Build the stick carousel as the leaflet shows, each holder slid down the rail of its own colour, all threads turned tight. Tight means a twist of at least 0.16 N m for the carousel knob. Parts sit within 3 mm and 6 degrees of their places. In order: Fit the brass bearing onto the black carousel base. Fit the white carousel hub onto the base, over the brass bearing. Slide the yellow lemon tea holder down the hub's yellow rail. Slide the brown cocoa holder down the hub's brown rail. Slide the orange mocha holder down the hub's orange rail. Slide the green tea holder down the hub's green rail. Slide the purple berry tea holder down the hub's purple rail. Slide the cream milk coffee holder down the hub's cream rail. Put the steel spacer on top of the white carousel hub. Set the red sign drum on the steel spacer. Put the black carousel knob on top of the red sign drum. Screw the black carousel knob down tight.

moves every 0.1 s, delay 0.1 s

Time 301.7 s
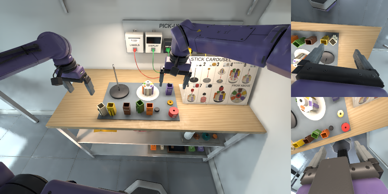C549 R530595350500600500599500485094e574526279 L425602346500600500401500515094e379549275

hold
B500500496
B501500486
B502500472
R502500500 L502500501 B502500458
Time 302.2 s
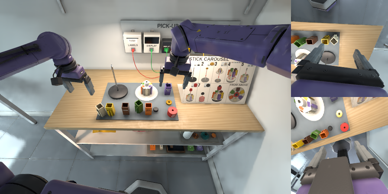C549 R530595350500600500599500485094e574526280 L425602346500600500401500515094e379550274

B503500446
R503500500 L503499500 B504500436
L502499500 B504500429
R502500500 B504500425
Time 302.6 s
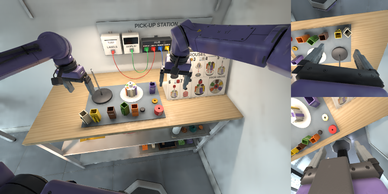C549 R530595350500600500599500485094e572526281 L425602346500600500401500515094e377549272

R501500499 L501500500 B504500423
B505500423
B505500427
B504500433
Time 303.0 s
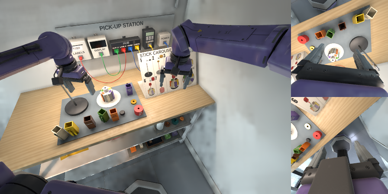C549 R530595349500600500599500485094e573526281 L425602346500600500401500515094e377549272

B503500442
B503500452
R499499499 L498499498 B502500465
R498500500 B501500479
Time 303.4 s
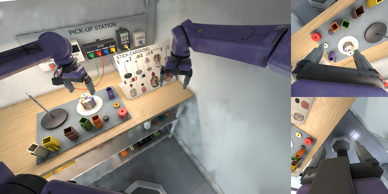C549 R530595349500600500599500485094e573526280 L425602346500600500401500515094e378549274

hold
R497499500 L498500499
R498499500
hold
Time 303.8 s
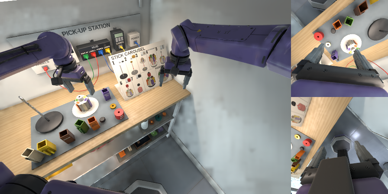C549 R530595350500600500599500485094e574526279 L425602346500600500401500515094e379549276

hold
L503504501495506501500
L505509502490512503500
L509514505484520505500
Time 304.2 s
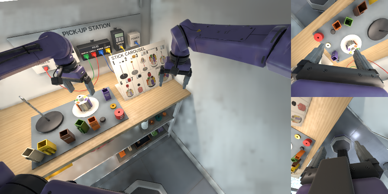C549 R530595350500600500599500485094e574526280 L425602346499600497402500519094e379549276

L512516507480524507500
L515518510478527509500
L516519513478529512468e554495549
L518520516480530514500e559503548
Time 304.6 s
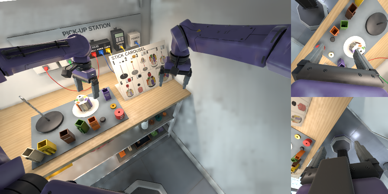C549 R530595350500600500599500485094e574526279 L430608348485595474412500548094e392542290

L520522518481529516500e564511545
L521525521483528517500
L523530524485527518500
L523539525489525517500
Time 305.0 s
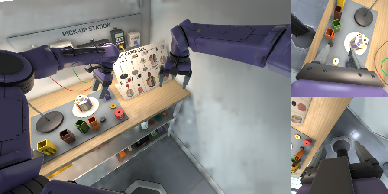C549 R530595350500600500599500485094e574526279 L437617356455581462436500577062e416546307

L522549523492521515500
L515556517496514510500e540551515
L508557510498508506500e525549508
L502549504e512541505
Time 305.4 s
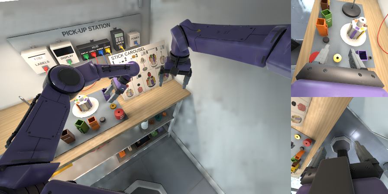C549 R530595350500600500599500485094e574526279 L444635363434568467456501590062e438561316

L499538502e507529502
L498521501
L499509500
hold
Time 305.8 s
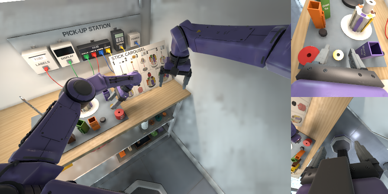C549 R530596350500600500599500485094e574527279 L445648364433567468458501591062e442574317

L500500500
hold
L500500500500501500494
L500500501500506500500
L499499501501510500500
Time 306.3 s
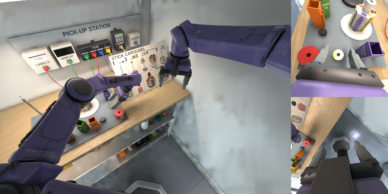C549 R530596350500600500599500485094e574527279 L445649364433567469458500591056e442574317

L499499501501513500500
L498499501500512500500
L499500501500508500500
hold
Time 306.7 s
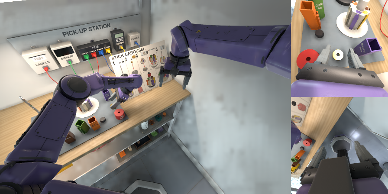C549 R530596350500600500599500485094e574527280 L444648364429567479471500596056e439571317

hold
hold
L500509499
L500518499499500500500
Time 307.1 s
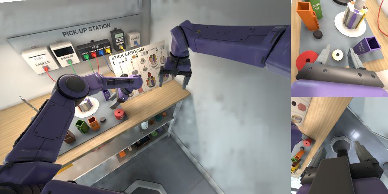C549 R530596350500600500599500485094e574527279 L444648365428567481474499597056e438571317

L500519499
L500513500
L500506500
L500503500500500500460
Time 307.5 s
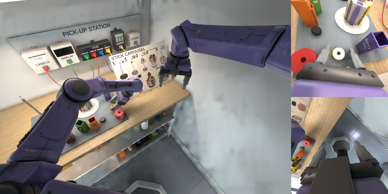C549 R530596350500600500599500485094e574527279 L444654364428567480474500597056e440575317

L500501500500500500460
L501501500500500500460
L500500500500500500490
L500498500500500500490
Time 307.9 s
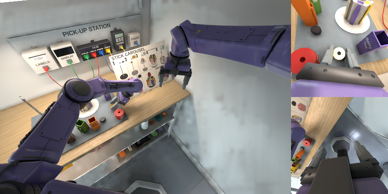C549 R530596350500600500599500485094e574527280 L444655365428567480474500597037e440576318

L498486499500501500490e491489499
L495471499500502500500e484477498
L487453496500504500500e473463496
L477443493500505500500e465455492
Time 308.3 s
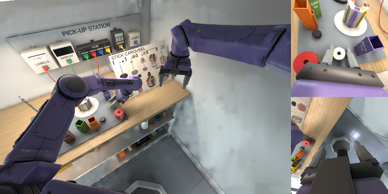C549 R530595350500600500599500485094e574526279 L443648364428567482476500597037e437571317

L466440489500507500500e454452485
L458442487500508500500e449456479
L451446485499509501500e444463472
L446450484499509501500e442471467
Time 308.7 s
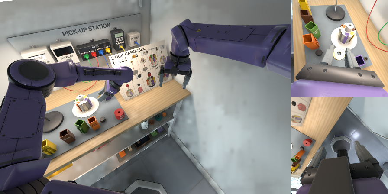C549 R530595350500600500599500485094e574526279 L431627360427567490486499599037e422555312

L443455482499510501500e439481461
L441458481499510500500
L439461480499511501500
L437464481500511501500
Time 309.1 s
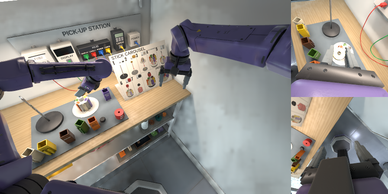C549 R530595350500600500599500485094e574526279 L410610354426568499499500600037e399546298

L436467480500511501500e442527442
L435470480500511501500e447545441
L434473480499512501500
L433477480499512501500
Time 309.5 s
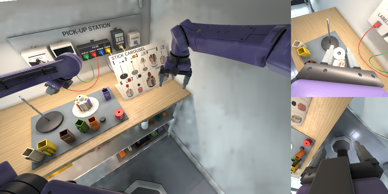C549 R530595350500600500599500485094e574526279 L386598347427568511514499599037e377555277

L436483480500512501500
L440489481500511501500e490565454
L452498485500510502500e498549464
L465505489499507502500e501533473
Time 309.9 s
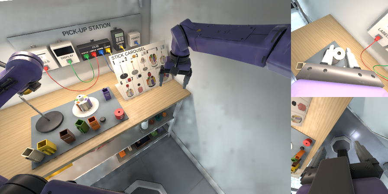C549 R530595350500600500599500485094e574526279 L364592340430568522529499596037e369581258

L481507494499505502500e502520485
L492504497500502501500e501508492
Le500501497
hold
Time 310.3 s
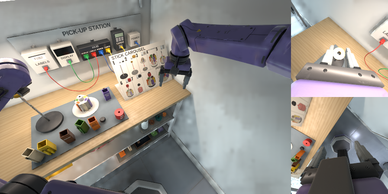C549 R530595350500600500599500485094e574526279 L357594337430567526534500594037e369590250

hold
L500500499
L501502499
L501502499
L501503499
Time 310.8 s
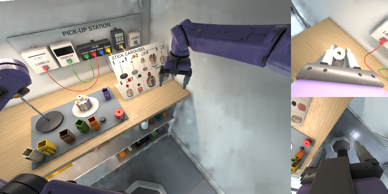C549 R530595350500600500599500485094e574526279 L357595337430567526534500594037e369590250

L500503499
L500504500
L500505500
L500507500
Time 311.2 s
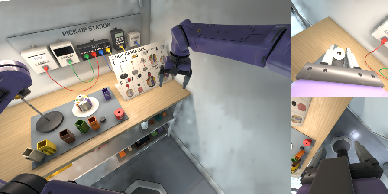C549 R530595350500600500599500485094e574526279 L357596337430567526534500594037e369590250

L501508500
L501509500
L500511499
L500515499
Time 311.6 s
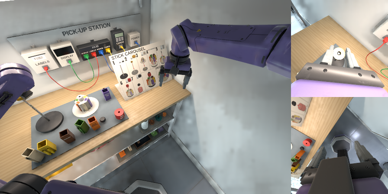C549 R530595350500600500599500485094e574526279 L357599337430567526534500594037e369591249

L500528500
L500538501e503511491
L501545500e503512489
L501547500e503510490
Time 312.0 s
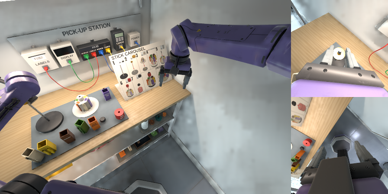C549 R530595350500600500599500485094e574526279 L357608337430567525534500594037e370594247

L501548500e502506492
L500548500e501503494
L500548499e500500495
L501547499e500500499
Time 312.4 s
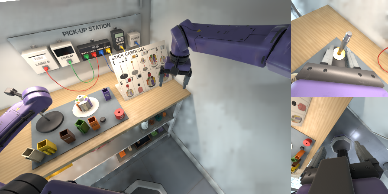C549 R530595350500600500599500485094e574526280 L357626337430567525534500594037e370597244

L501546500e499497502
L501544500e499497505
L500534500
L500521500
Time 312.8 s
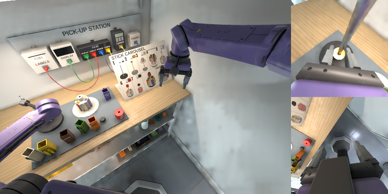C549 R530595350500600500599500485094e574526279 L357643337430567525534500594037e370595244

L501511499500500499500
L501506499
hold
L500500500
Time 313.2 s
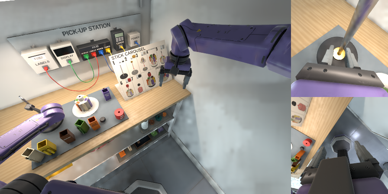C549 R530595350500600500599500485094e574526279 L357650337430567525534500594037e370595245

hold
hold
L500500500500500500519
L502498499
L508489497
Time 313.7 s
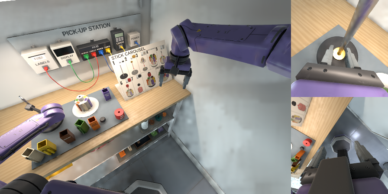C549 R530595350500600500599500485094e574526279 L357650337430567525534500594053e370594245

L516478496500501500500
L527466504500505501500e500501501
L536460514500510501500e499494512
L544459527501514502500e496481525
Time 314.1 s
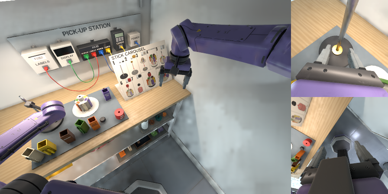C549 R530595350500600500599500485094e574526280 L364641337431567528538500593056e370595244

L549463535501517502500e495467535
L553469540501518502500
L553473542501519502500
L552480542501519502500
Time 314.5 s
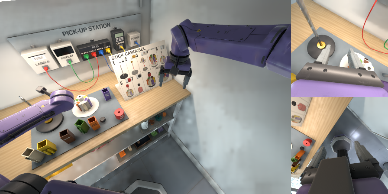C549 R530595350500600500599500485094e574526279 L382628350437564543556500583056e369584256

L548486539502519502500
L539496532501516501500
L528504523501512500500
L515506513501507500500
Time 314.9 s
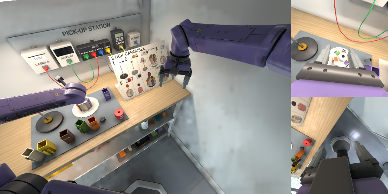C549 R530595350500600500599500485094e574526279 L398624363446562557573501569056e373564273

hold
hold
L500500500500501499500
hold
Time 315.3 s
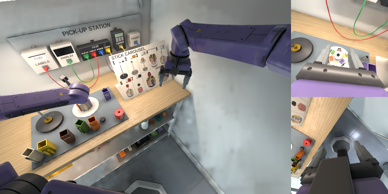C549 R530595350500600500599500485094e574526279 L401625366448561560576501565056e376561276

hold
L500507500
L500514501
L500519501
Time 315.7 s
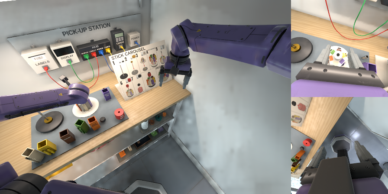C549 R530595350500600500599500485094e574526279 L401626366449562560576500565056e375561276

L500519501
L500517500
L500514499
L500509499
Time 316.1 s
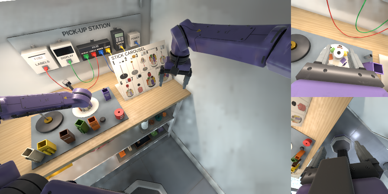C549 R530595350500600500599500485094e574526279 L401633366449562560576500565056e377560279

L500504500501500500460
L500502500500500500460
L500501500500500500460
L500500500500500500490
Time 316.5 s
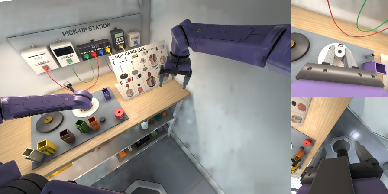C549 R530595350500600500599500485094e574526279 L401635366449561560576500565031e378561280

L500498500500500500490
L500487500500500500490
L500472500e493503488
L501453500
L501441499
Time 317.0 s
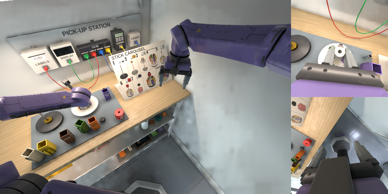C549 R530595350500600500599500485094e574526279 L401629366449562560576500565032e377561278

L501432499
L499429499500499501500
L495429498501493501500
L489431494501487501500e506478500
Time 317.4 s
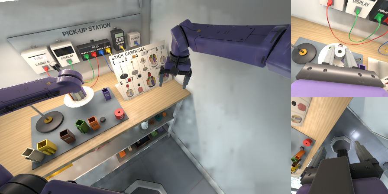C549 R530595350500600500599500485094e574526279 L401605366449562559576500565032e373561271

L480437488501478500500e508477504
L472445482500471500500e510477506
L465454478500466501500
L462461476500464501500
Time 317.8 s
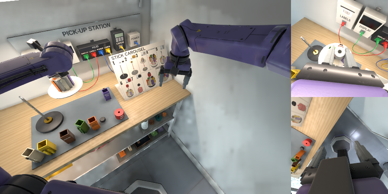C549 R530595350500600500599500485094e574526279 L393583361434562542554500584032e376553272

L460467474501463501500
L460472473501463501500
L461477472500462501500
L461481471500462501500
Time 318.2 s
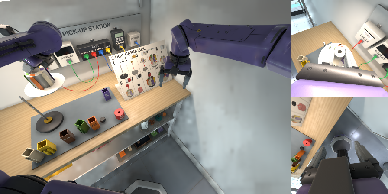C549 R530595350500600500599500485094e574526279 L378572351422562509512500599032e381541272

L462486471500461501500
L464491472501461501500
L468499474501463502500
L473506478501467502500
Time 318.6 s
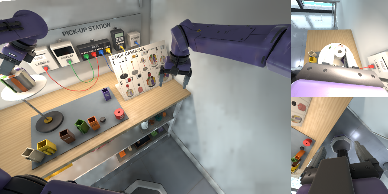C549 R530595350500600500599500485094e574526279 L364569341427562471464501593032e391529273

L481514484500474501500
L488517490500482501500
L495513495500491501500
hold
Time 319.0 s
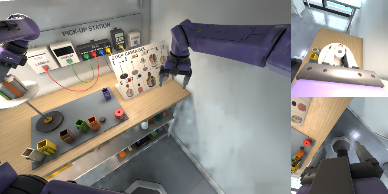C549 R530595350500600500599500485094e574526279 L358574335439562450437500577032e397527279

hold
hold
hold
L501500499
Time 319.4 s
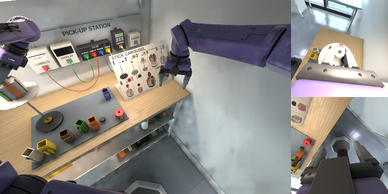C549 R530595350500600500599500485094e574526279 L357575335439561449436500577032e397527280

L502502499
L502502499
L502502499
L501502499
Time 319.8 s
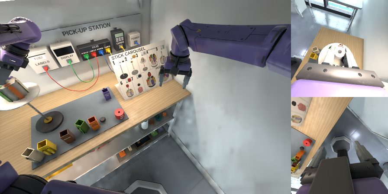C549 R530595350500600500599500485094e574526279 L358576335439561449436500577032e397527280

L500503500
L500504500
L500506500
L501508500
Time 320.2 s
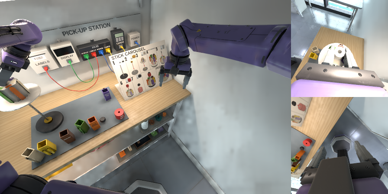C549 R530595350500600500599500485094e574526279 L358577335439561449436500577032e397528280

L501509499
L501511499500500499500
L499515499501500499500
L499529499e489513502
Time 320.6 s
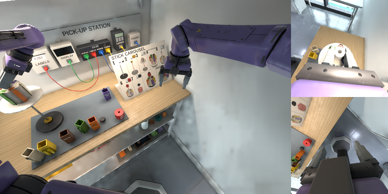C549 R530595350500600500599500485094e574526279 L358581335440562450436500577032e396529280

L500543499e486519505
L500553499e486523509
L500555500500500499500e489524511
L501556500e491525512
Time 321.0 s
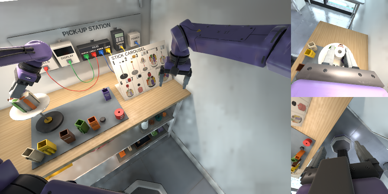C549 R530595350500600500599500485094e574526279 L358597335440562450436500577032e391535282

L501555500e493526513
L501555499500500500500e495526514
L500553499e497525513
L501539500e499519510
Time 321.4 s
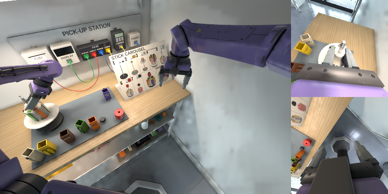C549 R530595350500600500599500485094e574526279 L358618335440562450436500576032e389544287

L500523500
L501510500
L501505499
hold
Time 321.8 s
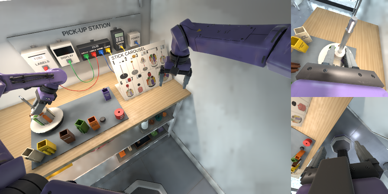C549 R530595350500600500599500485094e574526279 L358627335440563450436500577031e388550290

hold
L500500500500500500517
L501498501
L507490505
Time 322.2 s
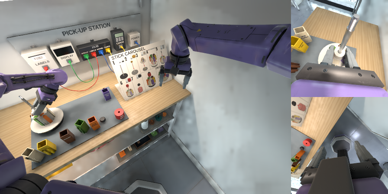C549 R530595350500600500599500485094e574526279 L358627335440562450436500577048e389550290

L515481509501500498500
L532480505505501493500
L547485495510502487508e488482474
L555494481514503482500e473489457
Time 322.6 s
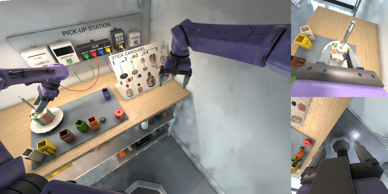C549 R530595350500600500599500485094e574526279 L365622337443567453437500577056e390546290

L552501472516503480500e464501447
R499499499 L538505472513503483500e468510452
L527506478508502487500e486496468
L517506482504502491500e522455487
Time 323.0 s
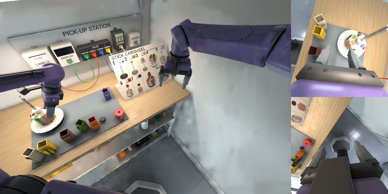C549 R530595350500600500599500485094e574526280 L382622328458585469440499580056e380545273

L511505484504501492500e547429497
L507502485505501493500e557431498
L507501485506500492500e551449496
L506504479507501490500e554456494
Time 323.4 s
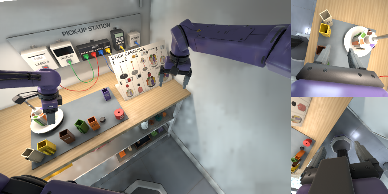C549 R530595350500600500599500485094e573526279 L386623322466591475442501581056e391526269

L501509468509502486500e564457492
L497512458512503482500e565463490
L491513455514503482500e547477490
L485513457513503483500e521490492
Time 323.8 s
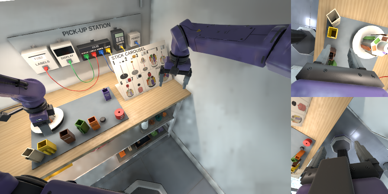C549 R530595350500600500599500485094e574526279 L387627309483598486444502583056e414510267

L483515466510503487500e500499495
L486515477507502490500e489503498
L493511489e490503500
L498505495501501498500e495502501
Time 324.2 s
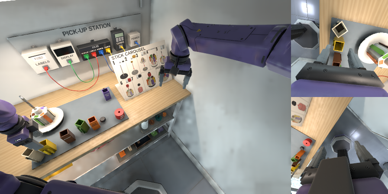C549 R530595350500600500599500485094e574527280 L382633298499600499446500584056e417508265

Le500501501
hold
hold
L500509501500500499500e497504509
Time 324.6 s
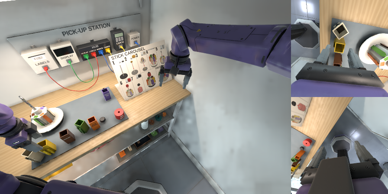C549 R530595350500600500599500485094e574526279 L381633297499600500447500585056e416509265

L501517501e493507516
L501518501e492508516
L500512501e494505509
L500506500e497503504
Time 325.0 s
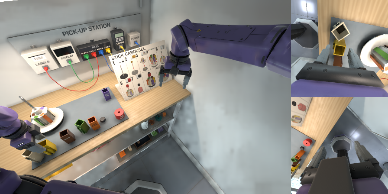C549 R530595350500600500599500485094e574526279 L382638297500600500447501585056e414511269

L501503499500500500460
L501501499500500500460
L500500500500500500464
hold
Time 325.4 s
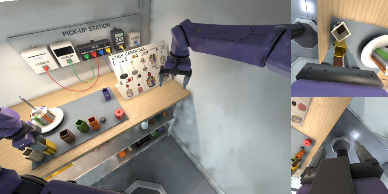C549 R530595350500600500599500485094e574526279 L382639297500600500447500585033e413512270

L500498500
L500486500e514493496
L500470499e529487493
L500450499e548483491
L499438500500499500500e560484494
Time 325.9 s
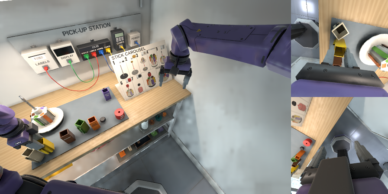C549 R530595350500600500599500485094e574526279 L382633297500600500447500585033e418509269

L492432502500497500500e561492501
L481433504500495500500e550501513
L464441509500493499500e526510528
L450451516500490499500e497513531
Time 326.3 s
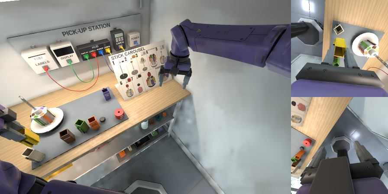C549 R530595350500600500599500485094e573526280 L377608298500600500443500582033e438506269

L442463525500488500500e472515529
L440473534500486500500e459516525
L446484545500484500500
L455494556500483501500
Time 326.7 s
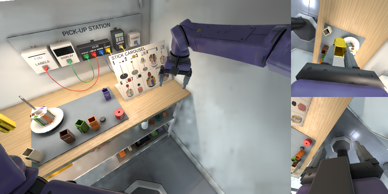C549 R530595350500600500599500485094e574526279 L357595308501600500431501572033e433510279

L470507565500484501500
L482517568500485501500
L493529563501486501500
L499537553501488501500
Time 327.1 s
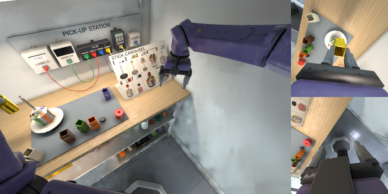C549 R530595350500600500599500485094e574526279 L346597331501600499418501557033e419521290

L501539536501492500500
L501534520501495500500
L500522507
hold
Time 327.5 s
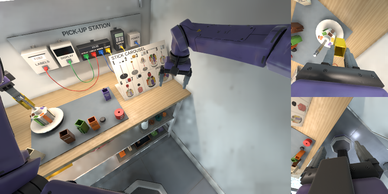C549 R530595350500600500599500485094e574526279 L347610343501600500413500549033e414532297

L500502499
hold
hold
L500501500
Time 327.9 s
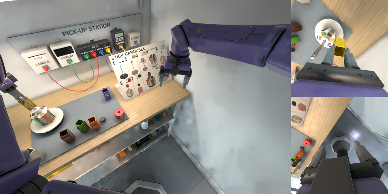C549 R530595350500600500599500485094e574526279 L347612343500600501413500549033e413533298

L500502499
L500502499
L500502499
L500503500
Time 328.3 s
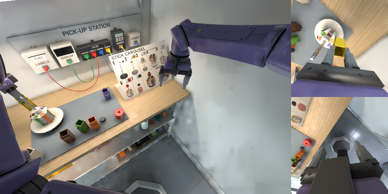C549 R530595350500600500599500485094e574526279 L347612343500600501413500549033e413533298

L500504500
L500505500
L500506500
L501508500499500500500
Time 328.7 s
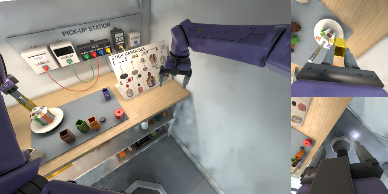C549 R530595350500600500599500485094e574526279 L346614343500600501413500549033e413533299

L501514500
L501529500e499514509
L500543500e497519511
L500539500e497518510
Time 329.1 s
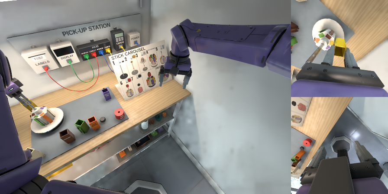C549 R530595350500600500599500485094e574526280 L347621343500600500413500549033e412536300

L500525500
L500511500
L500505499
hold
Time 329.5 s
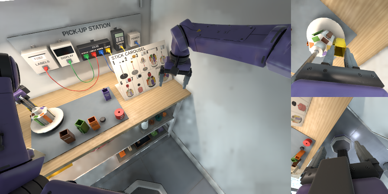C549 R530595350500600500599500485094e574526279 L347631343500600500413501549033e412541303

hold
L500502500
hold
hold
L500501500500500500510
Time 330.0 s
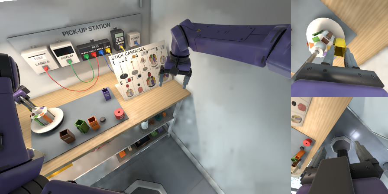C549 R530595350500600500599500485094e574526280 L346631344500600500413500549033e411541303

L500498500
L500487500
L500471500499500500517
L500454500
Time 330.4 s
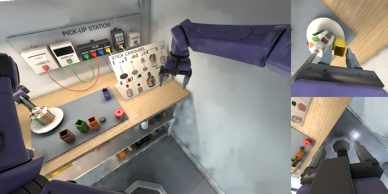C549 R530595350500600500599500485094e574526279 L347630343501600500413501549043e412541302

L501441500500500500500
L501434500e506476486
L501432497500499500500e506477485
L505443484500492500500e513475484
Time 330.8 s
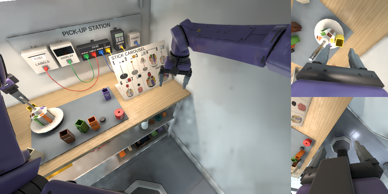C549 R530595350500600500599500485094e574526279 L347610344500600500413501549060e413533298

L510459468500485500500e521471482
L519480453500478500500e533470483
L526497446500475500500e540473485
L535511446499473500500
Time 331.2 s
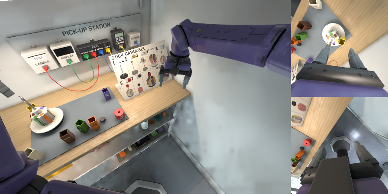C549 R530595350500600500599500485094e574526279 L350593334500600500406500535060e421522292

L540519450499472499500
L546525459499472499500
L550529466499472500500e548497497
L554533476499473500500e549503500
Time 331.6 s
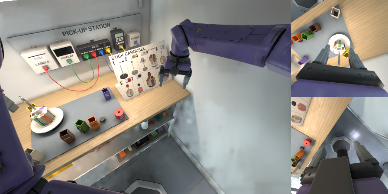C549 R530595350500600500599500485094e574526279 L364599316500600500400500500060e437515287

L556536483499474500500e547507501
L556540491499476499500e542510501
L554543496499478499500e532508499
L547546500500480499500e514501496
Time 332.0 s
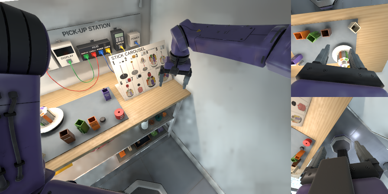C549 R530595350500600500599500485094e574526279 L384612309500600500405500468060e455517287

L539546502500483500500e501499498
L526541502500488500500
L514533502500493500500
L506520502
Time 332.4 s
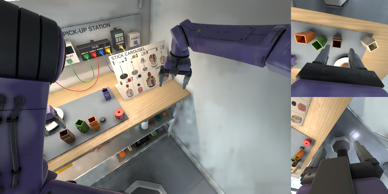C549 R530595350500600500599500485094e574526280 L399628310500600499415500447060e458518287

L502509501
hold
hold
hold
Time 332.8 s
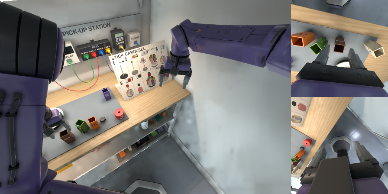C549 R530595350500600500599500485094e574526279 L400634310500600500416500445060e457520289

hold
L501507500
L501514500
L501519499
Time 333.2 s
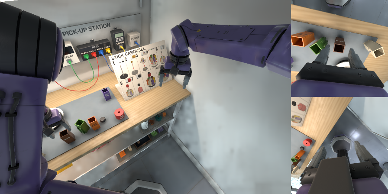C549 R530595350500600500599500485094e574526279 L400634310500600500416500445060e456520290

L500519500
L500516500
L500513500e493506508
L500508499e496504505
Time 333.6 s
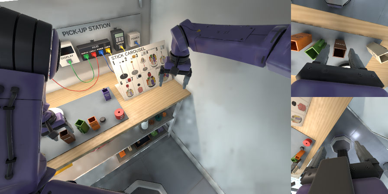C549 R530595350500600500599500485094e574526279 L401641310500600500416500445060e452522293

L500505500501500500460e498503503
L500501500501501500460e499501501
L500500500500500500460e499500500
L500500500500500500490e499500500
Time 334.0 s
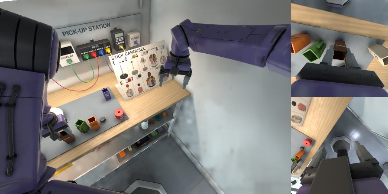C549 R530595350500600500599500485094e574526279 L401643310500600500416500445037e451523295

L500498500500501500490
L497488498500504500490
L491477496500508500500
L481467491500515500500
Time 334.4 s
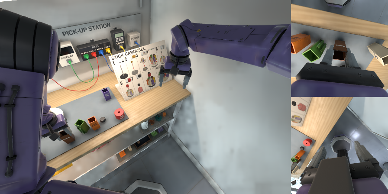C549 R530595350500600500599500485094e574526279 L400642310500600500415500447037e451522294

L470463487500522500500
L461464486500527500500e484487487
L455467487499530500500
L452470491499532500500
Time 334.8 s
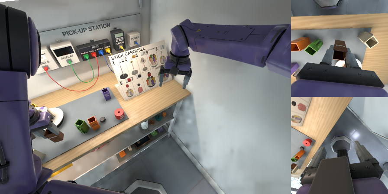C549 R530595350500600500599500485094e574526280 L391629306500600501405501469037e448516288

L451473497499534500500
L452476504500534501500e466497495
L453479510500535501500e467500497
L456482517500535501500e466503499
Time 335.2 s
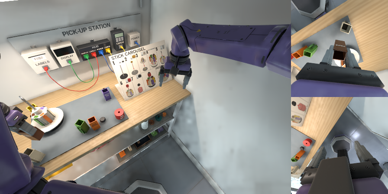C549 R530595350500600500599500485094e574526279 L373619304501600500401501511037e437514285

L458485524500535501500e464506499
L461488532501534501500e465510502
L464492537501534500500
L470497539501532500500
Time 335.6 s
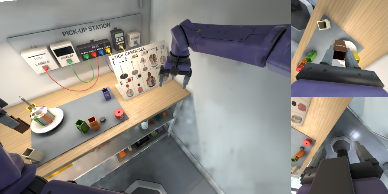C549 R530595350500600500599500485094e574526279 L357613312501600499416501554037e424515284

L476502537500529501500
L483508530501523501500
L490511521501517501500
L496509511501509500500
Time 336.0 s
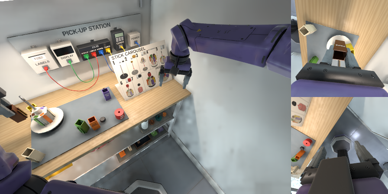C549 R530595350500600500599500485094e574526279 L347613325500600499442501581037e413522287

hold
L501501501500501500500
L501500500
hold
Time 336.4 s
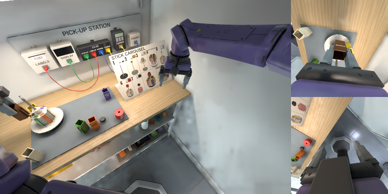C549 R530595350500600500599500485094e574526279 L346615328500600500449500586037e410524288

L500500500
L500502500
L501503500
L501504500
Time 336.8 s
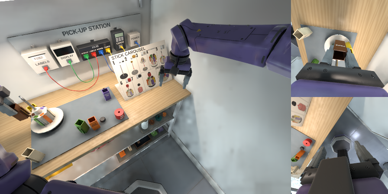C549 R530595350500600500599500485094e574526279 L346616328500600499449501586037e410524288

L501504500
L500505500
L500506500
L500509499
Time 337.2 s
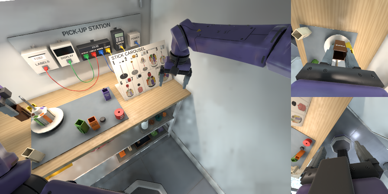C549 R530595350500600500599500485094e574526279 L346617328500600499449501586037e410524288

L500514500501501500500
L500529500e494511509
L500542500
L500539499
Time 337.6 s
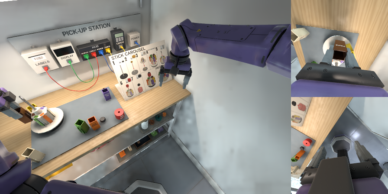C549 R530595350500600500599500485094e574527280 L346625328500600500450500586037e408527290

L500525500
L500512500
L501505499
L501502499
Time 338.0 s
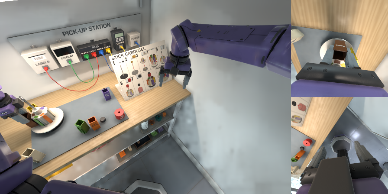C549 R530595350500600500599500485094e574526279 L346635328500600500450500586037e406532293

hold
hold
L500501500500500500510
L500498500
L500486500
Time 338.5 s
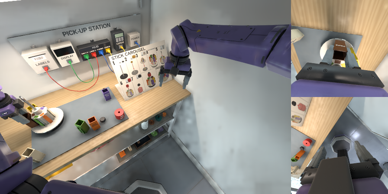C549 R530595350500600500599500485094e574527280 L346635328500600500450500586045e405532293

L500470500500500500509
L500452500
L504443501e517478488
L516449510
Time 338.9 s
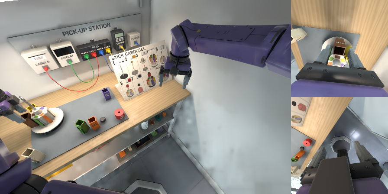C549 R530595350500600500599500485094e574526279 L346626328500600501450500586056e408527290

L533464521500499500500
L549483529
L559497531
L566506527499499500500e542495509
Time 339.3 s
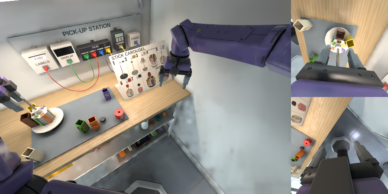C549 R530595350500600500599500485094e574526280 L356611334500600501449499586056e418521289

L569510521e544496507
L570513512500499499500e545495502
L571515505500499499500
L570516497
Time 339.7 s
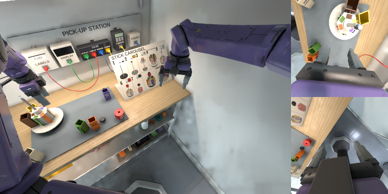C549 R530595350500600500599500485094e574526279 L381614343499600500448500585056e434518291

L569518491500499500500
L567520483500499500500e541494485
L564522477500498499500e539495484
L558524473e534497484
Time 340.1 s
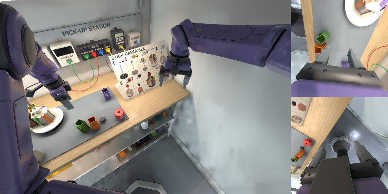C549 R530595350500600500599500485094e574526279 L407620340499600500447499585056e450516287

L550525472500499499500e521496485
L537525477e507496491
L524522485e498498498
L512515492
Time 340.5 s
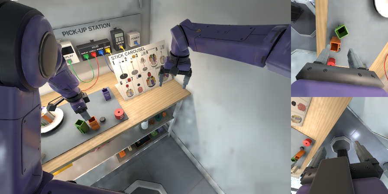C549 R530595350500600500599500485094e573526280 L425630331499600500445499584056e459515282

hold
hold
hold
hold
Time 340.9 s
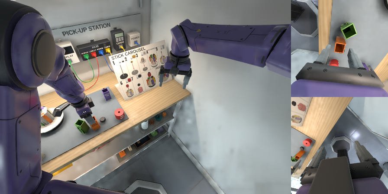C549 R530595350500600500599500485094e574526279 L429633329500600500445500584056e458515282

hold
L500509501
L500516501
L500517501
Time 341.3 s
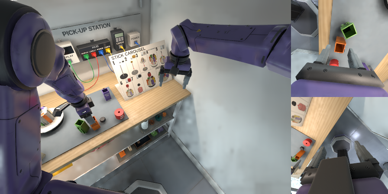C549 R530595350500600500599500485094e574526279 L429634329500600500445500584056e458515283

L499511501
L499506500
L500503499500500500460
L500501499500500500460
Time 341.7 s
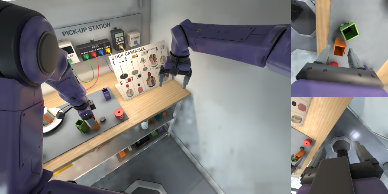C549 R530595350500600500599500485094e574526279 L429639329500600500445500584056e456517286

L500500500500500500461
hold
L500498500
L500488500
L500473500
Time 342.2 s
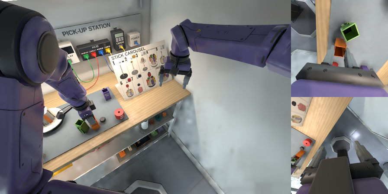C549 R530595350500600500599500485094e574526279 L429639329500600500446500584033e456517287

L500456500
L499445500500499500500e506481463
L490441499499496500500e500482464
L477444500499493500500e495486472
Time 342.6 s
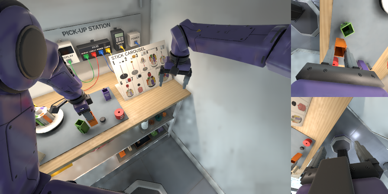C549 R530595350500600500599500485094e574526279 L429626329500600501445500584033e459512277

L458456500499489500500e487491487
L444470501500487500500e483497503
L435482500500485500500e478501515
L432489501500484500500e473504520
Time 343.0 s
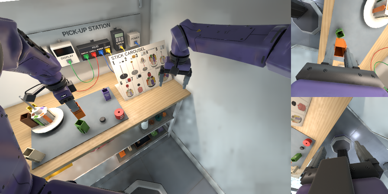C549 R530595350500600500599500485094e574526280 L416608329500600500436500576033e454508271

L430494500500484501500e467506522
L431499500500484501500e463508522
L435505500500485501500e462510522
L442510500500486501500e464513522
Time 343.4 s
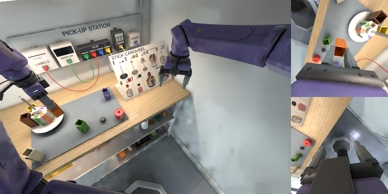C549 R530595350500600500599500485094e574526279 L391605329501600500422501562033e443510278

L456516500500489501500
L472519500500492501500
L487514500
hold
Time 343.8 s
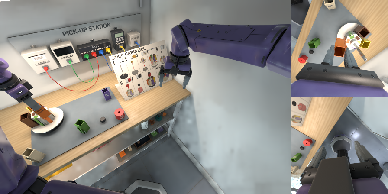C549 R530595350500600500599500485094e574526279 L374610329501600500413501550033e432514284

hold
hold
hold
L500501499
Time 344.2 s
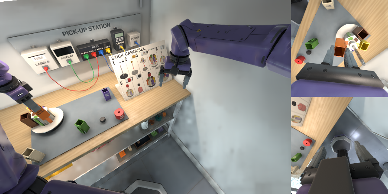C549 R530595350500600500599500485094e574526279 L372612329500600500413500549033e430515285

hold
L500502499
L500502499
L500503499
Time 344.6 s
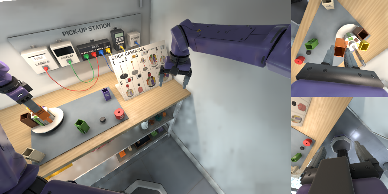C549 R530595350500600500599500485094e574526279 L372612329500600500413500549033e430515285

L500504500
L501505500
L501506500
L501509499
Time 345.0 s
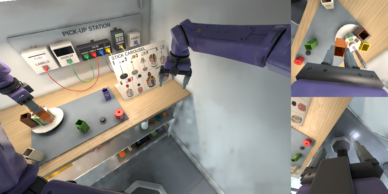C549 R530595350500600500599500485094e574526279 L372614329500600500413500549033e430515286

L500514499
L500530500
L500543500
L500539500
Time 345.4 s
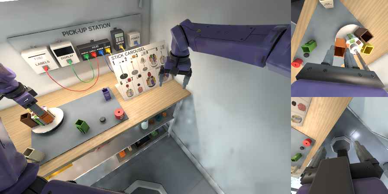C549 R530595350500600500599500485094e574526280 L372621329500600500413500549033e428517288

L500525500e495510510
L500511500
L501505499
hold
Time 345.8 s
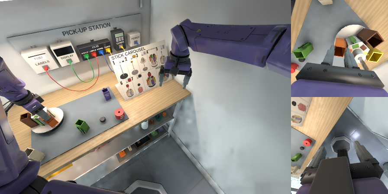C549 R530595350500600500599500485094e574526279 L372630329500600500413500549033e425521292

hold
hold
L500501500500500500510
L500498500
L500486500500501500500
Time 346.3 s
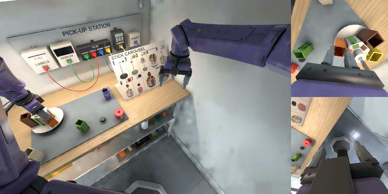C549 R530595350500600500599500485094e574526279 L372631329500600500413500549037e425521292

L503474500500504500500
L515473498500516500500
L528481497500528500500
L538492496500536500500
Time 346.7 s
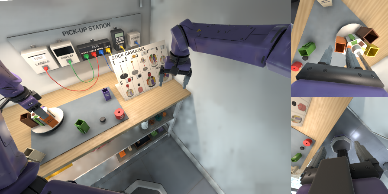C549 R530595350500600500599500485094e574526279 L374624329500600500416500555043e428518288

L542500496500539500513e515486483
L545505496500540500500
L546508496500541500500
L546510495500540500500
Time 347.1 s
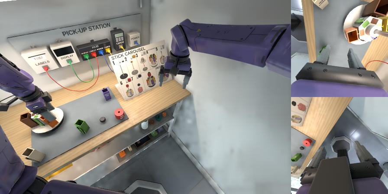C549 R530595350500600500599500485094e574526279 L389623327500600501451499587056e433512282

L545513495499540500500
L542515495499538499500
L538517496500535499500e500499499
L529518497500528499500e498502503
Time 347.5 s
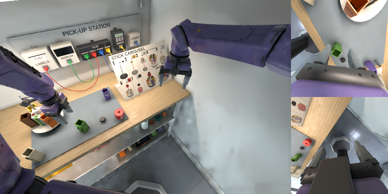C549 R530595350500600500599500485094e574526280 L406627326499600500501500600056e435510278

L519517498500521500500
L510511499500512500500
hold
hold
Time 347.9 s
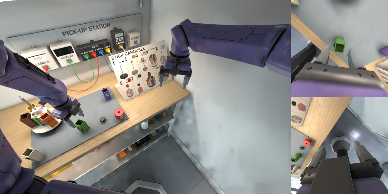C549 R530595350500600500599500485094e574526279 L414633325500600500531500595056e434510279

L500500500
hold
L500501500
L500509500500499499500
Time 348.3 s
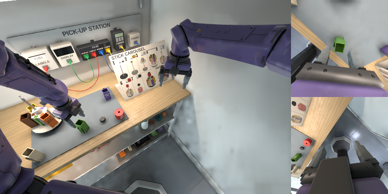C549 R530595350500600500599500485094e574526279 L414633325500600500531500595056e434511279

L500516500500498499500
L500517500
L499511501
L500506500
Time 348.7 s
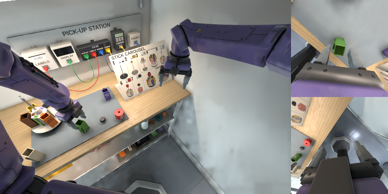C549 R530595350500600500599500485094e574526279 L414638325501600500530500596056e432513282

L500503500500500500460
L500501500500500500460
L500500500500500500460
L500500500500500500490
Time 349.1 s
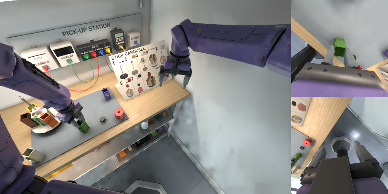C549 R530595350500600500599500485094e574526279 L414639325501600500530500596033e431514284

L500498500500499500490
L499489500500494500490
L496477500500487500500
L491468499500478500500
L487465498500470500500e520489483
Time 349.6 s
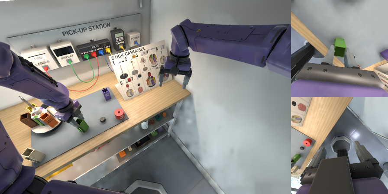C549 R530595350500600500599500485094e574526279 L414636325501600500523500597033e433512281

L482468498500465500500
L480471499500462500500
L478475500499461500500
L478478499499461500500
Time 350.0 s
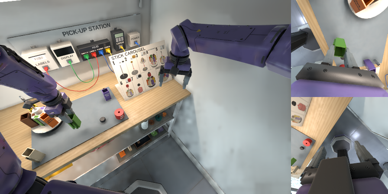C549 R530595350500600500599500485094e574526280 L408624325501600501481499598033e439508276

L477480499499461501500
L477482498500461501500e512503505
L477483499500461500500e511505507
L477485498500461500500
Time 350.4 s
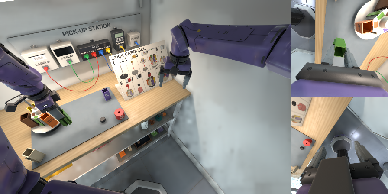C549 R530595350500600500599500485094e574526279 L399616324500600500436500577033e444509276

L477487499500461500500
L476488498500460500500
L476489499500460500500
L476489498500460500500
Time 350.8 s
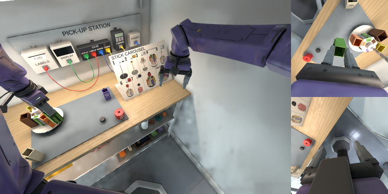C549 R530595350500600500599500485094e574526279 L391611324500600500407500536033e445510279

L477491499500461501500e500508514
L477492499500461501500e499509515
L477493498500461500500e497509515
L476493498500460500500
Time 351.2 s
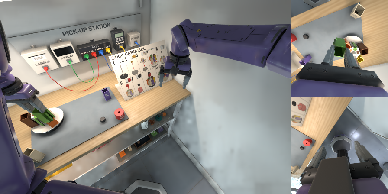C549 R530595350500600500599500485094e574526279 L382607323500600500401500485033e445513284

L476495498500460500500
L477496499500461500500
L478498499500461500500
L478499499500461500500e491511514
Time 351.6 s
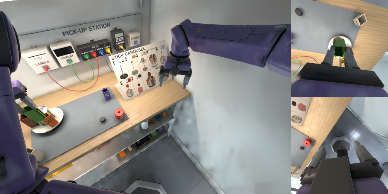C549 R530595350500600500599500485094e574526279 L373605323500600500421500439033e442516288

L478502498500460500500
L479504498500461500500
L480508498500462501500
L483510499500466501500
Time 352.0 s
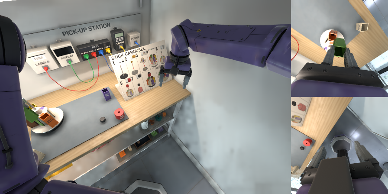C549 R530595350500600500599500485094e574526279 L365606322500600500461500408033e437520293

L488514499500472500500
L493515500500480500500
L497511499500488500500
L499505500
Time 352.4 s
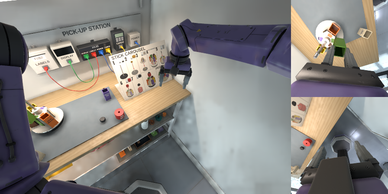C549 R530595350500600500599500485094e574526279 L360610322500600500498500400033e433524297

hold
hold
hold
L501500499
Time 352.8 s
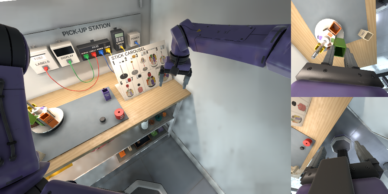C549 R530595350500600500599500485094e574526279 L359612322500600500502500400033e433524297

L501501498e503502502
L501501498
L501502499
L500503500
L500504500
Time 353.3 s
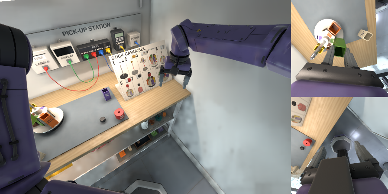C549 R530595350500600500599500485094e574526279 L360612321500600500502500400033e434525298

L500505500
L500506500
L500509500500501501500
L500514500
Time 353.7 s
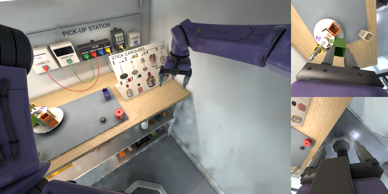C549 R530595350500600500599500485094e574526279 L360614321500600500502500400033e433525298

L500529500
L500542500
L500539499e491516512
L500525499500500500500
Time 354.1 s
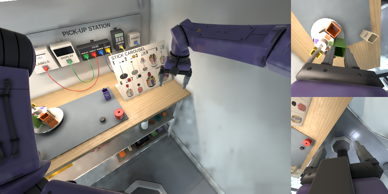C549 R530595350500600500599500485094e574526279 L360624321499600500501500400033e431529301

L500511500
L501505500
hold
hold
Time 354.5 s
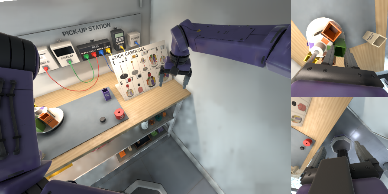C549 R530595350500600500599500485094e574526279 L360631321499600500501500400033e429532303

L500501500
hold
hold
L500500500500500500510
L500498500
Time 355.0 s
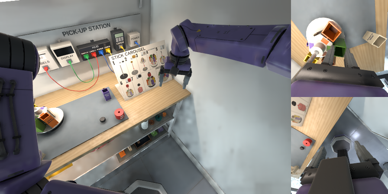C549 R530595350500600500599500485094e574526280 L360631321499600500501500400033e429532303

L500486500
L502471500500501500500
L511460501500504500500
L524458503500508500517e530481486
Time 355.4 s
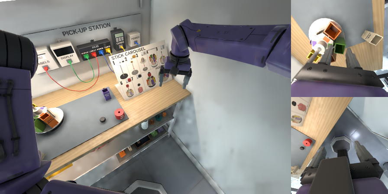C549 R530595350500600500599500485094e574526279 L360625321499600500500500400043e431530301

L543471509500513500500
L559486514500517500500
L569500520500519500500
L570505524500520500500e548498489
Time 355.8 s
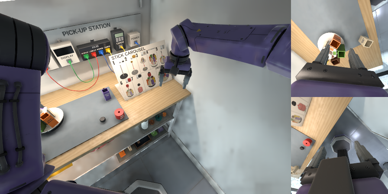C549 R530595350500600500599500485094e574526279 L377615325499600500483500401060e444523296

L567508529499519499500e536498488
L564509534499519499500e517492486
L561511540500519499500e502490487
L558511546500520499500e496495495
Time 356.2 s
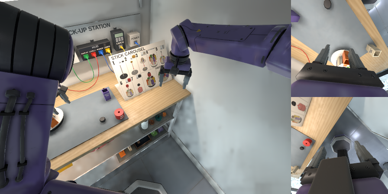C549 R530595350500600500599500485094e574527279 L401618336499600499460499409060e458522292

L554513551500520499500e495505507
L550514555500520499500e498514517
L545516558501519499500e500523524
L540517560501518499500
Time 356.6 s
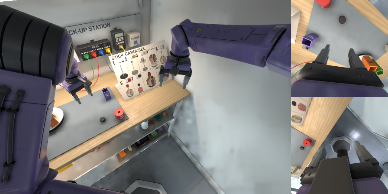C549 R530595350500600500599500485094e574526279 L420622355499600499438499422060e458523293

L534519560501518499500
L528520556501517499500
L519521544501514499500
L512519531501510499500
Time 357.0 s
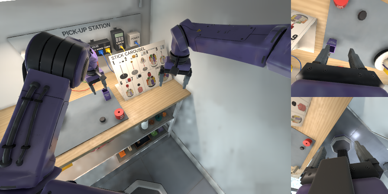C549 R530595350500600500599500485094e574526279 L432629376499600499422499437060e456535303

L506513517501506500500
hold
hold
hold
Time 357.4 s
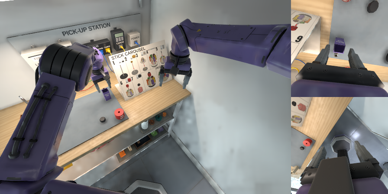C549 R530595350500600500599500485094e574526279 L434633382499600500418499443060e454542308

hold
L500507501500500499500
L500514501
L499520500500499499500
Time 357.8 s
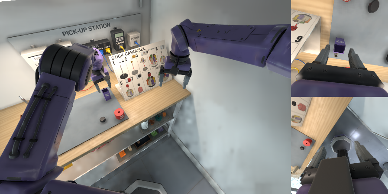C549 R530595350500600500599500485094e574526279 L434634382500600500418500443060e454542309

L500519500
L500516500
L501513500
L500509500
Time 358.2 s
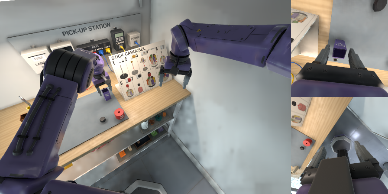C549 R530595350500600500599500485094e574526279 L434641382501600500418500443060e453546310

L500505500500500500460
L500502500500500500460
L500500500500500500460
L500500500500500500490
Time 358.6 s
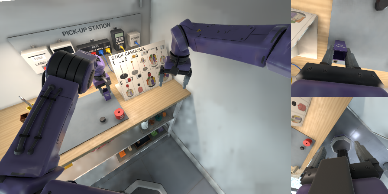C549 R530595350500600500599500485094e574526279 L434643382500600500418500443037e453547311

L500498500500499500490
L497489498500495500490
L492478497500488500500e503488494
L483469493500479500500
L475466490500472500500
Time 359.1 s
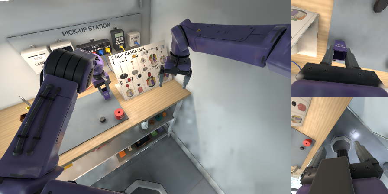C549 R530595350500600500599500485094e574526279 L433640382501600500422501437037e453545310

L468469487500467500500
L463472485500465500500
L460476484500464500500
L460478484499463500500
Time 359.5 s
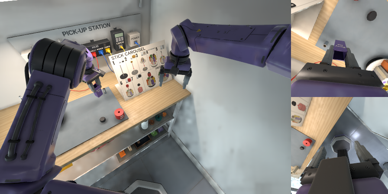C549 R530595350500600500599500485094e574526279 L422628378501600501452501412037e451538307

L460480484499463500500e492492496
L459482484500463500500
L458484484500463501500
L458485483500463501500
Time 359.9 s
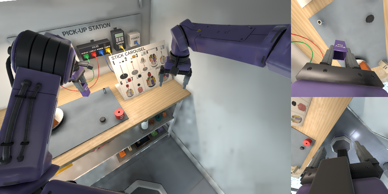C549 R530595350500600500599500485094e574526279 L408621372501600501498501400037e448534305

L459486483500463500500
L459487483500463500500
L458489483500463500500
L458491484500463500500
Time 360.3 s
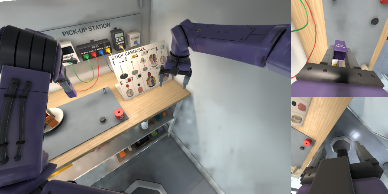C549 R530595350500600500599500485094e574526279 L392615365500600501544500410037e442532304

L459492484500463500500e484504502
L459494484499463500500
L459496483499462501500
L461497484500463501500
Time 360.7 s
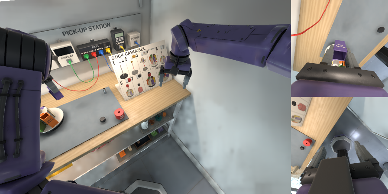C549 R530595350500600500599500485094e574526279 L377612359501600500581500441037e435533304

L464501485500464501500
L468504487500467500500
L477509491500473500500
L485510494500481500500
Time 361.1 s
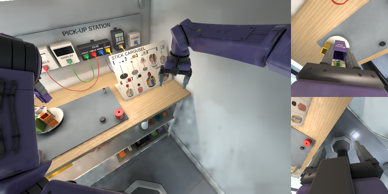C549 R530595350500600500599500485094e574526279 L363612354500600500599500483037e428535305

L494508497500489501500
L498503499
hold
hold
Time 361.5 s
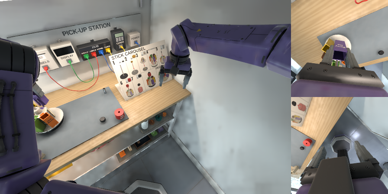C549 R530595350500600500599500485094e574526279 L359615352500600500600500502037e425537305

hold
L500501500
L501502500
L501503500
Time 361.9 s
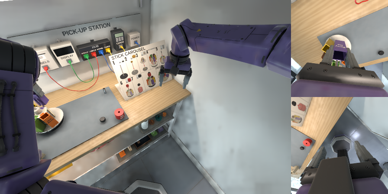C549 R530595350500600500599500485094e574526279 L359615352499600500600501502037e425537305

L501503500
L501503500
L500504499
L500505499
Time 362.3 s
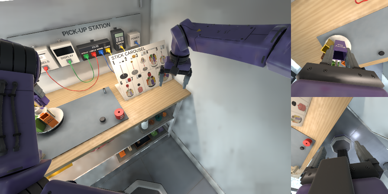C549 R530595350500600500599500485094e574526279 L359617352499600500600501502037e425537306

L500506500
L500508500500500499500e500506504
L500513500
L500529500
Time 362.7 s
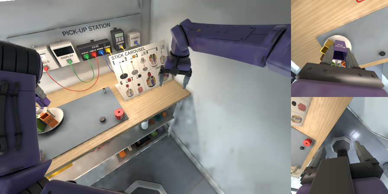C549 R530595350500600500599500485094e574527279 L359619352500600500600500502037e425539306

L500543500
L500540500
L500525500
L500511500501500500500
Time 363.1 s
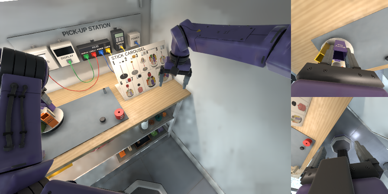C549 R530595350500600500599500485094e574526279 L359633352501600500600499502037e424545309

L501505500
hold
hold
hold
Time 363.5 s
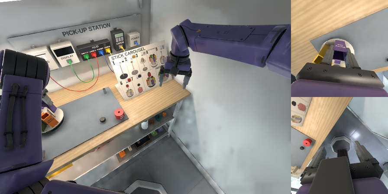C549 R530595350500600500599500485094e574526280 L359635352500600500600500501037e423546310

L500501500500500500510
L500498500
L500486500
L502471499
L510460497500501500500e514478492
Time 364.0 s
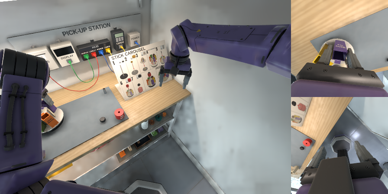C549 R530595350500600500599500485094e574526279 L359634352500600500600500501047e424545309

L521457492500502500513e524473490
L540467486500503500500e540470488
L556480480500503500500e552470484
L565492472499504500500e559473481
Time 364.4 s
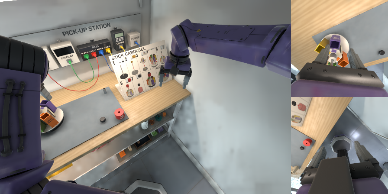C549 R530595350500600500599500485094e574526279 L366619350500600501600500499060e432535306

L565497465499504499500e558477476
L557500455499505499500
L547502447499506499500e537473463
L526504438499506500500e514467460
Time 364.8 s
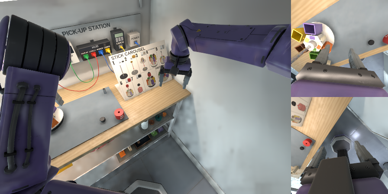C549 R530595350500600500599500485094e573526279 L389617338500600501600500494060e453526297

L507506433499506499500
L485508432499506499500
L469510436499506499500
L457511442499505500500e465495502
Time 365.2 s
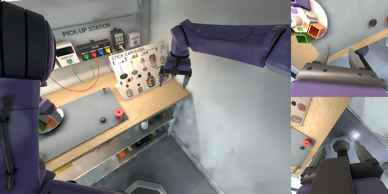C549 R530595350500600500599500485094e574527280 L394619315500600501599500487060e455516285

L452513448499504500500
L453517455499504500500
L459523464
L473528477499502501500
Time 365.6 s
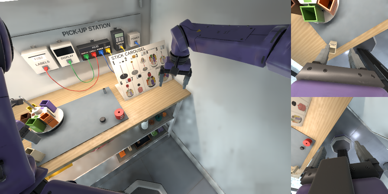C549 R530595350500600500599500485094e574526279 L378623295501600501598499481060e440514285

L487529490
L497520498
L501509500
hold
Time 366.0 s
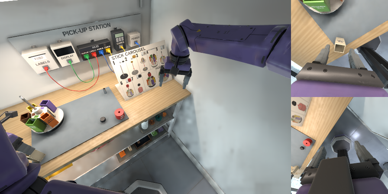C549 R530595350500600500599500485094e574526279 L371633290501600500598499479060e428516287

hold
hold
L500507500
L500514500
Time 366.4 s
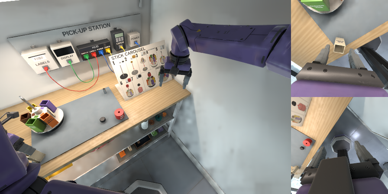C549 R530595350500600500599500485094e574526280 L371633290500600500598500479060e428517288

L500519499
L500519499500501500500
L500516500
L500512500
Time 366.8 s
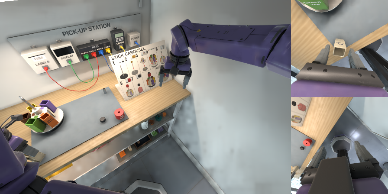C549 R530595350500600500599500485094e574526279 L371639289500600500598500479060e423519289

L500508500
L500504500500500500460
L500502500500500500460
L500500500500500500460
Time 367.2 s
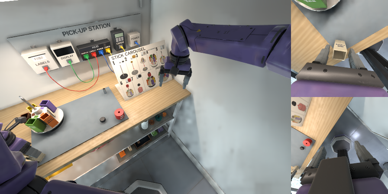C549 R530595350500600500599500485094e574526279 L371643289500600500598500478056e420520289

L500500500500500500490
L500498500500500500490
L500487500500500500490
L501473501
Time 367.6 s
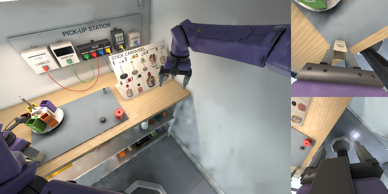C549 R530595350500600500599500485094e574526279 L371643290500600500598500478037e421520289

L501458508500504500500
L502449518500510500500e539488493
L501447532500515500500
L501451544500519500500
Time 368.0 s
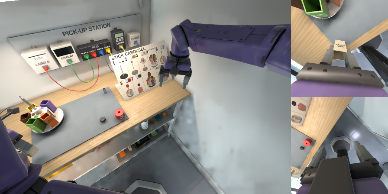C549 R530595350500600500599500485094e574526280 L371627294500600500596500471037e431516287

L501458552499521500500
L502464557500523500500
L502469560500524500500
L502473562501524500500
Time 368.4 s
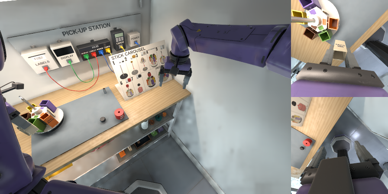C549 R530595350500600500599500485094e574526279 L372612313500600499584500446037e439514286

L502480563500525499500
L502488563501525499500
L502504554501523500500e485517520
L501518542501519500500
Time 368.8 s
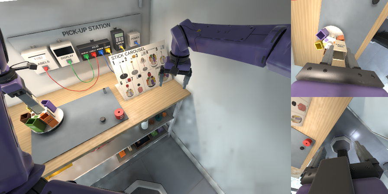C549 R530595350500600500599500485094e574526279 L372605336500600499563499423037e435517289

L501528524501512500500
L501529510
L500520501
hold
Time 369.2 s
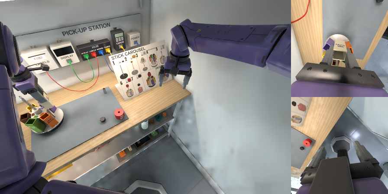C549 R530595350500600500599500485094e574526279 L373614344500600500552500414037e432523295

hold
hold
hold
L500502500
L500503499
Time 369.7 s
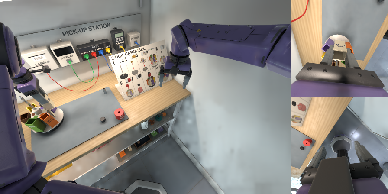C549 R530595350500600500599500485094e574526279 L373615344500600500552500415037e431524296

L501504499
L501505499
L500505500
L500506500
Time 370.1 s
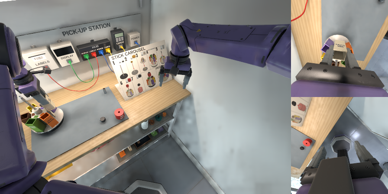C549 R530595350500600500599500485094e574526279 L373617344500600500552500415037e431524297

L500509500499501500500
L500514500
L500529500
L500542500
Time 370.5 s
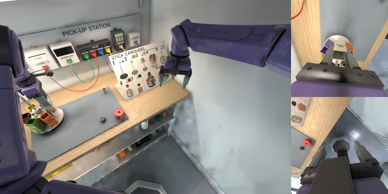C549 R530595350500600500599500485094e574526279 L373621344500600499551499414037e430526298

L500540499
L500525500
L500511500
L501505499
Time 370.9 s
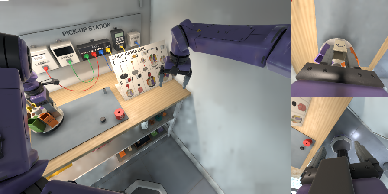C549 R530595350500600500599500485094e574526279 L373634344500600499551499414037e428531302

hold
hold
hold
L500501500500500500510
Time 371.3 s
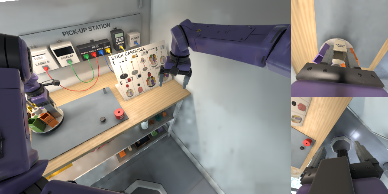C549 R530595350500600500599500485094e574526280 L373634344500600500551500414037e427531302

L500498500
L500486500
L501471501e509489493
L508460507500500499500
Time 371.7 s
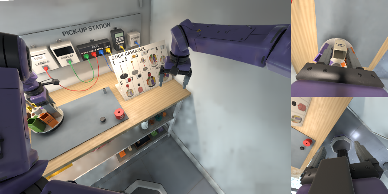C549 R530595350500600500599500485094e574526279 L373632344500600500551500414047e428530301

L518459516501499498493
L534473531502499496500
L546492543503498494500
L553507550504498493500
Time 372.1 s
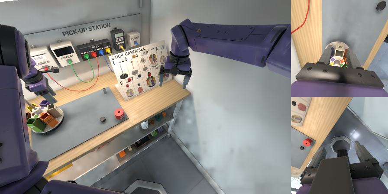C549 R530595350500600500599500485094e574526280 L381619352503600502552500415047e432526299

L555513552504498493500
L555516551504498494500
L554518550504498494500e511525518
L554521549505498494500e510528519
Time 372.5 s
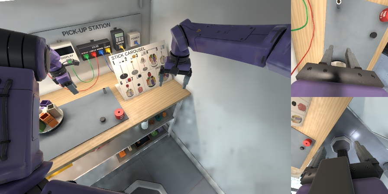C549 R530595350500600500599500485094e574526279 L401624371511599506554499416040e436531303

L553524549505498494500e508532519
L549528546505498494500e506535518
L543530541504498494500
L532529530504499495500
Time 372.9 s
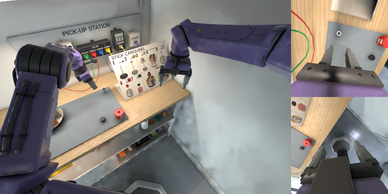C549 R530595350500600500599500485094e574526279 L420633388518598511556499417040e439543310

L521526520503499497500
L509517510
L503508504
hold
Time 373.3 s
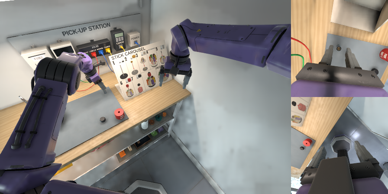C549 R530595350500600500599500485094e574526279 L427641395521597514557499418040e440554314

hold
L499506500501500499500
L499513500
L499518499
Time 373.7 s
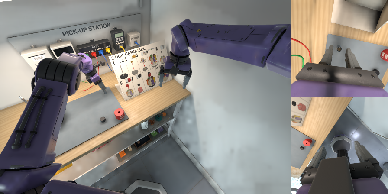C549 R530595350500600500599500485094e574526279 L427642395521597515557500418040e439554315

L500517500
L500515500
L500511500
L500507500
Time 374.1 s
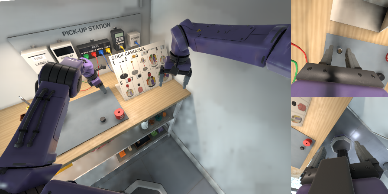C549 R530595350500600500599500485094e574526279 L427649395522597515557500418040e439558316

L500504500501500500460
hold
hold
hold
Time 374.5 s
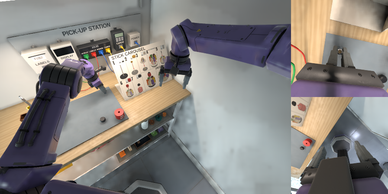C549 R530595350500600500599500485094e574526279 L427650395522596515557500418017e438559316

L500497500
L500485500
L500470499
L498452497500499500500
L495440494e505463488
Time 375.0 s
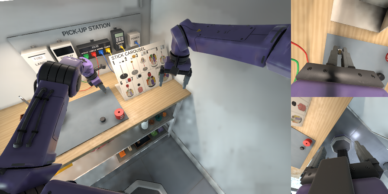C549 R530595350500600500599500485094e574526279 L427646395522596516557500418017e439555315

L484436486499497500500
L473439476499495500500
L462447467499494500500
L456453462499494500500
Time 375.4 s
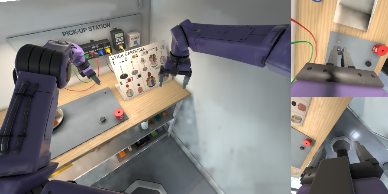C549 R530595350500600500599500485094e574526279 L422624391521596516560501420017e439540309

L453459458499493500500
L451462457499493500500
L449466455500493500500e487473473
L448469455499493500500
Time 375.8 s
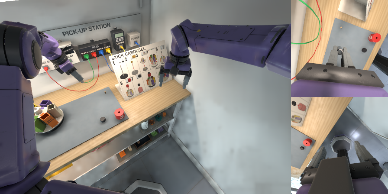C549 R530595350500600500599500485094e574527279 L405608376520596518567500425017e435526299

L447472454499493500500
L447474453499493500500
L445476452500493500500
L445479453500493500500
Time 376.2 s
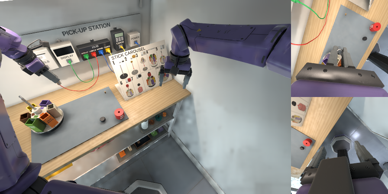C549 R530595350500600500599500485094e574526279 L386596360518596520573500432017e429517289

L447483454499492500500
L451487458499493501500
L461495466499494501500e486498491
L472501475500495501500
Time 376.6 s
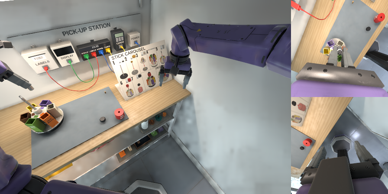C549 R530595350500600500599500485094e574526279 L367589343516596521579500439017e421514281

L485503486
hold
L499500499
hold
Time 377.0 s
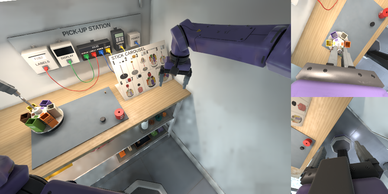C549 R530595350500600500599500485094e574526279 L360590336515596522582501442017e419514279

hold
L500502500
L499504500
L499506500
L500505500
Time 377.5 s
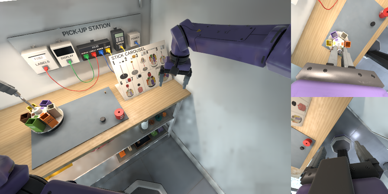C549 R530595350500600500599500485094e574526279 L359591336515596522582501442017e418514279

L501506500
L501507499
L500509499
L500510500
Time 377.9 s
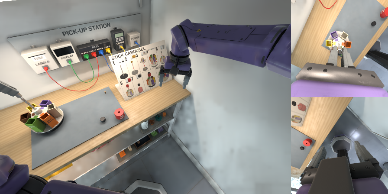C549 R530595350500600500599500485094e574526279 L359593336515596522582501442017e418514280

L500512500
L500515500
L500524500
L500534500
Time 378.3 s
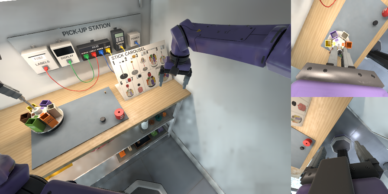C549 R530595350500600500599500485094e574526279 L359598336515596522582501442017e417515281

L500541499
L500541500
L500531499
L500520499
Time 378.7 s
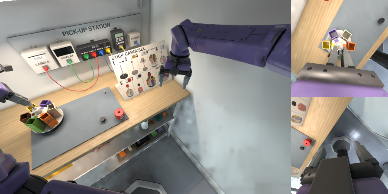C549 R530595350500600500599500485094e574526279 L359612336515596522582500442017e414519284

L501510500
L501506500
hold
hold
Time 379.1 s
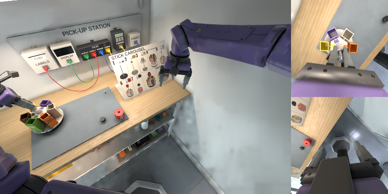C549 R530595350500600500599500485094e574526279 L359617336515596522582501442017e412521286

hold
L500501500499500500517
L500498500500500500500
L500486500e506496499
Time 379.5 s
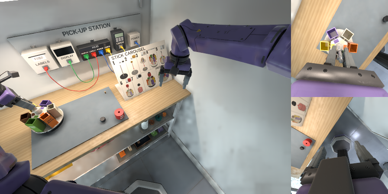C549 R530595350500600500599500485094e574526280 L359617336515597522582500442034e412521286

L500469500500500500540
L501451500500500500540
L504440500500500500515
L517442501500502500500
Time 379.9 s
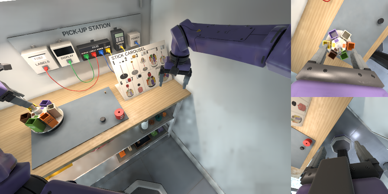C549 R530595350500600500599500485094e574526279 L359605336514596522582501442074e415518284

L534453503500504500500
L553473506500506500500
L566490508499507499500e544487491
L573505508499507499500
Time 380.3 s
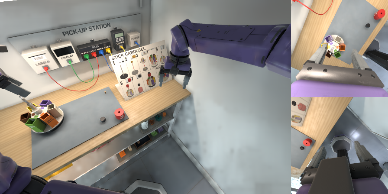C549 R530595350500600500599500485094e574526280 L373590338515596521579501438078e426511278

L574513508499507499500
L573518508500507499500
L572521508500507499500
L571525507500507499500e537502497
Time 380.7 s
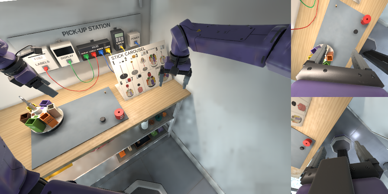C549 R530595350500600500599500485094e574526279 L400594341517597519573501432078e442508275

L570528507499506500500
L569531507499506500500
L567533507500506499500
L565538507500506499500e515507504
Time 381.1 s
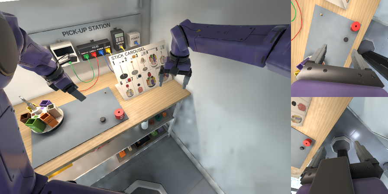C549 R530595350500600500599500485094e574526279 L425604344518597517568500426078e455510274

L562542506500506499500e504505508
L559546506500506499500e499507515
L554550506500506499500e495510522
L545554505500505499500e493515529
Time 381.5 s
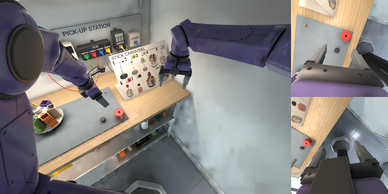C549 R530595350500600500599500485094e574526280 L447620347520597516562500421078e459512277

L536555503500504499500e493519532
L523549502
L512539501501502500500
L505523500
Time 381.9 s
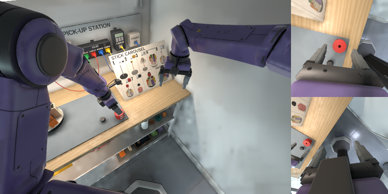C549 R530595350500600500599500485094e574526279 L459638348521597514558499419078e458518287

L501510499
hold
hold
hold
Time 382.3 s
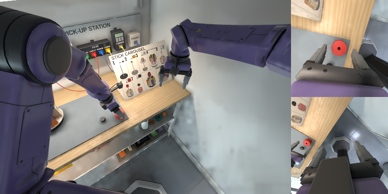C549 R530595350500600500599500485094e574526279 L460642348521597515557500418078e457521291

L500508501
L500515501
L500521500
L500520500
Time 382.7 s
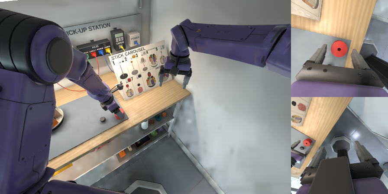C549 R530595350500600500599500485094e574526279 L460646348521597515557500418078e456522293

L500518500
L500514500
L500509499
L500505500500500500460
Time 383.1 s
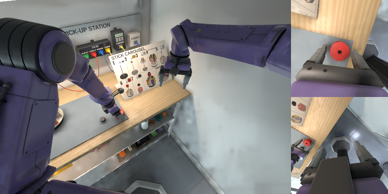C549 R530595350500600500599500485094e574526279 L460652348521597515558500418078e454526298

L500502500500500500460
L501500500500500500460
L500500500500500500490
L500497500500500500490
L498486500500500500490
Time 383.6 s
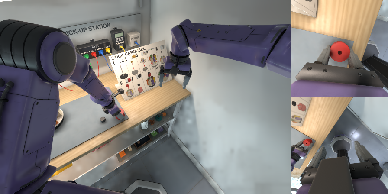C549 R530595350500600500599500485094e574526279 L460653348521597515558500418055e453527298

L495472499500499500500
L487457498500498500500
L477448497500497500500
L466445496500496500500
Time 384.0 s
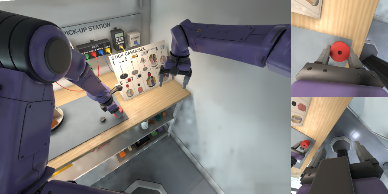C549 R530595350500600500599500485094e574526279 L458644348521597515558500419055e454522293

L457446495499496500500
L450450494499495500500e491480472
L446453494499495500500e489484476
L443458494500495500500e486488481
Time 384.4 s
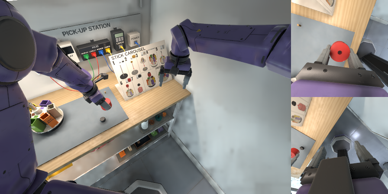C549 R530595350500600500599500485094e574526279 L444625346520597516563500422055e452512281

L441461494500495500500
L438464493500494500500
L436466493499494501500
L435469493499494501500
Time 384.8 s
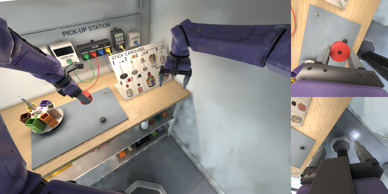C549 R530595350500600500599500485094e574526279 L423610344520596518568500426055e445508274

L434471493500494501500e483501503
L433474492500494500500e489505512
L433476492500494500500e486507515
L432478493500493501500
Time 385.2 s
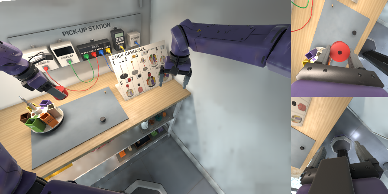C549 R530595350500600500599500485094e574526279 L399599341518596519573499432055e439508274

L432481493500493501500
L434487492500493501500
L439493492500494500500
L452501494500495501500
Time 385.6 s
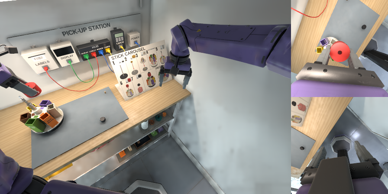C549 R530595350500600500599500485094e574526279 L374591338517597520579499438055e427511278

L467507497500496501500
L483508499
hold
hold
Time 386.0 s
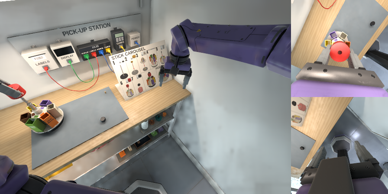C549 R530595350500600500599500485094e574526279 L360593336515597521582499442055e418514279

hold
hold
hold
L500502500
L500504500
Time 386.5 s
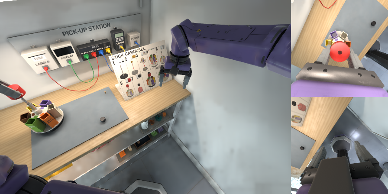C549 R530595350500600500599500485094e574526279 L359593336515597521582500442055e417514279

L500505499
L500505499
L500506499
L500507500
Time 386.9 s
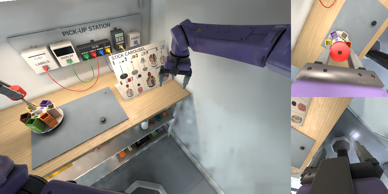C549 R530595350500600500599500485094e574526279 L359595336515597521582500442055e417515280

L500508500
L500510500
L501512500
L501514500
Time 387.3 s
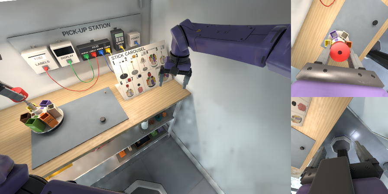C549 R530595350500600500599500485094e574526279 L359598336515597521582500443055e416515280

L501517500e499505507
L500520500
L500519500
L500515500
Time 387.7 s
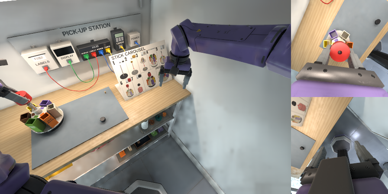C549 R530595350500600500599500485094e574526279 L359604336515597521582500442055e416517283

L500510500
L500506499
hold
hold
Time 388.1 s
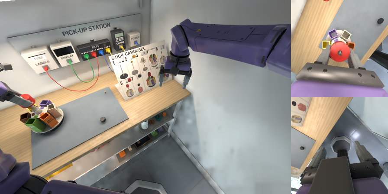C549 R530595350500600500599500485094e574526279 L359609336515597521582500442055e415518284

hold
L500500500500500500518
L500498500
L500486500
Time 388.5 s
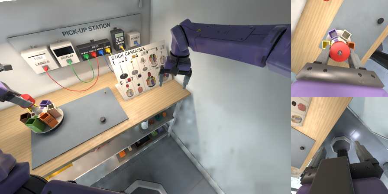C549 R530595350500600500599500485094e574526279 L359609336515597521582500442071e414518284

L502471500500499500500
L509458500499498500500
L520456501498496501482
L539472502496493502500
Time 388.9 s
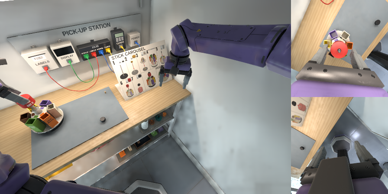C549 R530595350500600500599500485094e574526279 L360600336515597521582500443073e417516281

L556494503495491503500
L567514503494490503500e562494504
L568522503494490503500e561500505
L566528502494490502500e557505505
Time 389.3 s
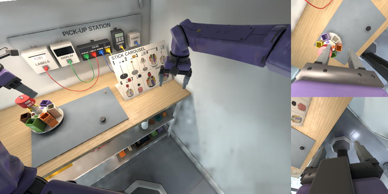C549 R530595350500600500599500485094e574526280 L378595337509598517588500452055e435511280

L564531502495490502500
L562535501495490502500
L561538501495491502500e533508499
L559542502495491501500e518505499
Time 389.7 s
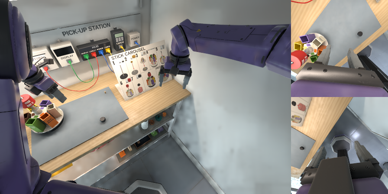C549 R530595350500600500599500485094e574526279 L402606338504599511593501464055e456514282

L556544502495492501500e507503502
L551549502495492500500e501506509
L547552501496493500500e503513517
L539555501497494500500e504519523
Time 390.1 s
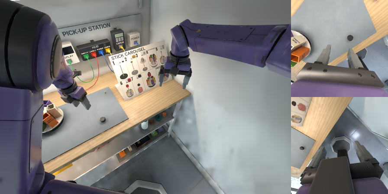C549 R530595350500600500599500485094e574526280 L423623339501600504597500475055e461516283

L530554501497495501500e499521527
L519548501498496500500
L510538500
L503522500
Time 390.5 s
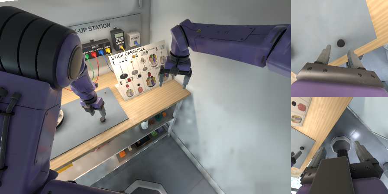C549 R530595350500600500599500485094e574526279 L435643339500600500598500482055e461523292

hold
hold
hold
hold
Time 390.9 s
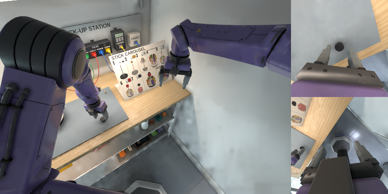C549 R530595350500600500599500485094e574526279 L436649339500600500598500482055e460526295

L499511500
L499521500499500501500
L500523500
L500516501
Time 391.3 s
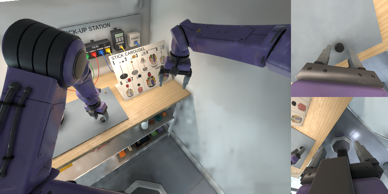C549 R530595350500600500599500485094e574526280 L436652339500600500598500482055e459528298

L501508500
L500504499501500500460
L500501500501500500460
L500500500500500500460
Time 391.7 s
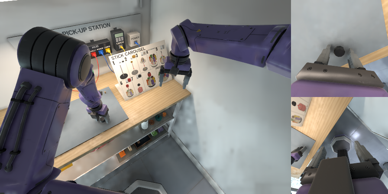C549 R530595350500600500599500485094e574526279 L436656339499600500598500482047e459531300

L500500500500500500490
L500498500500500500490
L500487500500500500490
L499474500
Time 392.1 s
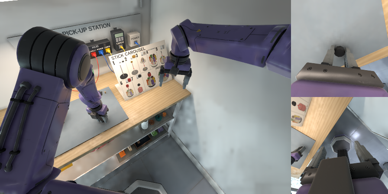C549 R530595350500600500599500485094e574526279 L436656339499600500598501482033e459531300

L495458500500499500500
L490447499500498500500
L480442499500496500500
L470442498499495500500
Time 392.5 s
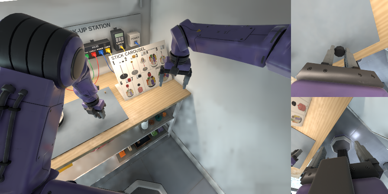C549 R530595350500600500599500485094e574526279 L434643340500600500599501483033e461523292

L460446498499495500500
L454449499499494500500
L450454498500494500500
L447457498500493500500
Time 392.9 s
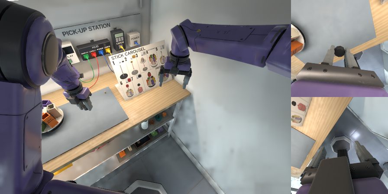C549 R530595350500600500599500485094e574526279 L421622339500600500599500490033e457515284

L444461498500493500500
L441464498499493500500e481500505
L440468498499493501500e481503509
L439471498500493501500e483508515
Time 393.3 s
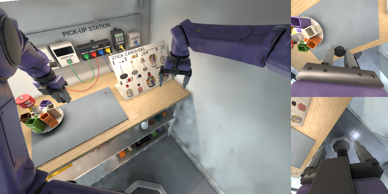C549 R530595350500600500599500485094e574526280 L401607338501600500600499499033e448512282

L438474498500492501500e475507514
L437477497500492501500e467508513
L439483497500492501500e461508510
L443491497500493500500e461510509
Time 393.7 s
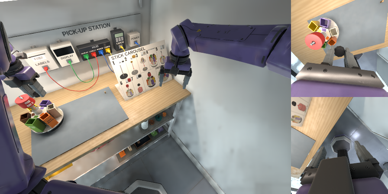C549 R530595350500600500599500485094e574526279 L378597337500600499600500508033e439515287

L456501498500494500500
L471508500500495501500
L486508500
hold
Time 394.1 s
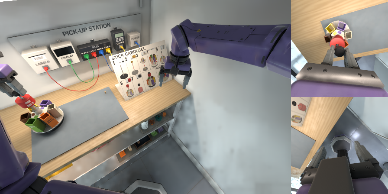C549 R530595350500600500599500485094e574526279 L361596336500600499599500517033e427519290

L500500500501500500500
hold
hold
L500501500
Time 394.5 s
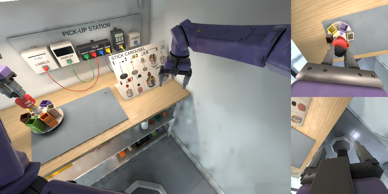C549 R530595350500600500599500485094e574526279 L359597336500600500598500517033e426519290

L500502500
L500503500
L500504500
L500505500
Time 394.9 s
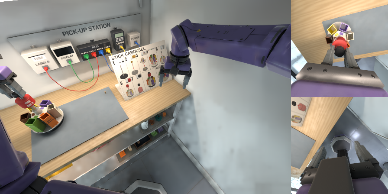C549 R530595350500600500599500485094e574526279 L359598336500600500598500517033e426519290

L500506500
L501506500
L501506500
hold
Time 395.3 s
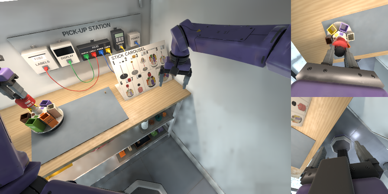C549 R530595350500600500599500485094e574526279 L359600336500600500598500517033e425520291

hold
hold
L500502500500522500500
L500502500500545500500
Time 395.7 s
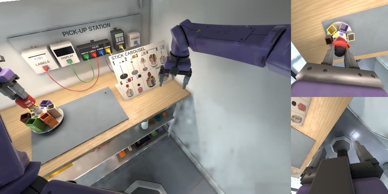C549 R530595350500600500599500485094e574526280 L359600336500600500598500517033e425520291

L500502500500560499500
L500502500500563499500
L500501500500564499500
L500501500500564500500
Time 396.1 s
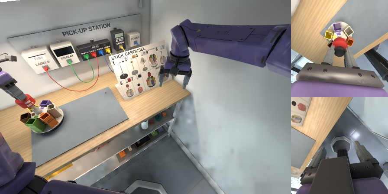C549 R530595350500600500599500485094e574526280 L359600336500600500590500455033e421518287

L500501500500564499500
L501501500500563499500
L501501500500563499500e484499486
L501501500500563500500e489500491
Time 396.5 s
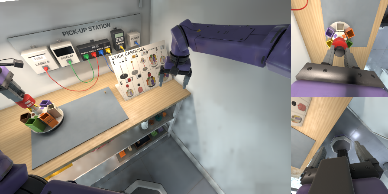C549 R530595350500600500599500485094e574526280 L359600336500600500529500404033e415516280

L500501500500563500500e495500496
L500501500500563500500e497500499
L500501500499563500500e499500500
L500501500499563500500e500500501
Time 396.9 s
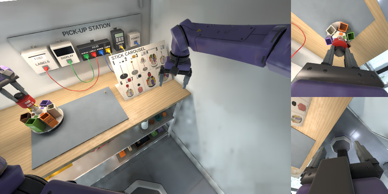C549 R530595350500600500599500485094e574526279 L359600336500600500451500413033e412516278

L500501499500563500500e500500500
L500501499500563500500e502500501
L500501499500563500500e500501499
L500501500499563500500e500500500
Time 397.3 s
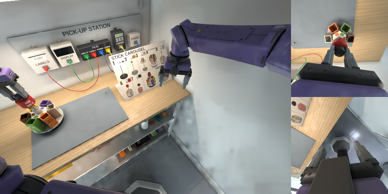C549 R530595350500600500599500485094e574526279 L359601336500600501403500475033e412516278

L500501500500563500500e498500499
L500501500500563500500e499500499
L500501500500563501500e501500500
L500501500500563501500e502500501
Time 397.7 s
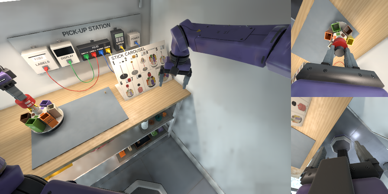C549 R530595350500600500599500485094e574526280 L359601336500600500415500553033e411516277

L500501500500563500500e501499500
L500501500500563500500e501500501
L500500500500563500500e499500499
L500500500500563500500e497500497
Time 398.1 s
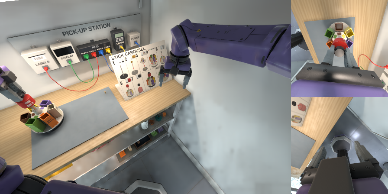C549 R530595350500600500599500485094e574526279 L359601336500600500479500598033e411516278

L500500500500563500500
L500500500500562500500e484501485
L500500500500555500500
L500500500500544500500
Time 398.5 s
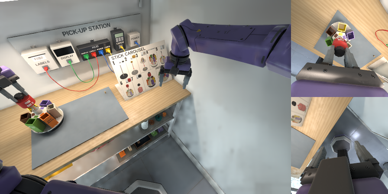C549 R530595350500600500599500485094e574526279 L359601336500600500556500583033e408516274

L500500500500527500500
hold
L500500500500503500500
hold
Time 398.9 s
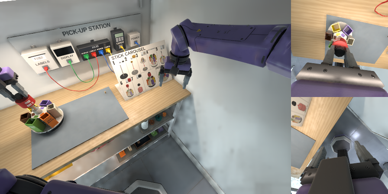C549 R530595350500600500599500485094e574526279 L359601336500600500585500553033e404517271

hold
L500500500500500500514
hold
hold
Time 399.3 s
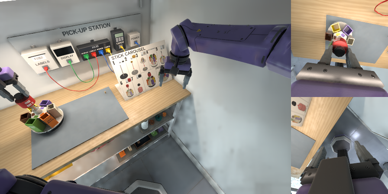C549 R530595350500600500599500485094e574526279 L359601336500600500585500553047e404517271

hold
L500500500500499500500
L500500500500492500500
L501500500500482500500
L501500500500466500500
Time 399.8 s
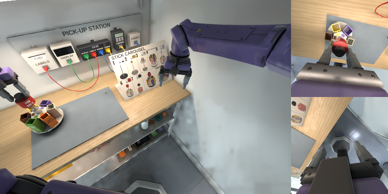C549 R530595350500600500599500485094e574526279 L359601336500600500582500558047e404517271

L501500500500451500500e521496516
L500500500500442500500
L500499500500439500500
L500500500500439500500
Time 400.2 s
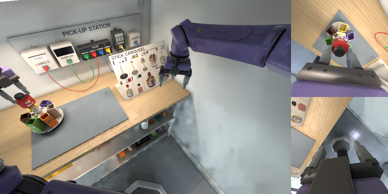C549 R530595350500600500599500485094e574526279 L359601336500600500533500594047e410516276

L500500500500439500500e522503519
L500500500500439500500
L500499500500438500500
L500499500500438500500
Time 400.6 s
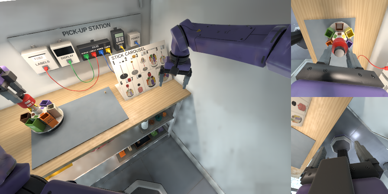C549 R530595350500600500599500485094e574526279 L359601336500600500456500590047e418517283

L500500499500439500500e517507517
L500500500500439500500
L500500500500439500500
L500500500500439500500
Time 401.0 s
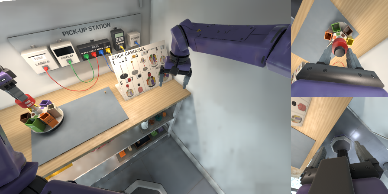C549 R530595350500600500599500485094e574526279 L359601336500600500405500532047e424519289

L500500500500439500500e512508513
L500500499500439500500
L500499500500439500500
L500500500500438500500e508509511
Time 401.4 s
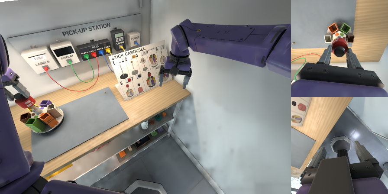C549 R530595350500600500599500485094e574526279 L359601336500600500410500456047e428522294

L501500500500438499500
L500500500500438500500
L500500500500439500500e507508509
L500500500500439500500
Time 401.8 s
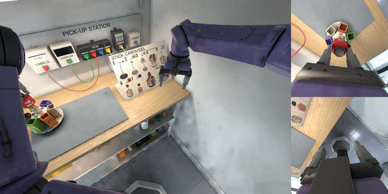C549 R530595350500600500599500485094e574526279 L359601336500600500468500405047e431525297

L501500500500439500500
L500500500500439500500e506508507
L500500499500441500500
L500500499500451500500
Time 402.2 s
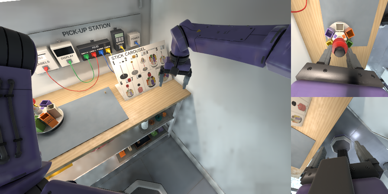C549 R530595350500600500599500485094e574526279 L359601336500600500544500410047e433527300

L500500500501465500500
L500500500500481500500
hold
hold
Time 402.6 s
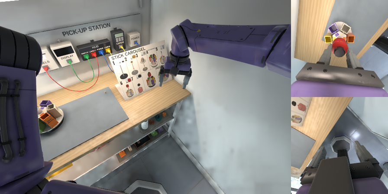C549 R530595350500600500599500485094e574526279 L359601336500600500577500436047e434529301

L500500500500500500460
L500500500500500500460
L500499500500500500464
L500499500
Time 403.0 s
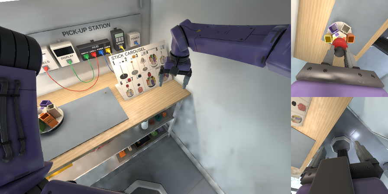C549 R530595350500600500599500485094e574526279 L359601336500600500577500436033e434529301

L500499500501504500500
L500499500501522500500e501500499
L500499500500543500500
L500500500500557500500
L500500500500561500500e496493494
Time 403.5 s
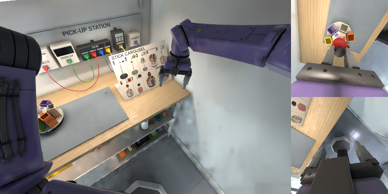C549 R530595350500600500599500485094e574526279 L359601336500600500559500419033e434528301

L500500500500562500500
L500499500500562500500
L500499500500562500500e495493492
L500500500500562500500
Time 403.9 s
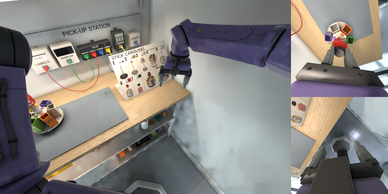C549 R530595350500600500599500485094e574526279 L359601336500600500484500401033e431526298

L500500500500562500500
L500500500500562500500e492492491
L500500500500562500500
L500500500500562500500e492492491
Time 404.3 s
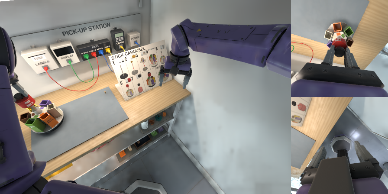C549 R530595350500600500599500485094e574526279 L359601336500600500419500442033e429523295

L500500500500562500500
L500500500500561500500
L500500500500561500500e488493487
L500500500500562500500
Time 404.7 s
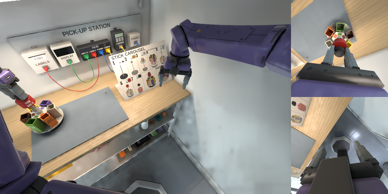C549 R530595350500600500599500485094e574527279 L359601336500600500401500517033e425520291

L501500500500562500500
L501500500500562500500e485494485
L501500500500562500500
L501500500500562500500
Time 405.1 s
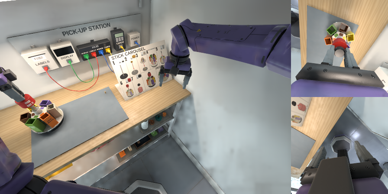C549 R530595350500600500599500485094e574526279 L359601336499600500443500582033e420517285

L501500500500562500500
L501500500500562499500e481498483
L501500500500562499500
L501500500500560500500
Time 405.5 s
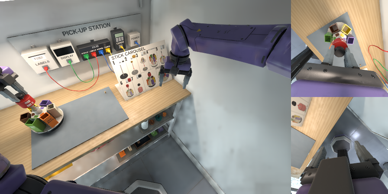C549 R530595350500600500599500485094e574526279 L359601336499600500518500598033e413516279

L501500500500553500500
L501500500500543500500
L501500500500527500500
hold
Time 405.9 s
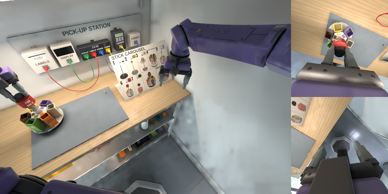C549 R530595350500600500599500485094e574526279 L359601336500600501577500564033e406516273

hold
hold
L501500500500500500514
hold
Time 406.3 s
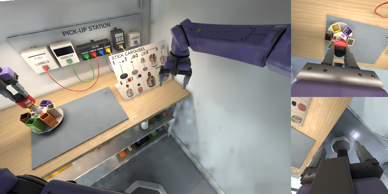C549 R530595350500600500599500485094e574526279 L359601336500600501583500555033e405516271

hold
L500499500
L500499499500498500500
L500499499500492500500
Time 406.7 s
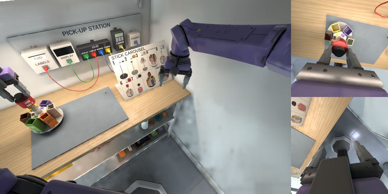C549 R530595350500600500599500485094e574526279 L360601336500600501583500555047e405516271

L500500500500482500500
L500500500500466500500e515498514
L500500500500451500500
L501499500500442500500
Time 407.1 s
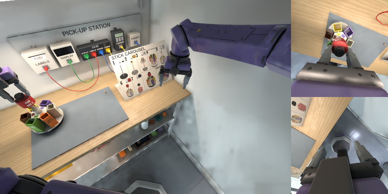C549 R530595350500600500599500485094e574526280 L360601336500600500570500572047e407516274

L501500500500439500500
L500500500500439500500
L500500500500439500500e520504520
L500500500500439500500
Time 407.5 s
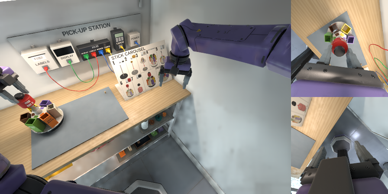C549 R530595350500600500599500485094e574526279 L360601336500600500501500600047e415516280

L500500500500439500500
L500500500500439500500e516507517
L500499500500439500500
L500500499500438500500
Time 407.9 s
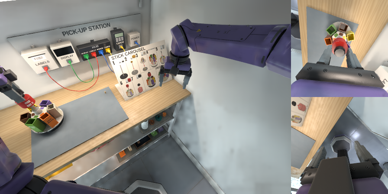C549 R530595350500600500599500485094e574526279 L360601336500600500430500572047e422518287

L500500500500438500500e513508514
L500500499500439499500
L500499500500439500500
L500500500500439500500e510509512
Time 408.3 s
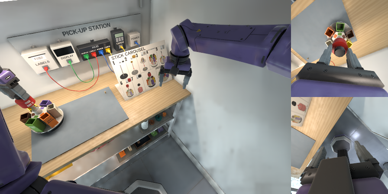C549 R530595350500600500599500485094e574526279 L359601336500600500400500501047e426521292

L501500500500439500500
L500500500500439500500
L500500500500439500500e508508509
L500500499500438500500
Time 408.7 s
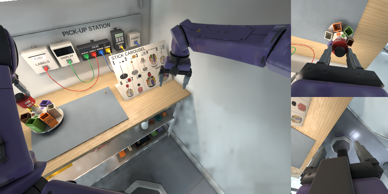C549 R530595350500600500599500485094e574526279 L360601336500600500429500430047e430524296

L500500499500438500500e508509509
L500500500500438500500
L500500500500439500500
L500500500501439500500e505507506
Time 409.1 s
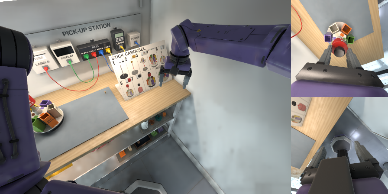C549 R530595350500600500599500485094e574526279 L360601336500600500500500400047e432527299

L500500500500441500500
L500500500500451500500
L501499500500465500500
L500500499500481500500
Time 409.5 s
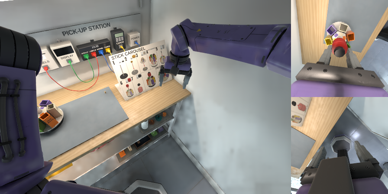C549 R530595350500600500599500485094e574526279 L359601336500600500567500426047e434529301

hold
L500500500
L500499500500500500460
L500499500500500500460
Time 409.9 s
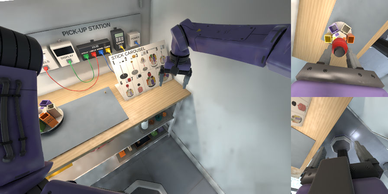C549 R530595350500600500599500485094e574526279 L360601336500600500579500438047e434529301

L500499500500500500467
hold
L501499500500504500500
L501499500500522500500e501499500
L501500500500543500500
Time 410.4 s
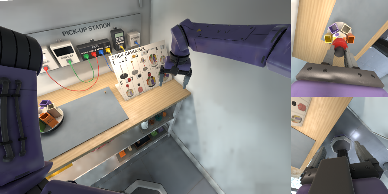C549 R530595350500600500599500485094e574526279 L360601336500600500578500437033e434529301

L500500500500557500500e498495496
L500500500500561500500
L500500500500562500500e496494494
L500500500500562500500
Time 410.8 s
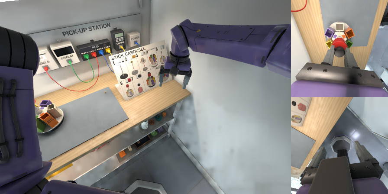C549 R530595350500600500599500485094e574526280 L359601336500600500527500404033e433528300

L500500500500562500500e495493493
L500500500500562500500
L500500500500562500500e494493492
L500500500500562499500
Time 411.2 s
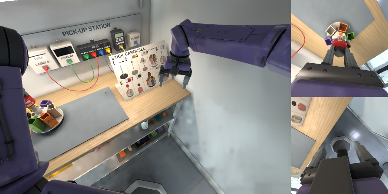C549 R530595350500600500599500485094e574526280 L359601336500600500450499413033e431525297

L500500500500562499500e492493491
L501500501500562500500
L501500501500562500500
L501500501500562500500e489492488
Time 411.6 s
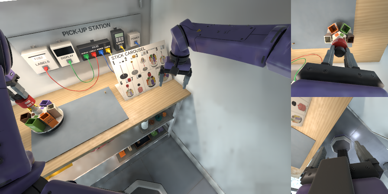C549 R530595350500600500599500485094e574526279 L359601336500600500403500475033e428522294

L501500501500562499500
L501500500500562499500
L501500500500562500500e486492486
L501500500500562500500
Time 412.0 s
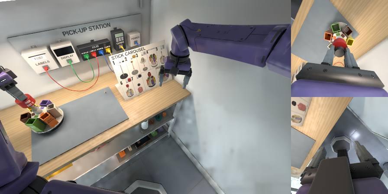C549 R530595350500600500599500485094e574526279 L359601336499600500414500551033e424519289

L501500500500562499500
L501500500500562499500e483495484
L502500500500562499500
L502500500500561500500
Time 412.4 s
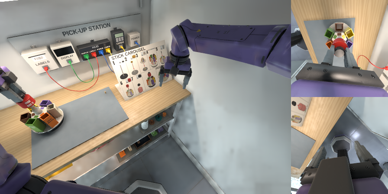C549 R530595350500600500599500485094e574526279 L359601336500600500476500597033e418517283

L502500500500561500500
L502500500500560500500
L502500500499554500500e481502485
L501500500499544500500
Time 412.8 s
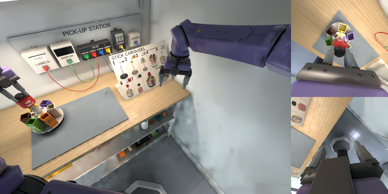C549 R530595350500600500599500485094e574526279 L359601336499600501552500586033e411516276

L501500500500527500500
L501500500500512500500
hold
hold
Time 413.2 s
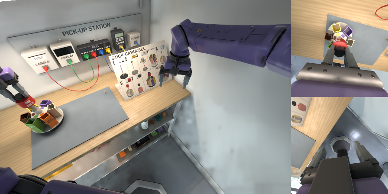C549 R530595350500600500599500485094e574526279 L359601336499600501582500558033e406516273

L501500500500500500514
hold
L501499499
hold
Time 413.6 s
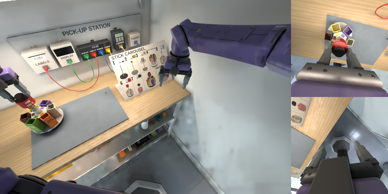C549 R530595350500600500599500485094e574526279 L360601336500600501582500557047e406516273

L500499499500498500500
L500500500500492500500
L500500500500482500500
L501500500500466500500e514499513
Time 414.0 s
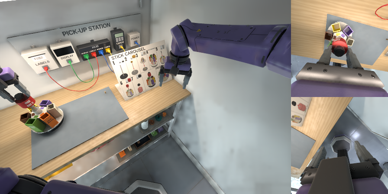C549 R530595350500600500599500485094e574526279 L360601336500600501580500560047e406516273

L501500500500451499500
L500500500500442500500
L500500500500439500500e522501520
L500500500500439500500
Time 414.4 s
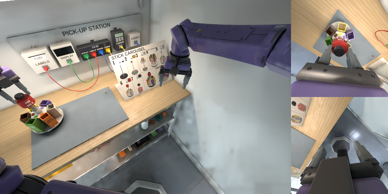C549 R530595350500600500599500485094e574526279 L360601336500600500537500593047e412516278

L500500500500439500500
L500500500500439500500
L500499500500439500500e518507517
L500499499500439500500
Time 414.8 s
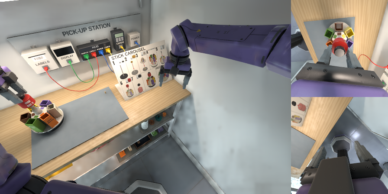C549 R530595350500600500599500485094e574526279 L360601336500600500461500592047e419517284

L501500500500439500500
L501500500500438500500e513508515
L500500500500438500500
L500500500500439500500
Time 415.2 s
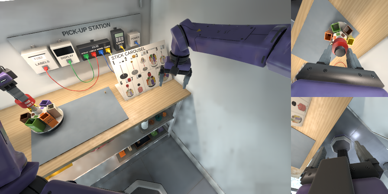C549 R530595350500600500599500485094e574526279 L360601336500600500407500537047e425519290

L500500500500439500500e510509512
L500500499500439500500
L500500500500438500500
L500500500500439500500e508508510
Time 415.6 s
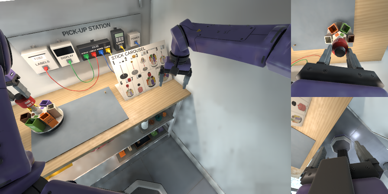C549 R530595350500600500599500485094e574526279 L360601336500600500408499460047e429523295

L500500500501439500500
L500500500501439500500e507508509
L500500499500438500500
L500499500500438500500e506509508
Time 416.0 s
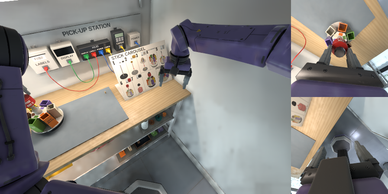C549 R530595350500600500599500485094e574526279 L360601336500600500463500407047e432526298

L500499500500439500500
L500500500501439500500
L500500500500441500500e504506506
L500500499500451500500
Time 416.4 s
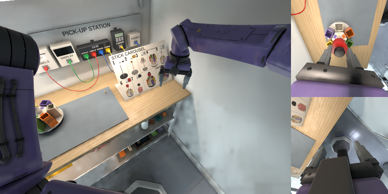C549 R530595350500600500599500485094e574526279 L360601336500600500540500408047e434528300

L500500500500465500500
L500500500500481500500
hold
hold
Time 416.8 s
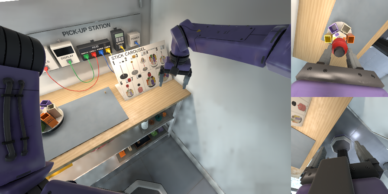C549 R530595350500600500599500485094e574526279 L360601336500600500579500439047e434530302

L501500499500500500460
L501500500500500500460
L500499500501500500464
hold
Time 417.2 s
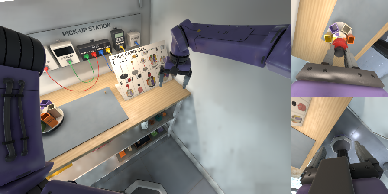C549 R530595350500600500599500485094e574526279 L360601336500600500580500440033e435530302

L501499499500504500500
L501500499500523500500e500500500
L501500499500544500500
L501500499500558500500
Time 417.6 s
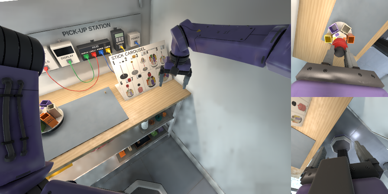C549 R530595350500600500599500485094e574526279 L360601336500600500575500433033e435529302

L501500500500563500500e496494494
L501500500500564500500
L501500500500564500500e496494494
L501500500500563500500
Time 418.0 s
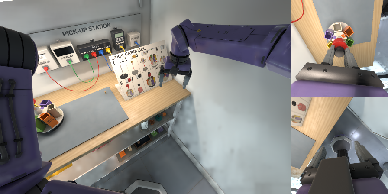C549 R530595350500600500599500485094e574526280 L360601336500600500508500400033e433527300

L501500500500563500500e494493493
L501500500500563500500
L501500500500563500500
L501500500500563500500e492492491
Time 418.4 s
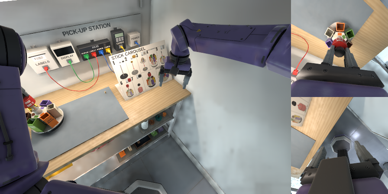C549 R530595350500600500599500485094e574526279 L360601336500600500433500426033e431524297

L501500500500563500500
L501500500500563500500
L501500500500563500500e489492488
L501500500500564500500
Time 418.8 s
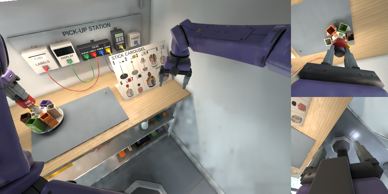C549 R530595350500600500599500485094e574526279 L360601336500600500400500496033e428521293

L501500500500564500500
L502500501500563500500e487493486
L502500500500563500500
L502500500500563500500
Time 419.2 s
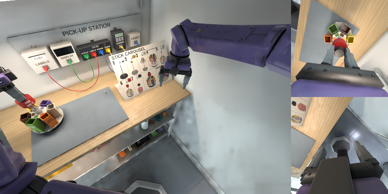C549 R530595350500600500599500485094e574526279 L359601336500600500429500570033e423518288

L502500500500564500500e483494484
L502500500500564500500
L502500500500563499500
L502500500500563499500
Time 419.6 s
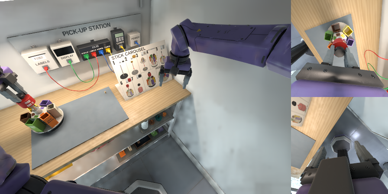C549 R530595350500600500599500485094e574526279 L359601336499600500502500600033e417516282

L502500500500562499500e479499482
L502500500500555500500
L502500500500544500500
L502500499500527500500
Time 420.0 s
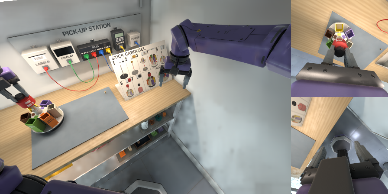C549 R530595350500600500599500485094e574526279 L360602336500600500571500570033e410516276

hold
hold
hold
hold
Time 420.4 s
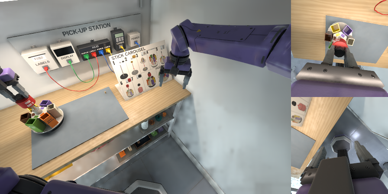C549 R530595350500600500599500485094e574526279 L360602336500600501586500551033e407516273

L502500499500500500514
hold
L501499500
hold
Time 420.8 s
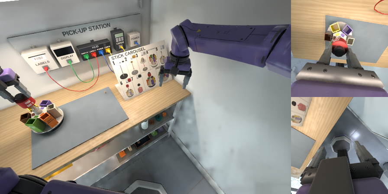C549 R530595350500600500599500485094e574526279 L360602336500600501586500551047e406516273

L500500500500495500500
L500500500500488500500
L501500499500474500500
L501500499500458500500
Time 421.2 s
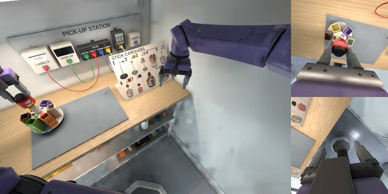C549 R530595350500600500599500485094e574526279 L360602336500600501581500559047e407516273

L500500500500445500500
L500500500500440500500e522502521
L500499500500439500500
L500499500500439500500
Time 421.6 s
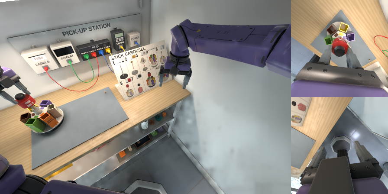C549 R530595350500600500599500485094e574526279 L360602336500600500525500597047e413516279

L500499500500439500500
L500500500500439500500e518507518
L500500500500439500500
L500500500500439500500
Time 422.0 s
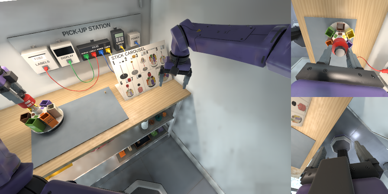C549 R530595350500600500599500485094e574526280 L360601336499600500449500586047e420517285

L500500500500439500500e514508515
L500500500500438500500
L500500500500438500500
L500500500500439500500e511508512
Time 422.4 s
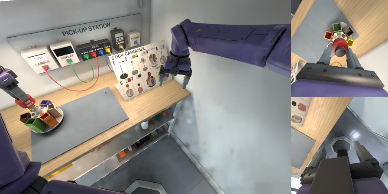C549 R530595350500600500599500485094e574526279 L360601336499600500403500525047e426520291

L500500500500439500500
L501500500500439500500e510509512
L500500499500438500500
L500499499501439500500
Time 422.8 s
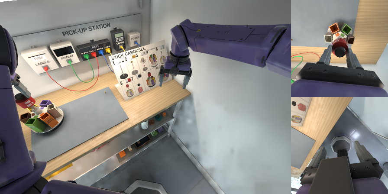C549 R530595350500600500599500485094e574526279 L360602336500600499414499449047e430523295

L500500500501439500500e507508508
L500500500500439500500
L500500500500438500500
L500500500500438500500e505507507
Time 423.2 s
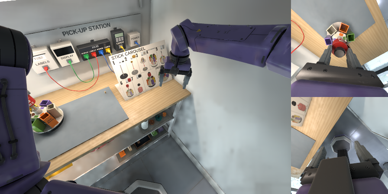C549 R530595350500600500599500485094e574526279 L360601336500600500475500403047e432526299

L500500499500439500500
L500500500500439500500e505508507
L500499500501446500500
L500500500501458500500
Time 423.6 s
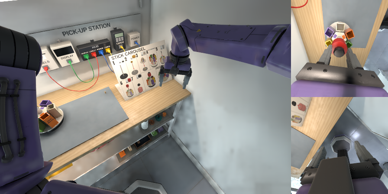C549 R530595350500600500599500485094e574526279 L360601336500600500551500414047e434529301

L501500500500473500500
hold
L500499500500496500500
hold
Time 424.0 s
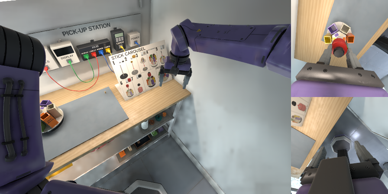C549 R530595350500600500599500485094e574526279 L360601336500600500575500434047e435529302

L500500500500500500460
L500500500500500500460
L500500500500500500460
L501500499500500500490
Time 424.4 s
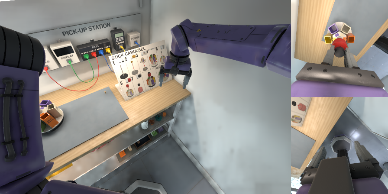C549 R530595350500600500599500485094e574526279 L360601336500600500576500435033e435529302

L501500499500512500490e501501501
L501500499500533500490
L501500499500552500500e498496497
L501500499500560500500
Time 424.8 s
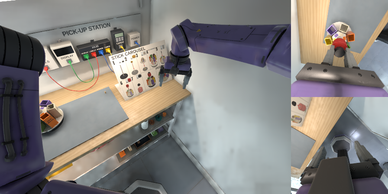C549 R530595350500600500599500485094e574526279 L360602336500600500558500418033e435529302

L501500499500562500500e496494495
L501500499500562500500
L501500500500562500500
L501500500500562500500e494493493
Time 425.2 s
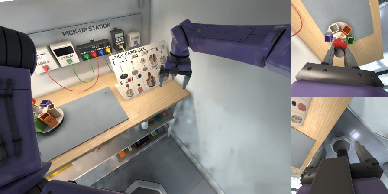C549 R530595350500600500599500485094e574526279 L360602336500600500483500402033e433527300

L501500500500562500500
L501500500500562500500
L501500500500562500500e492493492
L501500500500561500500
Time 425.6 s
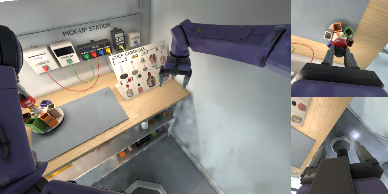C549 R530595350500600500599500485094e574526280 L360602336500600500418500443033e431524297

L501500501500561500500
L501500501500562500500e490492489
L502500501500562500500
L502500501500562500500
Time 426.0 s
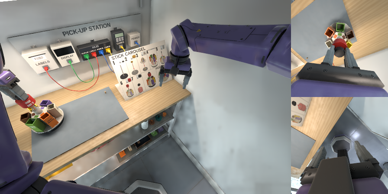C549 R530595350500600500599500485094e574526280 L360602336500600500402500518033e427521293

L502500501500562500500e488492487
L502500501500562500500
L503500501500562500500
L503500500500562500500e485494484
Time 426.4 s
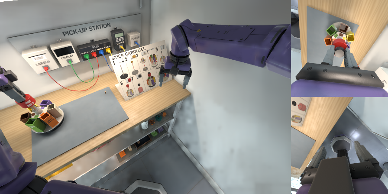C549 R530595350500600500599500485094e574526280 L360602336499600500444500583033e423518288

L503500500500558499500
L503500500500550499500
L503500500500541499500
L502500500500533500500
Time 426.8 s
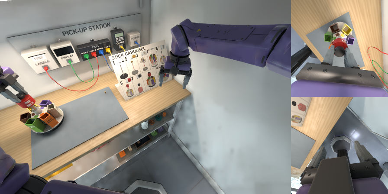C549 R530595350500600500599500485094e574526279 L360602336500600500510500599033e417516282

L501500500500526500500e493498494
L500500500500522500500
L500500501500517500500
hold
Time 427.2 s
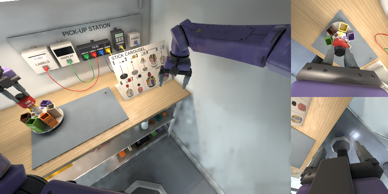C549 R530595350500600500599500485094e574526279 L360602336500600500542500591033e414516280

hold
hold
L500500500500500500516
L500498500500500500530
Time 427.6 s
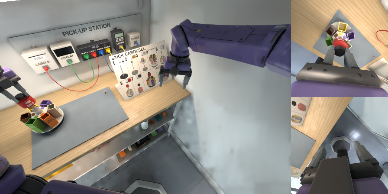C549 R530595350500600500599500485094e574527280 L360602336500600500546500589033e413516279

L500489500
L501478499
L506468492e514489490
L514466483e527485489
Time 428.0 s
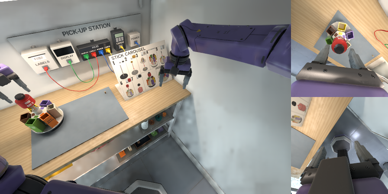C549 R530595350500600500599500485094e574526279 L360597336500600500546500589063e414515278

L525474471e543481487
L534485462e551481484
L536494459e554485485
L533497461e551490487
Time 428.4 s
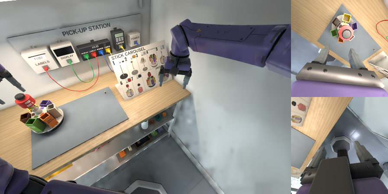C549 R530595350500600500599500485094e574526279 L369588325499600500546500589063e427508273

L527499468e540494488
L521500476e527496488
L512501486
hold
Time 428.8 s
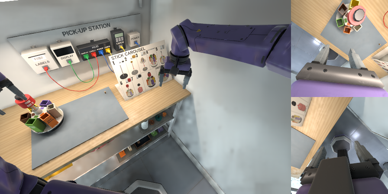C549 R530595350500600500599500485094e574526280 L379588314499600501546500589063e443505268

hold
hold
hold
hold
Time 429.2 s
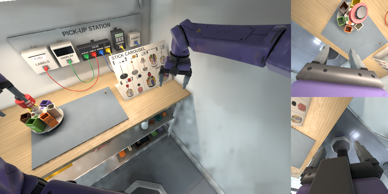C549 R530595350500600500599500485094e574526279 L379588314500600500546500589063e444505267

L501500499
hold
hold
hold
hold
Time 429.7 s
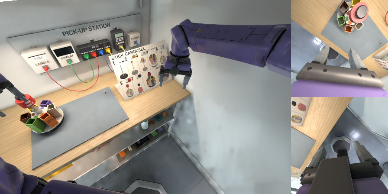C549 R530595350500600500599500485094e574526279 L380588313500600500546500589063e444505267

hold
hold
hold
hold
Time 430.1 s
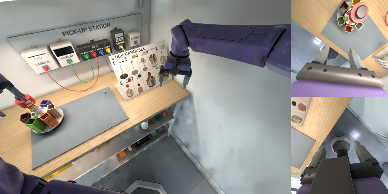C549 R530595350500600500599500485094e574526279 L380588313500600500546500589063e444505267

hold
hold
hold
hold
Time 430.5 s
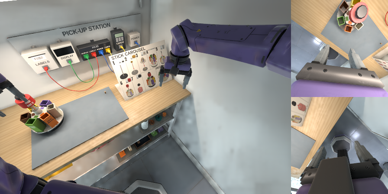C549 R530595350500600500599500485094e574526279 L380588313500600500546500589063e444505267

done
